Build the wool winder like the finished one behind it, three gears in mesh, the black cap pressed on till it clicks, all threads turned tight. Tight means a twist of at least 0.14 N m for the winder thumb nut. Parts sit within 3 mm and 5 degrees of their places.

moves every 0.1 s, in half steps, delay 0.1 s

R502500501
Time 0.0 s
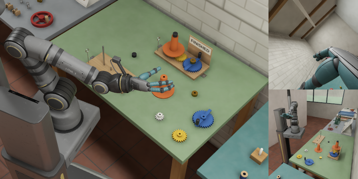C550 R525764483592489537533475409081t513490603i518589604m503590605e403756514

Rm500499500
Ri498500500m500484499
Ri496500500m500463488
Ri496500500m501453468
Ri497500500m502465463
Rm501485473
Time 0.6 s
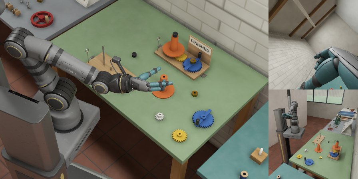C550 R525765483592489537533475409064t513490603i514589604m504545584e403756514

hold
Rm500499494
hold
R509504508499500502500t500506501i500495501
R518512520499500504500t500511501i500489501
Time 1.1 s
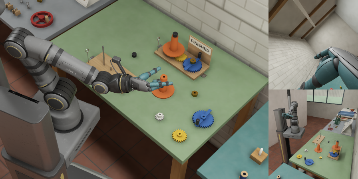C550 R525765483592489537533475409060t513490603i513588604m505537563e403756514

R537518535500498507500t500512501i500488501
R558524549499498509500t500512500i500487500
R578532560498498513500t500512500i500487500
R590540571498498518500t500512500i500489500
R585558577498498521500t500510500i500491500m500500499
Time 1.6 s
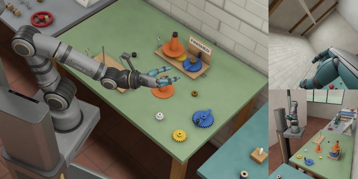C550 R535769490592494538535476410032t513508605i513568605m505536563e410754513

R572576583498498525500t500501500i500498500
R547594580496500527500t500502500
R522608575496502531500t501509498i501489498m500500499
R497616565495504535500t501520496i502479495m501500497
R478618558494508537500t499499500i499502500m500500501
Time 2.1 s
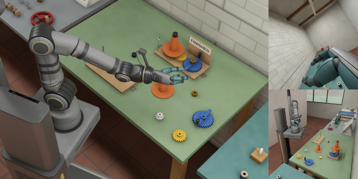C550 R546786505592511538539482410016t513518604i514558604m505536561e423750512

R464620550495512540500t499492501
R454620546496516541500
R446618543495518543500
R443618541498520542500
R441618537498522542500
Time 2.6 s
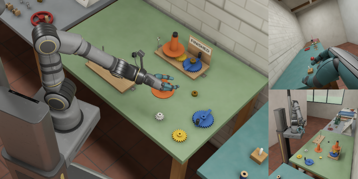C550 R538810515589536529534489407023t512515604i513563605m505536563e426750512

R440618534497524539500
R440620532500524536500
R440622532499522533500
R443622531501520530500e613518497
R449624533502518526500
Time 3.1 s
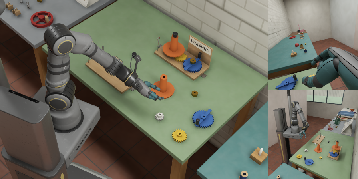C550 R526835521581557515522496402023t512514604i513564605m505536563e438750512

R461618529503514521500
R475610526502512518500
R488592521500508514500
R500574514500506510500
R506550509
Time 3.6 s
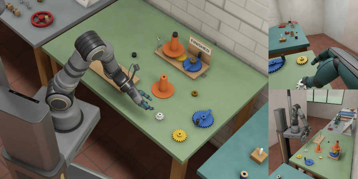C550 R519857526573567509513499401023t512514604i513564605m505536563e463758512

hold
hold
R502504501
hold
hold
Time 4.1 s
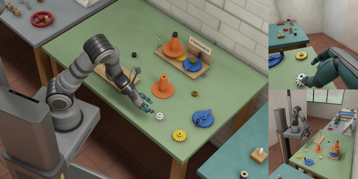C550 R520862527572568509512500401023t512514604i513564605m505536563e470763513

R503502499
R508512498
R517526500
R527542499
R534550499501500503500e549546499
R536552498
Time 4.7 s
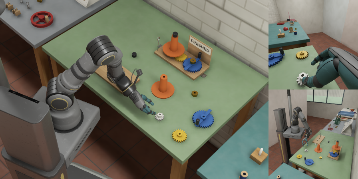C550 R522865527572568508512500401023t512514604i513564605m505536563e474766514

R531548497
R524538497
R517528500
hold
R504508501
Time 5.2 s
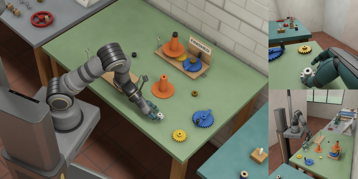C550 R528874526572569509512500401023t512514604i513564605m505536563e481774514

hold
hold
hold
R502500501t500505500i500496500
hold
R503500502t500505500i500496500
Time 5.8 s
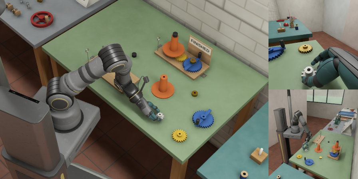C550 R529875526572569509512500401020t512516604i513562605m505536563e482775514

Rt500504500i500496500
Rt500503500i500496500
Rt500503500i500496500
Rt500503500i500496500
Rt500504500i500496500
Rt500504500i500496500
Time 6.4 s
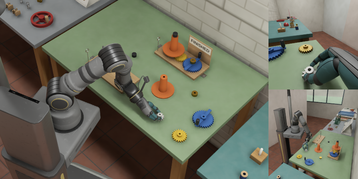C550 R529875526572569509512500401011t513522604i513556605m505536563e482775514

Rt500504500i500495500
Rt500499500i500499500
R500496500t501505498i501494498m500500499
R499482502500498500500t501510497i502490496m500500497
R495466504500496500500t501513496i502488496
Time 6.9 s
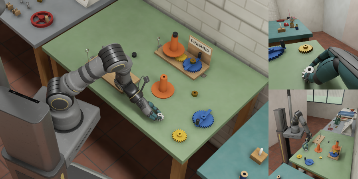C550 R529875526572569509512500401008t513524604i513553605m505536563e482775514

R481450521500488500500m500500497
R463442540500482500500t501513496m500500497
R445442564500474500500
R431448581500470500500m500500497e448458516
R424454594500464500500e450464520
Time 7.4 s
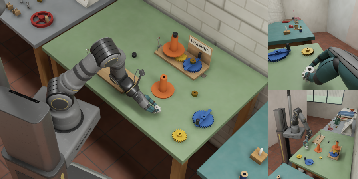C550 R526867530571569514518500402006t512526604i513552605m505537558e474767514

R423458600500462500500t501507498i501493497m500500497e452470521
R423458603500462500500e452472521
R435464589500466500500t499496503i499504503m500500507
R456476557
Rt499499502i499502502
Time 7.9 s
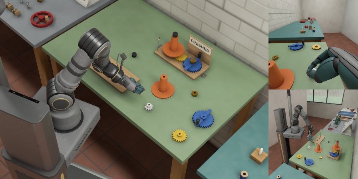C550 R511858549566569530541500409000t513534602i515543602m505537555e465761518

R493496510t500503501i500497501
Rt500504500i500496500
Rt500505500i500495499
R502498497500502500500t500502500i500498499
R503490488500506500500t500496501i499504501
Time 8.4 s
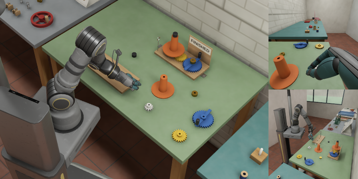C550 R507856555563569535548501412000t512534605i514544606m505537562e463760519

R507486476500512500500t500487500i499513500
R514494461500520500500t500483500i499517500
R516510448500528500500
R505530436500536500500i500508499
R493542432497538501500
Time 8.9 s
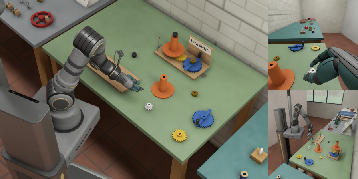C550 R508855549566569529540501408016t512520605i513559606m505537563e462759518

R485550444497538501500
R487550462497532501500
R498546482500526500500
R507536493500520500500
R509522497
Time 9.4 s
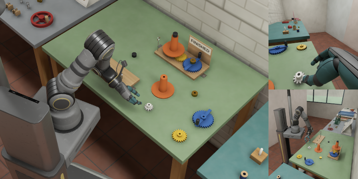C550 R507864539571569512517500401020t512517605i513562605m505537563e471766521

hold
hold
hold
R515514503e517516500
R531526504e528528502
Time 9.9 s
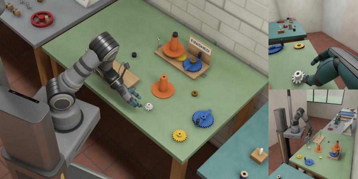C550 R508867538571569508512500401020t512517605i513562605m505537563e474769522

R543536505e534538504
R546538507
R540534505
R531526504
R519516503
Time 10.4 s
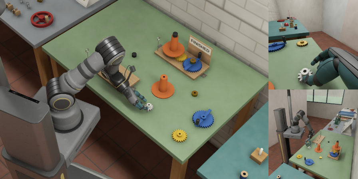C550 R515873539571570508512500401020t512517605i513562605m505537563e480775523

R511508502
hold
hold
hold
Rt501505499i500498500
Rt501507499i500496500
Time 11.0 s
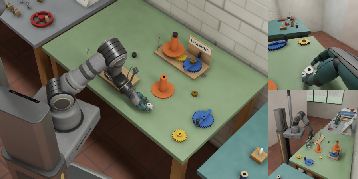C550 R517875540571569509512500401020t512517605i513562605m505537563e481777523

Rt500506500
Rt500504500i500496500
Rt500503500i500496500
Rt500504500i500496500
Ri500496500
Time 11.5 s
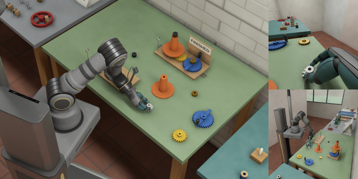C550 R517875540571569509512500401010t513524604i513557605m505537562e481777523

Rt500504500i500496500
Rt500501500i500499500
Rt500506498i500494498m500500499
Rt501511496i502489496m500500497
Rt501513496i502488496
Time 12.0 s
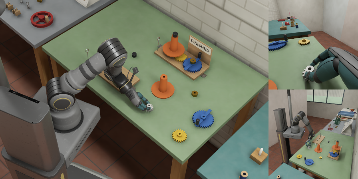C550 R517875540571569509512500401006t513527604i513554605m505537562e481777523

R500496500t501513496i502488497m500500497
R499482502500498500500m500500497
R494464508500494500500i501488496
R480446525500488500500m500500497
R462436545500480500500
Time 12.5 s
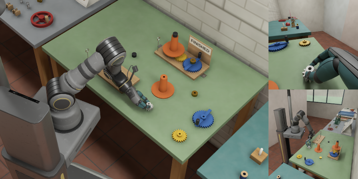C550 R517872540571569510513500401005t512528604i513554605m505537557e480775523

R444434568500472500500
R430438585500466500500t502512496m500500498e449458511
R422442594500460500500e451464512
R417442598498456499500e451466512
R415442600500454500500m500501498
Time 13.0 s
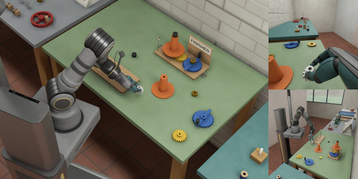C550 R505859555568569524534500406005t513528604i513554605m505537554e470766524

R415440600500454500500
R417440598500454500500
R417438598500454500500
R418436596500454500500e450474492
R419434598500454500500e453478490
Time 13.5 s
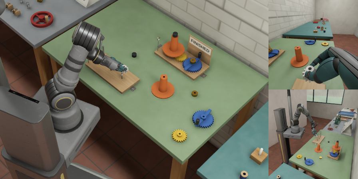C550 R488847576557569544561500421005t513528604i513554605m505538553e459759525

R419436598500454500500e461482493
R419440598500456500500e470488499
R424452594500460500500e485498512
R434466583500468500500e499508523
R450492563500476500500e512514532
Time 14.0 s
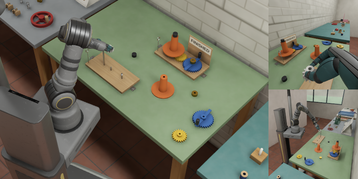C550 R472836595542570558581500442005t513528604i513554605m505538553e452756525

R466512542502484501500
R483518522502490501500
hold
hold
hold
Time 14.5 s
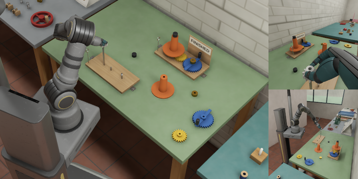C550 R466837603536569562587500450005t513528604i513554605m505538553e454759530

hold
hold
hold
R503500499
R504498501
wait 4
R499500502498502499500
R495502504497506498500
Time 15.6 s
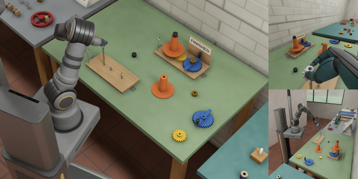C550 R466837603536569562587500450005t513528604i513554605m505538553e454759530

R495506504497508498500
R496510502499508497500
R499512502501508498500
R500512500500508500500
R500512500500508500500
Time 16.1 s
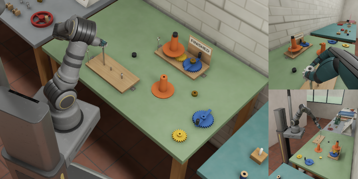C550 R466838603540569560584498446005t513528604i513554605m505538553e455761534

R500512500
R502512501500502500500
R502512501
R503512499
R501512498
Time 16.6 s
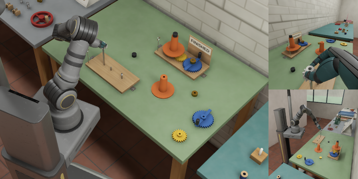C550 R466841603542570559583498444005t513528604i513554605m505538553e456763537

R500510500
Rt500512496
hold
hold
R503518499
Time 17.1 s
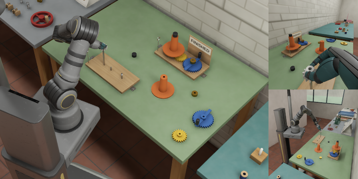C550 R466843603541570559583498444005t512528604i513554605m505538553e457764538

R503540499
R503566499
R501586498
R501598498e523564559
R501600498
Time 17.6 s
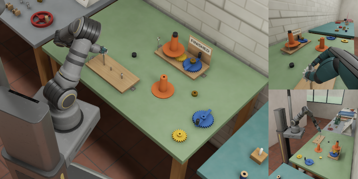C550 R466851603542569559583498444005t512528604i513553605m505538553e459768543

R501590498
R501576498
R501556498
R501538498
R501522498
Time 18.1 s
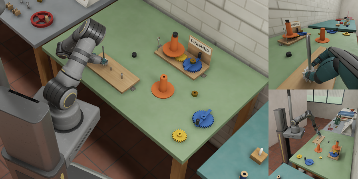C550 R466868603542569559583498444005t512527604i513553605m505538553e461780553

hold
hold
hold
hold
R500498500t501506498i501494498
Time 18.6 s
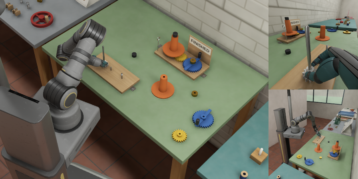C550 R466871603541570559583498444006t512527604i513553605m505538553e461782555

R499496497t499500500i500499500
Rt500499500i500501500
R499496497t500499500i500502500
R498496496t500498500i500502500
R497494493t500498500i500503500
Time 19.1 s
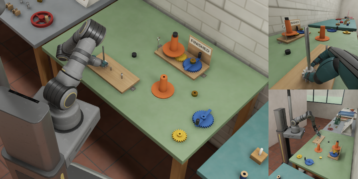C550 R465871603541570559583498444009t512525604i513556605m505538553e461781554

R493488488t500491500i500507500m500499504
R490478479i500506500m500500505
R492462458500506500500m500500505
R500448440500512500500t501497500m500500505
R532444425500518500500m500500504e508444438
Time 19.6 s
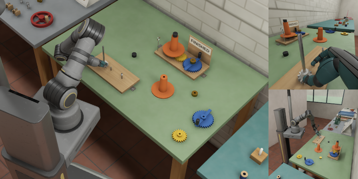C550 R464866598542569558582498443020t512517604i513562605m505537558e461778552

R564448416500524500500m500499504e514440422
R593456416500528500500e517444415
R609464417500532500500e511450416
R615470419501536498500e508458424
R618476418501540498500e504466430
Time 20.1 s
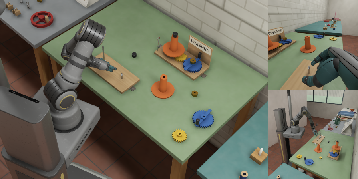C550 R478857582551569551571499430021t513516604i513563605m505536562e463767538

R618480416501542498500e504474437
R614482413501544498500e504480445
R611486408501542498500
R607490403501540498500
R602494395501536498500
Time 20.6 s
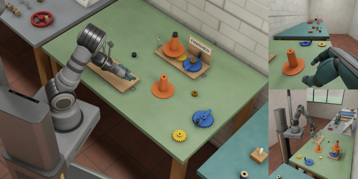C550 R501854564564568535548499413021t513516604i513563605m505536562e463761525

R596498391501532498500
R589502384501524498500
R582506379501520498500e498490453
R574508374e499492451
R567514369500510500500e499494451
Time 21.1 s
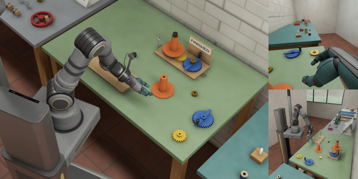C550 R520854541570568523531500405021t513516604i513563605m505536562e463759516

R559518366e501496452
R553522365500504500500
R548528366
R545534366501502498500
R542540381
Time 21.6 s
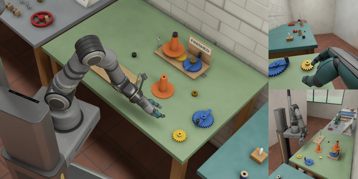C550 R531858515571567521528500404021t513516604i513563605m505536562e463758507

R543542401
R540542433
R539536461
R527526482
hold
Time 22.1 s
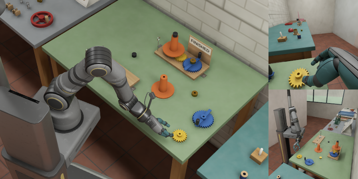C550 R539866499571567521527500404021t513516604i513563605m505536562e470764499

hold
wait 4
R501498503
R499498504
hold
R499500502
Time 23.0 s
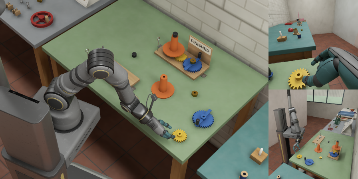C550 R540867498572567520527500404021t513516604i513563605m505536562e472765498

hold
hold
R514512505
R528526509
R540536513e542542492
R544538513
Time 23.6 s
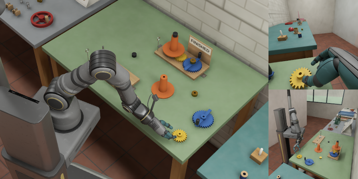C550 R542869499571567520527500404021t513516604i513563605m505536562e474767498

R538534511
R529526510498500499500
R517516507
hold
hold
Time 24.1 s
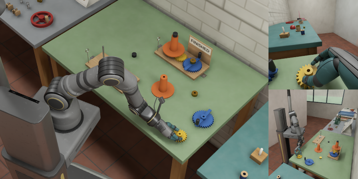C550 R548875501572567520527500404021t513516604i513563605m505536562e481774497

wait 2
Rt500505500i500496500
hold
Rt500505500i500496500
Rt500504500i500496500
Rt500504500i500496500
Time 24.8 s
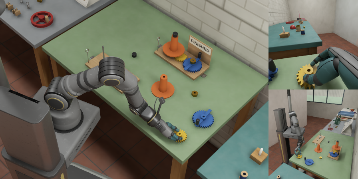C550 R549875501572567520527499404015t513520604i513559605m505536562e481775497

Rt500504500i500496500
Rt500504500i500496500
Rt500504500i500496500
Rt500502499i500498499
Rt500507498i501493498m500500498
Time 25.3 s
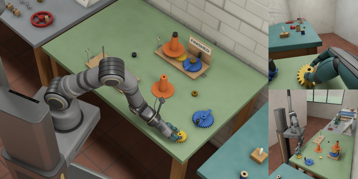C550 R549875501572567520527499404008t513525605i513555606m505536562e481774497

R502500501t501512496i502488496m500500497
Rt501513496i502488496
R501490503t501513496i502488496m500500497
R499472504m500500497
R489456519500496500500
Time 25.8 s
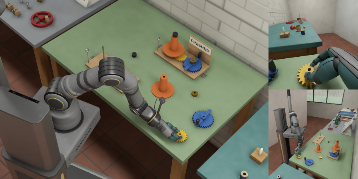C550 R549874501572567520527499404007t513526604i513554605m505536559e481774497

R477444545500494500500m500500497
R461442572500490500500
R448446598500488500500
R438454613500486500500m500500498
R431462620500484500500e462470542
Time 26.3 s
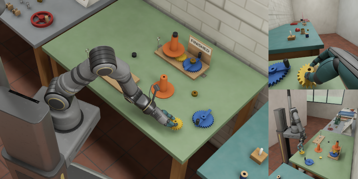C550 R543864512571567524532500405007t513526604i513554605m505536555e474766502

R425466621499484502500e464474539
R421468620499484502500t502512496m500501499
R419470619500484500500
R416472617500484500500
R414474616500484500500
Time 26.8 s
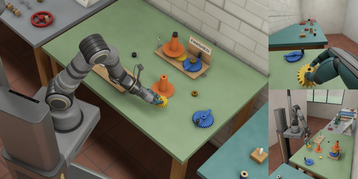C550 R528857537568567531542499409007t513526604i513554605m505537553e467761511

R411476614500480500500
R408478611500476500500e478494533
R404480609500472500500e480496530
R404484606500468500500e483498529
R402488605500462500500e484498530
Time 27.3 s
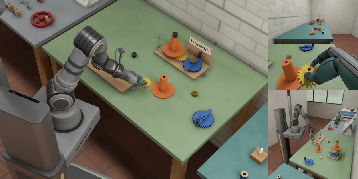C550 R510853559563566541555499417007t513526604i513554605m505537553e462759518

R399494603499460502500e489502534
R397500602499458502500e497508539
R397508599500458500500e506518548
R398520597502458501500e516530559
R404532587502462501500e522542568
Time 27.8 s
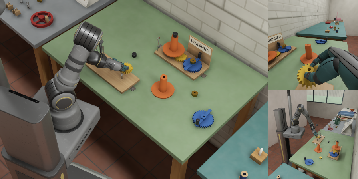C550 R489853580549567556576499435007t513526604i513554605m505537553e460760526

R418546575500468500500
R437552557500474500500
R461554536500480500500
R479544520502486501500
hold
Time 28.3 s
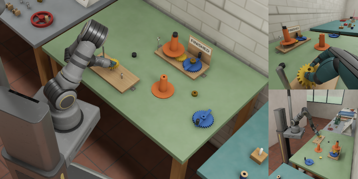C550 R476862593538567564587499450007t513526604i513554605m505537553e465769539

hold
R500504500
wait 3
R500500500
hold
R497502501498502499500
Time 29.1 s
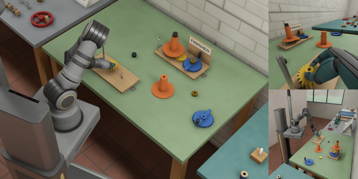C550 R475864594536567566588500452007t513526604i513554605m505537553e466772542

R496506499498504499500
R496510499498506499500
R497512501498506499500
R499514502500506500500
R500514500500506500500
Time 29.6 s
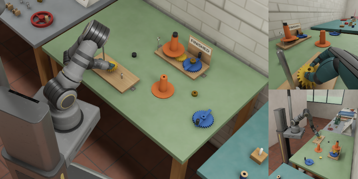C550 R474866594538567564587498450007t513526604i513554605m505537553e466773544

R500514500500506500500
R500514500
R500514500
R501516498
R503516499
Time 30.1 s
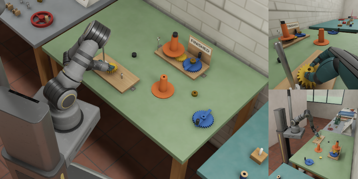C550 R474869594540567563585498447007t513526604i513554605m505537553e466776547

R502514501
R500512500
hold
hold
hold
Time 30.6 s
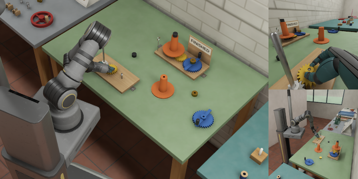C550 R474871594540567563585498447007t513526604i513554605m505537553e467779548

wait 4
R501500498
hold
hold
Rt501509498i501491498
R499498497t500503499i500498499
Rt500499500i500501500
R501496496t500499500i500501500
R499494494t500498500i500502500
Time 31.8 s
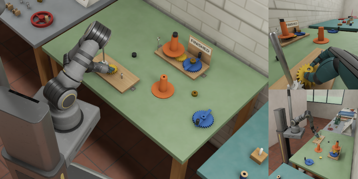C550 R474871594540567563585498447009t514525604i513555605m505537553e467779548

R497492493t500498500i500502500
R493488488t500493500i500506500m500500502
R492480480500502500500t499492500i500507500m500500505
R496460463499504502500e496464463
R509442451499506502500m500500505
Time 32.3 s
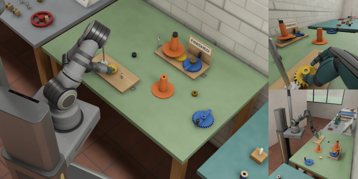C550 R473869591540567562585498447020t513517604i513562605m505537556e466777547

R544432445496510502500m500500504
R581432449495514504500i500501500m500499504
R612438453495518504500t500499500
R627446456492518504500e471442403
R633452457492520504500
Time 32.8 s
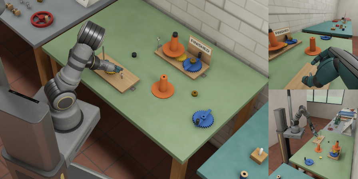C550 R482858582543569558581499441022t513515604i513564605m505536562e463763531

R636458457491520506500
R638464453493520507500
R637468448492520509500
R636474442490518510500
R635478437490516510500e515502464
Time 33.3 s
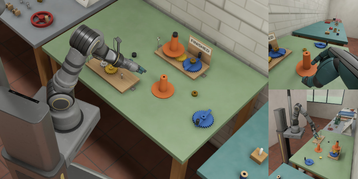C550 R512849571547575547571499430023t513515604i513564605m505536562e458757518

R631484432490514510500e524508465
R628488425490510510500e531512465
R627494419490508510500
R623500414490504510500
R619506409490504510500
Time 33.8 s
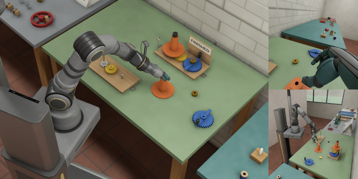C550 R537847557544581538566500425023t513515604i513564605m505536562e462758511

R616510404492502509500
R612516402493502507500
R609524400493500507500e550540462
R605534402494500505500e554548459
R601542402494502505500
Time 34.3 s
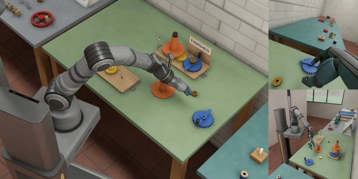C550 R559850538539586533565500424023t513515604i513564605m505536562e471763505

R589550415495502504500
R574554430495502504500
R554556452
R535550473
R518534488
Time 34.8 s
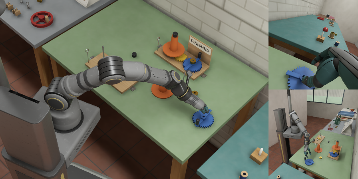C550 R575860523536588530564500423023t513515604i513564605m505536562e481774499

R508518496
hold
hold
hold
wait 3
R499498504
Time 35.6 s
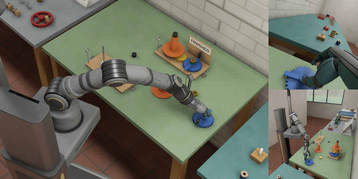C550 R576864521536588530564500423023t513515604i513564605m505536562e484777499

hold
hold
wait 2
R501516503
R502534504
R504548505
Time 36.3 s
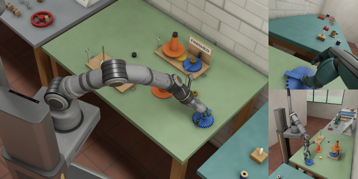C550 R576864522537588530564500423023t513515604i513564605m505536562e484778499

R505552506
R505546503
R502534504
R501520503
hold
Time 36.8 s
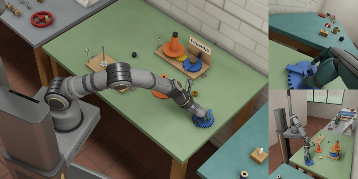C550 R577873523536588530564500423023t513515604i513564605m505536562e487783500

R500504500
hold
hold
hold
Rt500505500i500496500
hold
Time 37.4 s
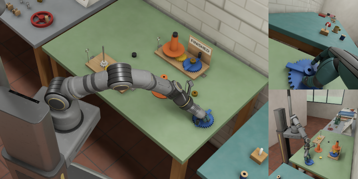C550 R577874523537588530564500423023t513515604i513564605m505536562e488784500

Ri500496500
Rt500504500i500496500
Ri500496500
Rt500503500
Rt500504500i500496500
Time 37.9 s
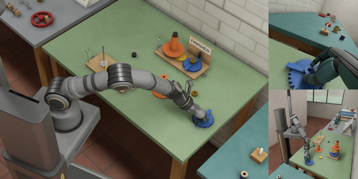C550 R577874523536588530564500423013t513521604i513557605m505536562e488784500

hold
Rt500499500i500496500
Rt500503499i500497499
Rt500510497i501492497m500500498
Rt501517495i502487495m500500497
R499490502i502487496
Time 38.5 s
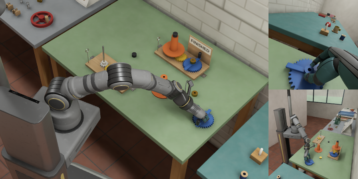C550 R577874523536588530564500423009t513523604i513554605m506536561e488784500

R496472502i502487496m500500497e490484490
R478454504m500500497
R451440508i502486496
R419436515499498502500m500500497
R393438522
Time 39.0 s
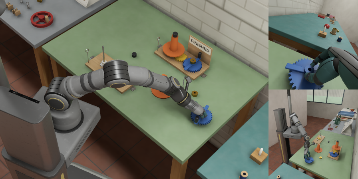C550 R573868523537588530564500423008t512524604i513554605m506536557e485779499

R374444528499496502500
R363452530t502514496m500500498
R360460535500496500500e408426518
R358466542
R359470547499496502500m500501499
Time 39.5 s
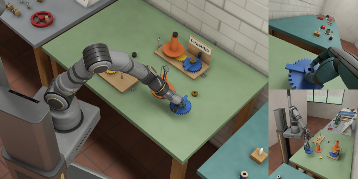C550 R548857530536588531566499425008t512524604i513554605m506536554e469763502

R361474555499496502500
R365478563499494502500
R368482573
R375486582499494502500
R381488591
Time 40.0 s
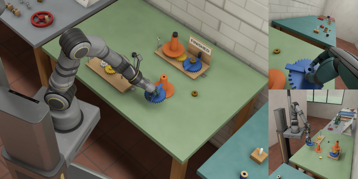C550 R522852542535588531568499427009t512524604i513554605m506537553e451753509

R385492598502494501500
R392496606e505504521
R398502612502496501500
R406508617499496502500
R417518615
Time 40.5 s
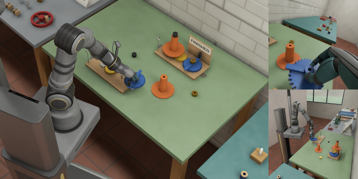C550 R500851562534588533570499429009t512524604i513554605m506537553e446752514

R429528604499496502500
R447538582
R465542556
R480538533
hold
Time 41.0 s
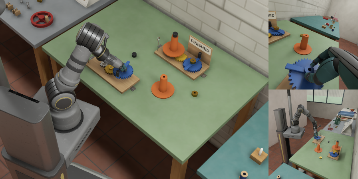C550 R488857579533589533571499430009t512524604i513554605m506537553e462761526

hold
R499504502t503514496
hold
hold
hold
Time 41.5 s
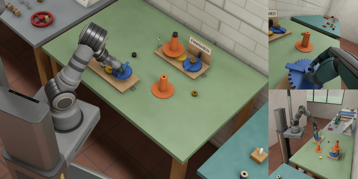C550 R488860581533588533571499430009t513524604i513554605m506537553e464764529

hold
hold
R503498499
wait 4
R499502502496502499500
R498506503494506498500
R498510503494506498500
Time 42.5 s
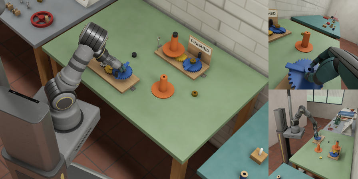C550 R488860581533589533571499430009t514524604i513554605m506537553e465764529

R498512503496506499500
R500514500
R500514500498504499500
R500514500500504500500
R500516500500506500500
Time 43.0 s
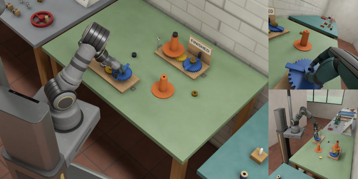C550 R487863581535589528569496427009t514524604i513554605m506537553e466767533

R500516500500506500500
R500514500
R500514500
R500514500500502500500
R500514500
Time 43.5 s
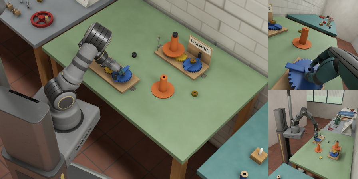C550 R487866581536589527566496425009t514524604i513554605m506537553e468769535

R500516500
R502516501
R502514501
R500514500
R500514500
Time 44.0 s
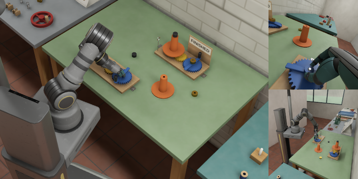C550 R487869581536589527566496425009t514524604i513554605m506537553e469771537

hold
hold
R500502500
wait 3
Rt500513496i502486495
Rt500507498i501493498
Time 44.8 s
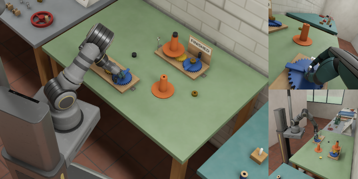C550 R487870581536589527566496425009t514524604i513555605m506537553e470772538

R503498499t500501500i500500501
R501496498t500499500i500501500
R500494500t500498500i500501500
R500494500t500498500i500502500
R500492500t500498500i500503500
R500488500t500492500i500508500m500499503
R499478497t499488500i500511500m500500505e497488486
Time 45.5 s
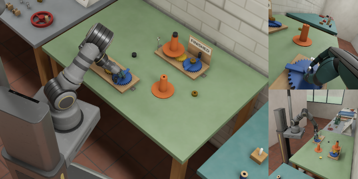C550 R487869581536589527566496425014t514521604i513558605m506537553e469772538

R506464492501500498500m500500505
R520446482504500498500i500506500m500500505
R543442469509500494500m500500505
R575452454513500487500
R598466441520498482500
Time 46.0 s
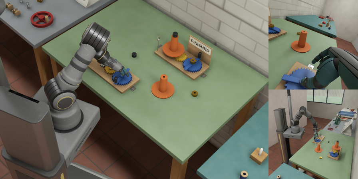C550 R489862579537588529566497425030t513510604i513569606m506537560e467766532

R613476434523498477500e483468440
R613480429527498475500e486476442
R614480428527498475500e490482447
R608480433525496478500e493486454
R600482442518496484500e500494461
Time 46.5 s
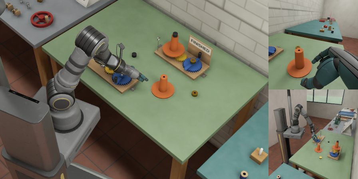C550 R513856565550575544567499425031t513510604i513570606m506537562e463760520

R586490459513498487500
R567504480508498491500
R545510494
R526510501
R511504502501500498500
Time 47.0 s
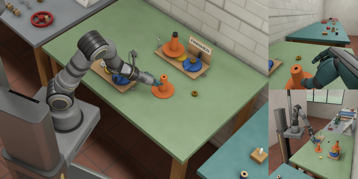C550 R527855559554567550568500427031t513510604i513570606m506537562e465760514

hold
hold
hold
R511514512
R523526523
R532536531
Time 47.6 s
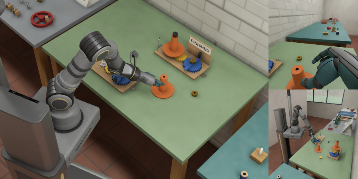C550 R529856560555567551568500427031t513510604i513570606m506537562e467761515

R535538534
R529534529
R523526523
R514516515
hold
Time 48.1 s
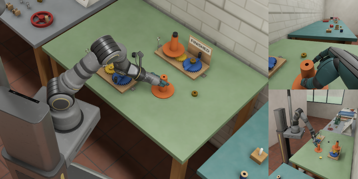C550 R535863566555567550568500427031t513510604i513570606m506537562e476769518

R503502502502500501500
hold
hold
hold
R500500500t500504501i500498500
Rt500506501i500496500
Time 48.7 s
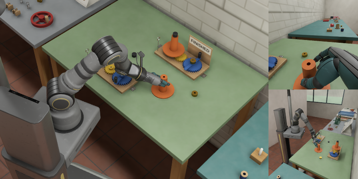C550 R535863566554567551568501427031t513510604i513570606m506537562e477770518

Rt500506500i500496500
Rt500505500i500495500
Rt500505500i500495500
Rt500504500i500494500
Rt500505500i500494500
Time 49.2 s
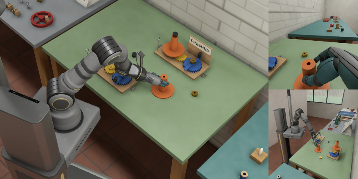C550 R535863566554567551568501427021t513517605i513563606m506537562e477770518

Rt500505500i500494500
Rt500503499i500496499
Rt500509497i501490497m500500498
Rt501516495i502485495m500500497
Rt501517495i502484495
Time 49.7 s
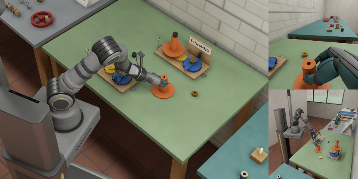C550 R535863566554567551568501427017t513519605i513560606m506537562e477770518

R500496500i502485496m500500497
R499480502500498500500
R495462504500496500500t502516496m500500497
R476440510500492500500
R455424520500488500500
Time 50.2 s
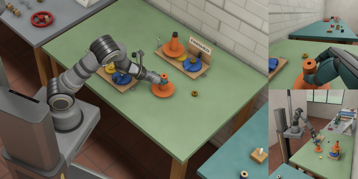C550 R535860566554567552569501427015t512520604i512559605m506537557e475768518

R428414531500486500500m500500498e412438487
R407412541500482500500
R395414547500482500500
R390418551498482499500m500500498
R388420555500484500500
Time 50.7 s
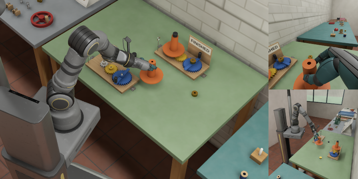C550 R519843574548566557576501435015t513520604i512559605m506537555e457756516

R387420556500486500500
R387422559500488500500
R386422561500488500500
R385428562500484500500
R384434564499480502500
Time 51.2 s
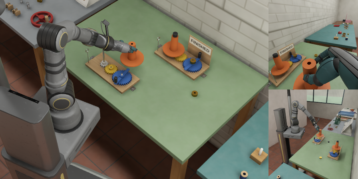C550 R497828585544566561581500442015t513520604i512559605m506537553e432750515

R380448566499478502500
R379462568501476503500e462504484
R390488563502478501500e493500500
R406514552500480500500
R436532537500484500500
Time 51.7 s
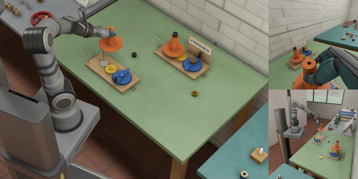C550 R473820598534566567589500455015t513520604i512559605m506537553e420751511

R463540523499488502500
R482530512
R492518504502496501500
hold
hold
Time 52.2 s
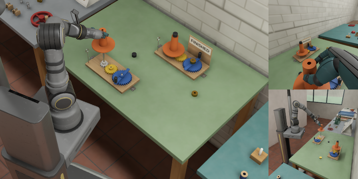C550 R466826602529567569592500460015t513520604i512559605m506537553e430750516

R502500501
hold
hold
R502500501
R501502503498500499500
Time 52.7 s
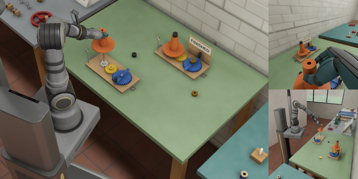C550 R466826602529566569592500461015t513520604i512559605m506537553e430750516

R499504504
R499508504497500501500
R501512503
R502514501
R502514501
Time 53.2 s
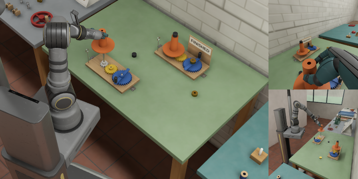C550 R466827603529567568592500460015t513520604i512559605m506537553e435751518

R500514500
R500514500
R503516499
R503514499
hold
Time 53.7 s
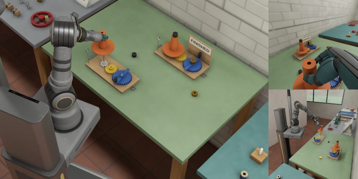C550 R466830603529567568592500460015t513520604i512559605m506537553e440752520

hold
hold
hold
R502522501
R502546501
R502576501
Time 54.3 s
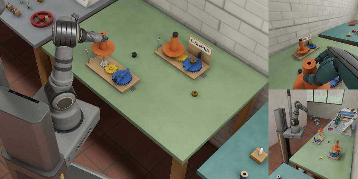C550 R466832603529567568592500460015t513520604i512559605m506537553e442752521

R502594501
R498596499
R498586499
R500564500e537544552
R500544500
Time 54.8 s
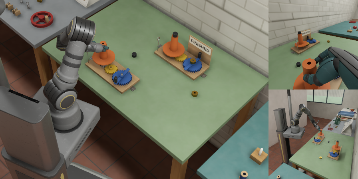C550 R466846603529567568592500460015t513520604i512559605m506537553e455761535

hold
hold
hold
Rt500516496m500501500
hold
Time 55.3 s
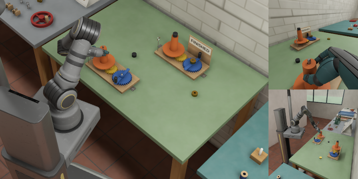C550 R466853603529567568592500460015t513520604i512559605m506537553e458765539

hold
R501500498t500508498i501492498
R501498498t501500500i500499500m500499500
R501498496t500499500i500501500
R501496496t500499500i500502500
R501496496t500498500i500502500
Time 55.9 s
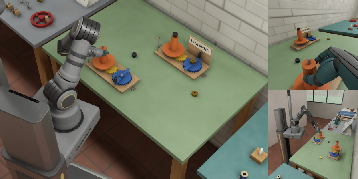C550 R466853603529567568592500461017t513519604i512560605m506537553e458765539

R499494494t500497500i500502500
R496488488t500493500i500507500m500500503
R494480484i500506500m500500505
R493460481m500499506
R500440486m499500505
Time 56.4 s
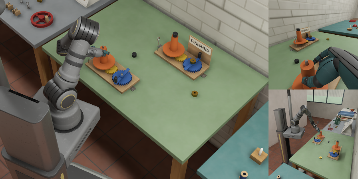C550 R465852601529567568592500460026t512513604i512566605m506537556e457763537

R518426512501498498500m499500504
R542424541501496498500
R573438557501490498500m500500502
R598460559503484499500e515496471
R612498542503474499500e536506476
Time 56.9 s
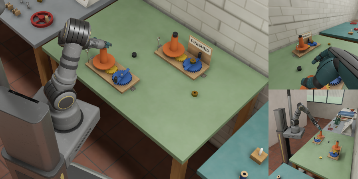C550 R470839604528567569593500462028t512511604i512568605m505536562e451756527

R615534523503466499500e556518482
R609566506503460499500e575530486
R600588495502458501500e593546488
R585604492502460501500
R574614495502466501500
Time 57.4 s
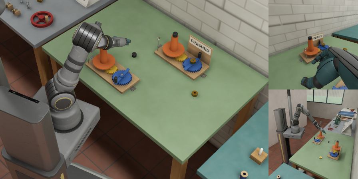C550 R491845610513566574599499483028t512511604i512568605m505536562e462760524

R560612500502474501500
R546602507502482501500
R532582514
R518560520500494500500
R509536516
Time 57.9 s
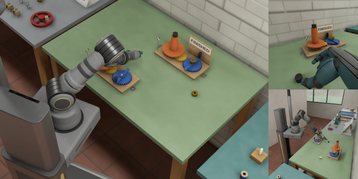C550 R502865610500565576600500500028t512511604i512568605m505536562e480775524

hold
hold
hold
hold
R499512516t500501500i500499500
R499526530t501506500i501495500m500500499
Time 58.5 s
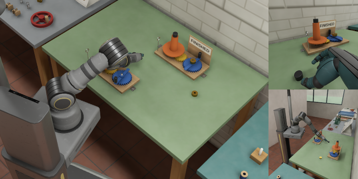C550 R503869612499565576600500501028t512511604i512568605m505536562e482779527

R500536543502500501500t500502500i500498500m500501500
R500538546t500504500i500496500m501500500
R499532540t501509499i501491499m500500499
R499526530t500502500i500498500m500500501e509538523
R499516519t500498500i500502500m500500501
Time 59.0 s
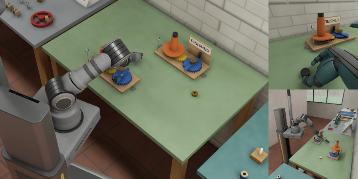C550 R503875619499565576600500501020t513517604i513562605m506537562e484786533

Rm500500501
hold
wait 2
Rt500503500i500498500
Rt500505500i500496500
Rt500505500i500496500
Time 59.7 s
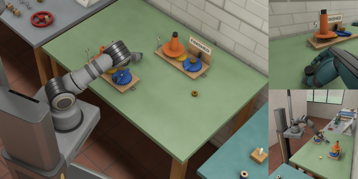C550 R503877622499565576600500501022t513515604i513563605m505537563e485789534

Rt500504500i500496500
Rt500504500i500496500
Ri500496500
Rt500504500i500496500
Rt500504500i500496500
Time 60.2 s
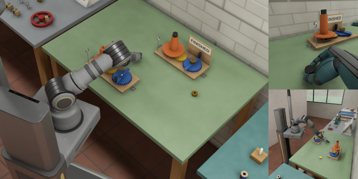C550 R503877622499565576600500501012t513522604i513557605m505537563e485789534

Rt500502499i500497499
Rt500507498i501492498m500500498
Rt501512496i502488496m500500497
Rt501513497
R500496500t501513497i502488497m500500497
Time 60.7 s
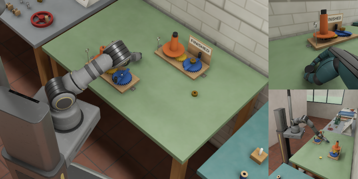C550 R503877622499565576600500501009t513524604i513555605m505537560e485789534

R500482500
R499464497m500500497
R496440485500504500500i501488496
R491420474500506500500
R481402460500510500500m500500498
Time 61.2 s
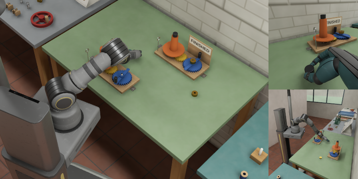C550 R503871621500564576600500500009t513524604i513555605m505537557e483785533

R472392449500512500500
R456390444500516500500
R443394442500522500500m500500498e401400457
R425406447500530500500e392412470
R408418454500536500500e389428482
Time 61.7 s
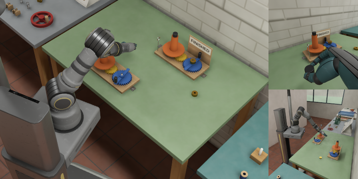C550 R496850611507564576599501490009t513524604i513554605m506537554e470766525

R391432465498540499500m500501499e400448498
R381444472498542499500e420468511
R383460476497538501500e446484519
R394476479499532502500
R420496482499524502500
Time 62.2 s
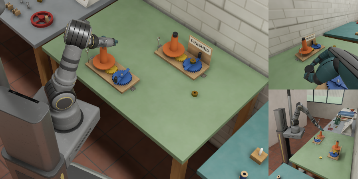C550 R475838605527564572594500465010t513524604i513554605m506538553e452756524

R449512487499516502500
R474516492
hold
R496506499500502500500
hold
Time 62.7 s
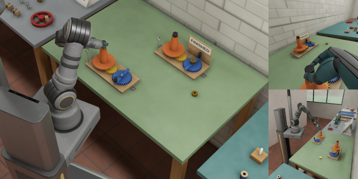C550 R467839602533564569590501456010t513524604i513554605m506538553e452757529

hold
hold
hold
R500502500
R499506502499500497500
R499508502
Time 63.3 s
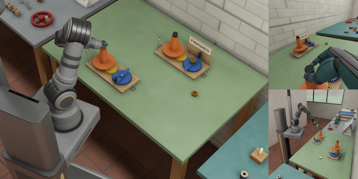C550 R466840602533564569590500456010t513524604i513554605m506538553e452758530

R499510502
R500512500
R500514500
R502514501
R502512501
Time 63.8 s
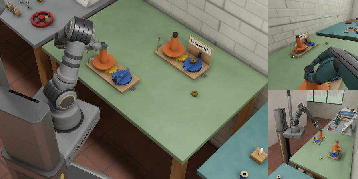C550 R466842603534564569590499456010t513524604i513554605m506538553e453759532

R503512499
R501512498
R501510498
hold
hold
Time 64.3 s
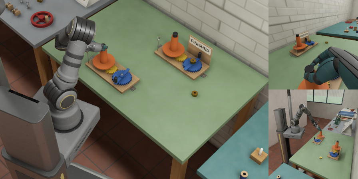C550 R466844603534564569590499456010t513524604i513554605m506538553e454761534

hold
R502500501t500510497i501492498
Rt500503499i500497499
Rt500499500i500501500
Rt500499500i500501500
Rt500498500i500502500
Rt500498500i500502500
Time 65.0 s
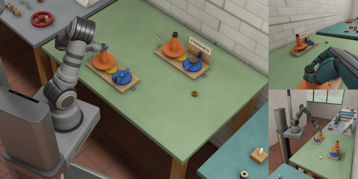C550 R466845603534564569590499456012t514522604i513556605m506538553e455761535

Rt500495500i500505500m500500501
Ri500504500m500499505
Rt499497500m500498506
Rm500499506
R500498500i500501500m500500505
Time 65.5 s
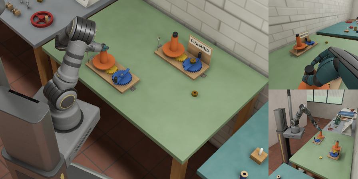C550 R466845603534564569590499456019t513517604i513561605m506536558e455761535

R501488498
R503478499
R504472498
R504474498
R503482499
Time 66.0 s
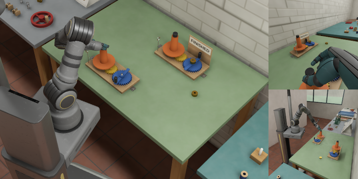C550 R466842602534564569590499456019t513517604i513562605m506536562e453759533

hold
hold
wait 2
Rt500505500i500496500
hold
Rt500505500i500496500
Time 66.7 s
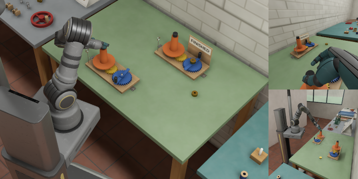C550 R466840602534564569590499456018t513518604i513561605m506536562e452758531

Rt500504500i500496500
Rt500504500i500496500
Rt500504500i500496500
Rt500504500i500496500
Rt500504500i500496500
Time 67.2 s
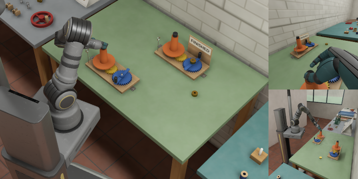C550 R466840602534564569590499456008t513525604i513555605m506536562e452758531

Rt500504500i501496500
Rt500504500i501496500
Rt500504500i501496500
Rt500504500i500496500
Rt500504500i500496500
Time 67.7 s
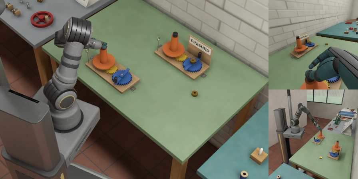C550 R466840602534564569590499456000t513531605i514549605m506536562e452758531

Rt500505500i500496500
R503506499i501496500
R503510499t500502499
R503516499t500508497i501491497m500500499
R500518500t500509497i501491497m500500497
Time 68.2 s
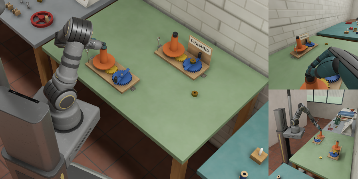C550 R466841602534564569590499456000t513535605i514545606m506536562e452758531

R500520500t500508498i501493498
R502522501500500500500t499513495i502488495m500500497
Rt500517493i503483492m500500497
R503520502t499517493i503484493
R501522503i503484493m500500497
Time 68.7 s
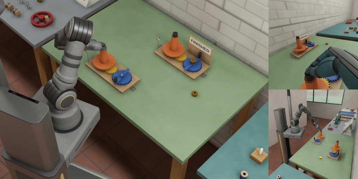C550 R466842602535562570590499456000t516536605i514543605m506537558e453759533

hold
Rm500500498
R501522503m500500498
Rm500501498
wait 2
R499502504t498514494i502488494
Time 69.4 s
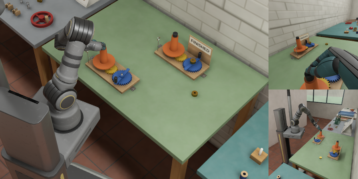C550 R467842602536562570590498456000t516536605i514542605m506538553e453760533

R499482504t497499498i500502499m500499504
R502464504t497483500i498519501m500500505
R512450501496500502500t498478500i498522500m500498507
R536452486492498504500t499480500m500500506
R567464473491498506500t499489500
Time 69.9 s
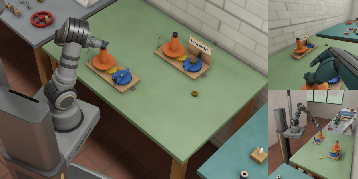C550 R467837602534564569590499456016t513520605i513560606m506536559e450757529

R595484460488498507500
R614502454484498509500
R623518451480498508500
R629526449476496510500
R629532449473496511500
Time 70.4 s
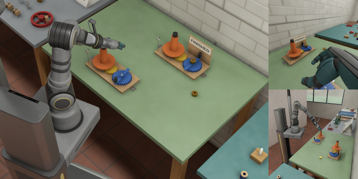C550 R486836594530572562590499457026t513513605i513566605m506537562e440751518

R627536451472496513500e564512488
R627538451468496515500e581520487
R627540451465496515500e591526487
R627540451465494515500e594534486
R627540451464494514500
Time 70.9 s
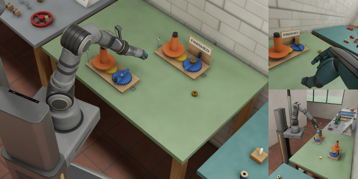C550 R511843584520586546592500460026t512513605i513566605m506537562e451754515

R627540451464494514500
R627538451464496514500
R627538451464496514500
R627538451465496512500
R626536450468496512500
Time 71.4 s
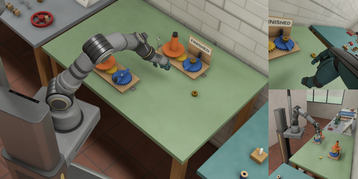C550 R536851573509596525593500463026t512513605i513566605m506537562e469763513

R627536448472498510500
R625536447476498508500
R623538451478498507500
R610540456482498505500
R595542463485498504500
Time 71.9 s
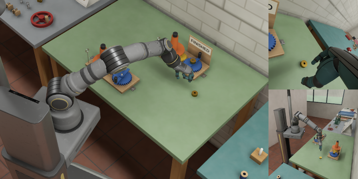C550 R560858563502600507594501465026t512513605i513566605m506537562e484777514

R567544476489498502500
R542542488492498502500
R522530496
R510516500
hold
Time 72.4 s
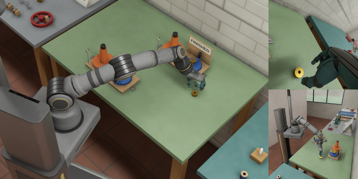C550 R571866558499600500594501466026t512513605i513566605m506537562e490789517

hold
R500500500
hold
R500502500
R501516503
R502532504
R503544507
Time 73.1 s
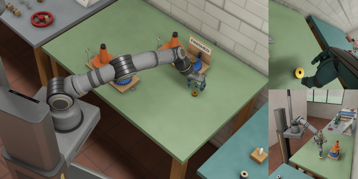C550 R572867558500600500594500466026t512513605i513566605m506537562e491791518

R503550507
R503544507
R501534506
R501520503
R500510500
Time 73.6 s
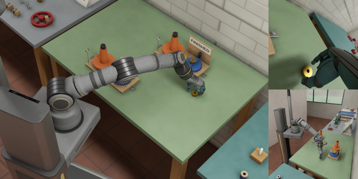C550 R572876559500600500594500466026t512513605i513566605m506537562e492796520

hold
hold
hold
Rt500504500i500497500
Rt500507500i500495500
Ri500495500
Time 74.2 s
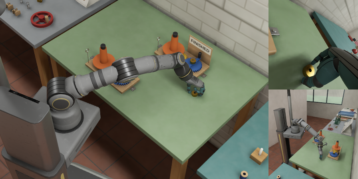C550 R572877559500600500594500466024t513514605i513564605m506537562e492797520

Rt500505500i500495500
Rt500505500i500495500
Ri500495500
Rt500505500i500495500
Rt500503499i500497499
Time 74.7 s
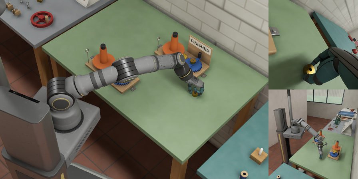C550 R572877559500600500594500466014t513521605i513558606m506537562e492797520

Rt501507498i501493498m500500498
Rt501511497i502489497m500500497
R500496500
R497482501498502499500t501511497m500500497
R491464503
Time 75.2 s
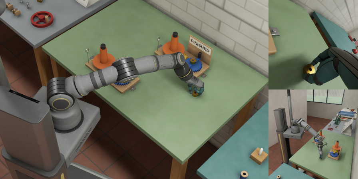C550 R572877559500600500594500466012t513522604i513557605m506537559e492797520

R464452510500506500500m500500497e488458489
R436448517500510500500
R404454524500514500500
R382464531500516500500i501489497m500500498
R368474534500520500500
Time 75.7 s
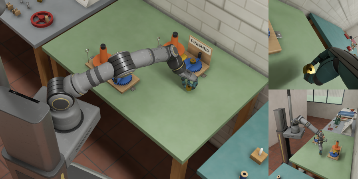C550 R562869562500600500592500460012t513523604i513557605m506537556e489788519

R361482534500524500500
R358486534499530502500m500501498
R358488534499532502500
R358486534499534502500
R358486534499532502500
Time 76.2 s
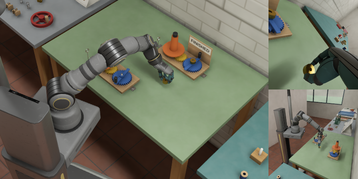C550 R535865569501600500583500445012t513523604i513557605m506538553e481777522

R358482534499532502500e468478529
R358480534499530502500e469482527
R358478534499526502500e469484527
R361476534500522500500
R372482532499518502500
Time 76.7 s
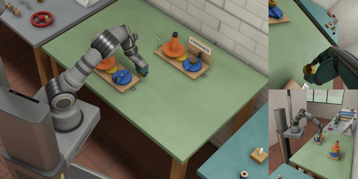C550 R508862576501600500571500429012t513523604i513557605m506538553e475772528

R387490527499516502500
R416506520
R445518513502508501500
R470518509
hold
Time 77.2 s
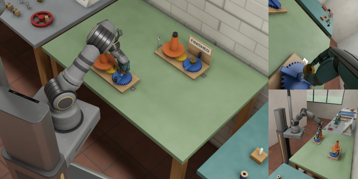C550 R489862581501600500564500423012t513523604i513557605m506538553e470771534

hold
R500502500499500502500
hold
hold
R500500500
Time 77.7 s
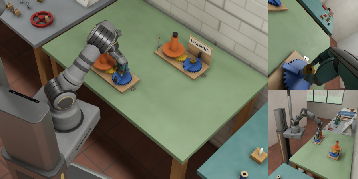C550 R488863581500600500564500423012t513523604i513557605m506538553e471772535

R498502499497500501500
R497504501496500499500
R497508501
R499508502
R500508500
R501508498
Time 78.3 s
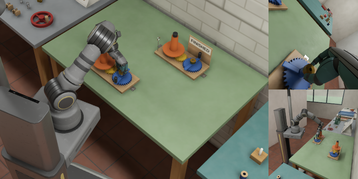C550 R488864582500600498564499423012t513523604i513557605m506538553e471773536

R501508498
R501508498t502510497
R500508500
R500508500
hold
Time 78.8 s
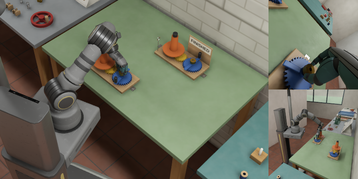C550 R488866581500600498564499423012t513522604i513557605m506538553e471774537

hold
hold
R499500504502500501500t500506499i500495499
R496500509504500501500t500500501i500500501
R492500512t500499500i500501500
R484500509t500498500i501500500
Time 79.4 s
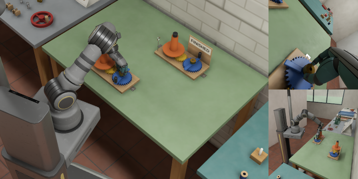C550 R487866582500600499564500423014t513522604i513559606m506538553e472774537

R466500504t500497500i500500499
R457500492t500496500i500499499
R483500464i500497499
R521500444i501495499
R544500467t500498500m500500501
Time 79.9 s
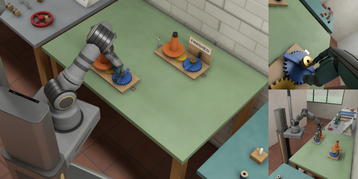C550 R483866580500600500564500423019t513518604i513562605m506538553e470772537

R549500507i500501500m500499504
R554500532m500498506
R556500538m500499506
R527500550
R486502560t506506500e504534541
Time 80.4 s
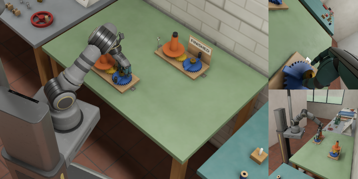C550 R492866581500600500564500423025t510511604i513562605m506536559e472773535

R458500534t503504500
R453500495t500501500m500500501
R449500468m500500502
R445500463
R473500448
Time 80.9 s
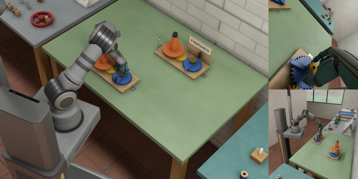C550 R486866584500600500564500423023t513517604i514568605m506536561e472775539

R514500440i499493500
R541500465
R547500505i500499500
R553500529
R557500537
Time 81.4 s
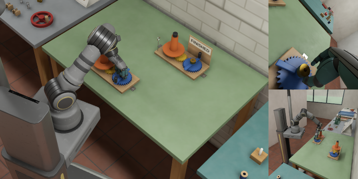C550 R488866578500600501564501423022t511515604i513562605m506537562e471771534

R528500551
R486500560t504506500
R458500534
R453500495t500501500
R449500468
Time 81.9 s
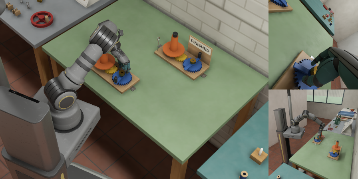C550 R489867587500600500564500423020t513516604i513562605m506537562e472776540

R445500460e491478484
R473500448e496476471
R514500440i499493500e503476456
R542500466
R547498505i500499500
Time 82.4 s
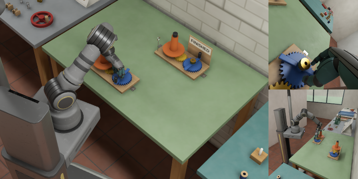C550 R485867578500600500564500423020t513516604i512562605m506537562e471772535

R552500530i500501500
R557500537
R527500550t504503500
R486500560t505506500
R459500535
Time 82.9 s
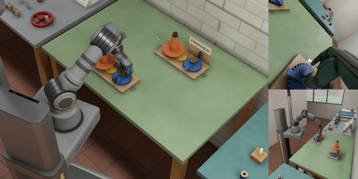C550 R493867583500600500564500423023t512514605i512563605m506537562e473775536

R453500495t500501500
R448500470
R444500462
R473500448i500495499
R515500438i500492499
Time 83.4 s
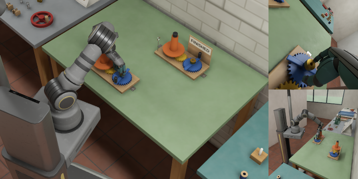C550 R483867582500600500564500423023t513516605i512568606m506537562e471774538

R544500464
R547500505i500499500
R553500529i500501500
R557500537
R528498551t504503500
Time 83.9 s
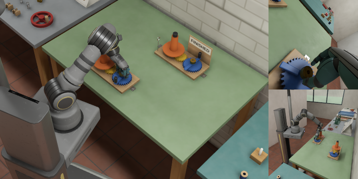C550 R490867580499600500564501423025t509512605i513562605m506537562e472773535

R486500560t505507500e504534541
R458500534t502504500
R453500495t500501500
R448500470
R445500463
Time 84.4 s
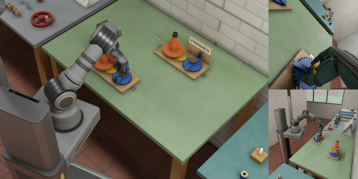C550 R488867585500600500564500423021t513517605i513565605m506537562e473776539

R473500448
R515500438i499492500
R542500466i500496500
R547500505i500499500
R552500530i500501500
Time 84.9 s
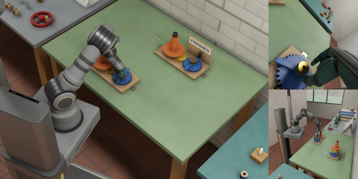C550 R487867577500600501564500423020t513516605i513562605m506537562e471771534

R561500532
R554500520
Rt504507499
Rt502506499
Rt501501500
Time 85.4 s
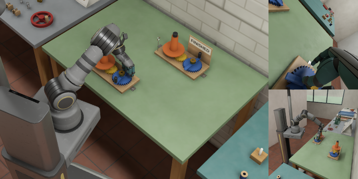C550 R495867581500600500564500423021t513516604i513562605m506537562e474775536

Rt500499500
hold
R497498505
R474498531
R451498551
R445498531
R450500492
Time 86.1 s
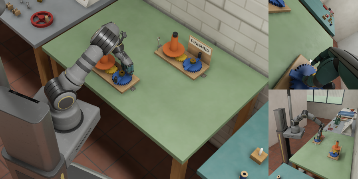C550 R493867585500600500564500423021t513516604i513562605m506537562e473776538

R446498468
R444500462e491478484
R473500448i499496500
R515500438i500493499
R544500464i500496500
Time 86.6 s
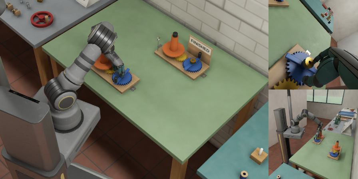C550 R483867581500600500564500423023t513516604i512565606m506537562e471773537

R547500505i500499500
R554500532
R556500538
R527500550t503504500
R486500560t504507500
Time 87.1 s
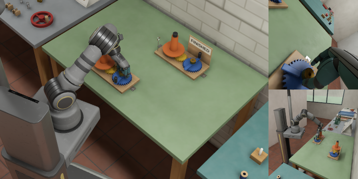C550 R491867581500600500564500423026t510511604i513562605m506537562e473774535

R460500534t502504500
R453500495t500501500
R448498470
R444498462
R473500448t500499500
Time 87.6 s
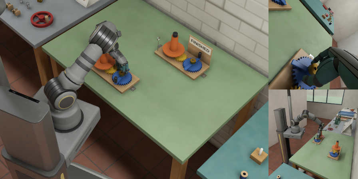C550 R487867585500600500564500423022t513517604i513566606m506537562e472775539

R515500438i500493499e505476457
R544500464
R547500505i500499500
R552500530i500501500
R556500538
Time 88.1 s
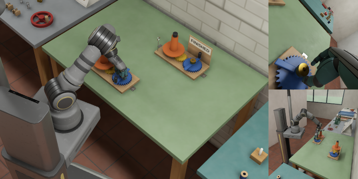C550 R487867577500600500564501423021t511515604i513562605m506537562e472772534

R526500551t504504500
R486500560t504507500
R459500535t502504500
R454500493t500501500
R449500468
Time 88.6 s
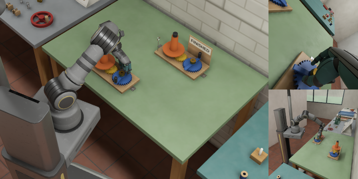C550 R490867587500600500564500423020t513517604i513563605m506537562e473777540

R444500462
R473500448i499496500
R514500440i499493500
R542500466
R547500505i500499500
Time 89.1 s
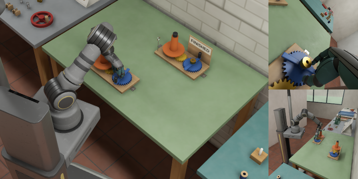C550 R484867579500600500564500423021t513517604i513563605m506537562e471772536

R553500529
R557500537
R527500550
R486500560t504506500e502534540
R460500534
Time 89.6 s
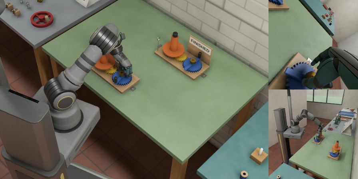C550 R493867582500600500564500423023t512513605i513562605m506537562e473775537

R454500493t500501500
R448498470
R444498462
R473500448
R514500440i500493499
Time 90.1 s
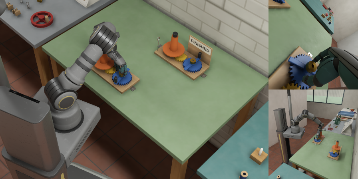C550 R486867584500600500564500423023t513516604i513568606m506537562e472775538

R542500466
R547500505i500499500
R553500529i500501500
R557500537
R527500550t504503500i500501500
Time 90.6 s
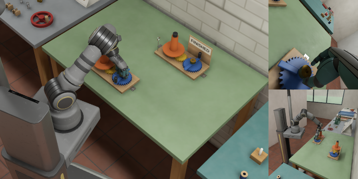C550 R489867579500600500564501423023t509513604i513562605m506537562e472773535

R486500560t505507500
R459500535
R453500495t500501500
R448500470e492482487
R444500462
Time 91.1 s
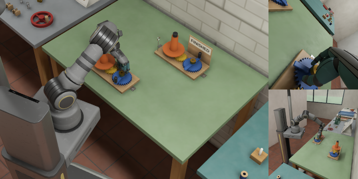C550 R488867586500600500564500423020t513517605i513563605m506537562e472776540

R473500448i499496500
R515498438i500492500
R542500466i500496500
R547500505i500499500
R552500530i500501500
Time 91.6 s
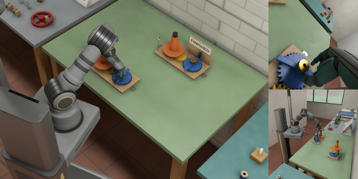C550 R486867577500600501564500423020t513516605i513562605m506537562e472772534

R561500532
R553500519t504503500
R536500508t505507500
Rt503507499
Rt501502500
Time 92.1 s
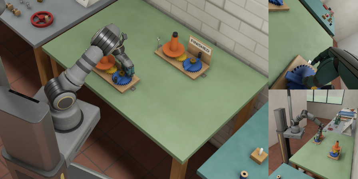C550 R495867581500600500564500423022t513515605i513563605m506537562e474775536

Rt499499500
hold
R497500505t499499500
R478498526
R452498542
R427498518
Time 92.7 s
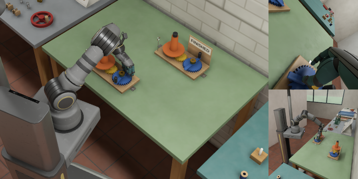C550 R494867583500600500564500423021t513516604i513563605m506537562e474776536

R418500475
R453500441
R496500435e501472460
R546500475i500495500
R571500524i500498500
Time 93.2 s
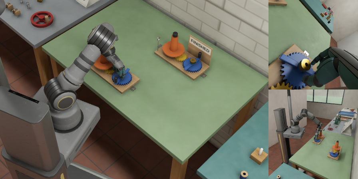C550 R485867578500600500564500423021t513516604i513563605m506537562e471772536

R547500559
R505500564t504503500i500501500
R455500523t503504500
R429500476t501501500
R456498441
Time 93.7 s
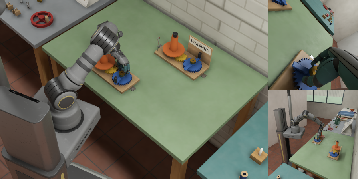C550 R488867586500600500564500423021t513516605i513564606m506537562e473777539

R496500435i499495499
R546500475
R571500524
R546500558
R504500561
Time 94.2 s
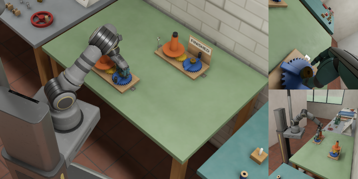C550 R490867580500600500564501423025t510512605i513562605m506537562e473773535

R454500522t503504500e494510520
R429500476t501502500
R456500441t500501500
R496500435i499496500
R546500475i500496500
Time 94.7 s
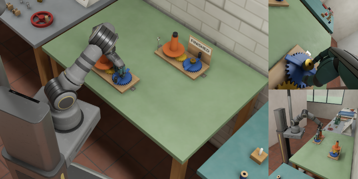C550 R484867581500600500564500423021t513516605i513564605m506537562e472774537

R571500524
R546500558
R505500564
R455500523t503504500
R429500476t501501500
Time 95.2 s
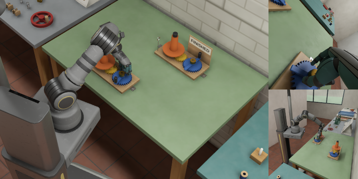C550 R491867585500600500564500423021t512516605i513562605m506537562e474776538

R456498441
R496500435
R546500475e516498477
R571500524
R546500558
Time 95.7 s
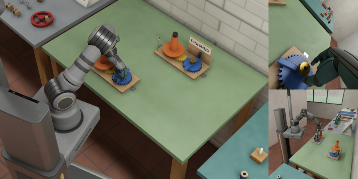C550 R488867578500600500564500423021t512515605i513562605m506537562e472772535

R503500563
R455500523t503504500
R429500476t501501500
R456500441
R496500435
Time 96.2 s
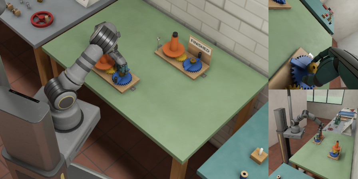C550 R486867583500600500564500423023t513516605i514568606m506537562e473776539

R546500475
R571500524
R542500562
R502500572
R473500537
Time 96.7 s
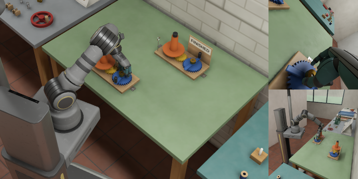C550 R492867583500600500564500423023t512514605i513562605m506537562e473775537

R465500491e496496499
R481500468
R496500466
R501500474
Ri499499500
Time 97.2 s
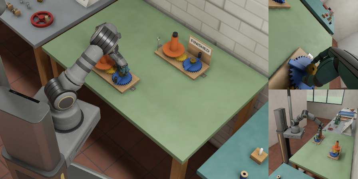C550 R488868583500600500564500423022t513516605i514563605m506537562e473776538

hold
hold
hold
R501498498498504499500t500503500i500497500
R499496497498510499500t500506500i500495500
R499496497498522499500i500495500
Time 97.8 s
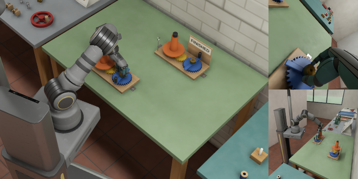C550 R488867582500600500563500422019t513517605i513561605m506537562e473775537

R499498497500534500500t500505500i500495500
R501500498500542500500t499500500i500495500
R501500498500548500500t501513497i502488497m500500499
R501500498500550500500t503526490i504476490m500500497
R500500500500552500500t505532487i505472487
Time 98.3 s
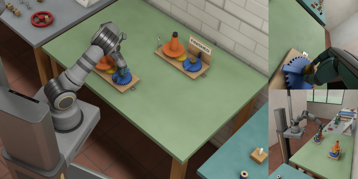C550 R488867581500600500545500411014t511520605i513556606m506537562e474777538

R502498501500552500500t507534485i505471485m500500497
R502498501500552500500t509534484i505470484m500500497
R502498501500550500500
R501498498500550500500m500500497
R503498499500548500500
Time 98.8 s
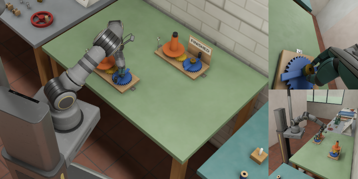C550 R487867581500600500509499400009t506524604i514554605m506537557e476781540

R503498499500544500500t514532485m500500498
R503498499500530500500i505471485m500500498
hold
R503498499500508500500t516533484m500501498
hold
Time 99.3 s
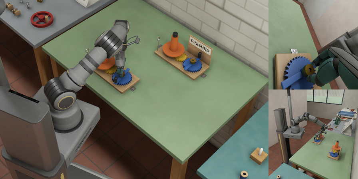C550 R487867581500600499487499401009t505524603i513553604m506537554e477783541

hold
Rt517533484i505472486
R501500498500500500500
hold
R503500499t517533484
hold
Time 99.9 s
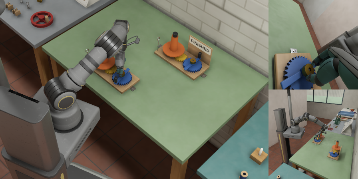C550 R487867581500600499486499401009t507524604i514553605m506538553e477783541

Rt514530487i504475489
Rt507513497i501489497
Rt499500500i501500500
Rt499499500i501501500
Rt500499500i500501500
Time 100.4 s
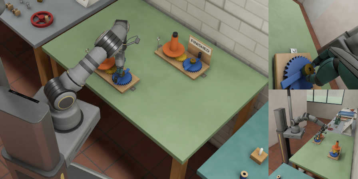C550 R487867581500600499486499401011t507522604i514555605m506538553e477783541

Rt501499500i500502500
Rt502496500i500504500
Rt505489500i500511500m500499504
Rt507488500m500498506
Rt505494500i499506500m500499507
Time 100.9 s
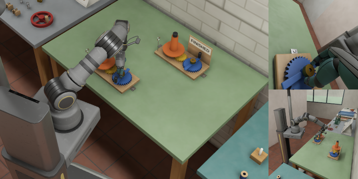C550 R487868581500600499486499401023t509514604i514563605m506537555e477783541

Rt502499500m499500505
Rt500502500m499501504
R500498500
R500484500t501501500
R503464499501500498500
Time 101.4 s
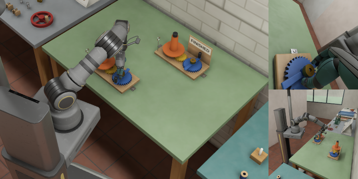C550 R487867581500600499486499401027t512512604i513567605m505537562e477783541

R504444498500502490500
R506430495499502480500
R511432488495502468500
R515442481494500459500
R520454475493500454500
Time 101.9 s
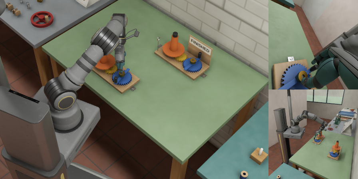C550 R489856580511599498485500401027t513512604i513567605m505537562e474777538

R522460471494498452500
R520460475495498453500
R516458480495498458500
R510458485495500465500
R507458490496500473500
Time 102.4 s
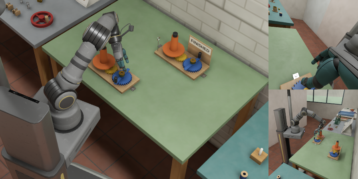C550 R493848575541591494486500401027t513512604i513567605m505537562e467769537

R503468495
R501480498498500492500
hold
hold
hold
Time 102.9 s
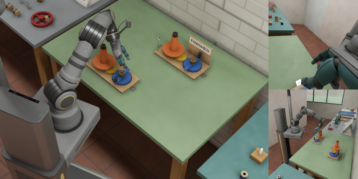C550 R494843574550587493486500401027t513512604i513567605m505537562e463766536

hold
hold
hold
hold
hold
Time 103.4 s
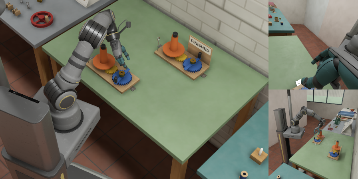C550 R494843574550587493486500401027t513512604i513567605m505537562e463766536

hold
hold
hold
hold
hold
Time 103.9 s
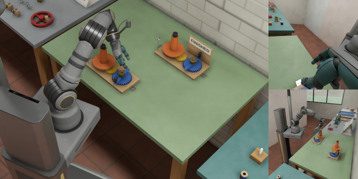C550 R494843574550587493486500401027t513512604i513567605m505537562e463766536

done
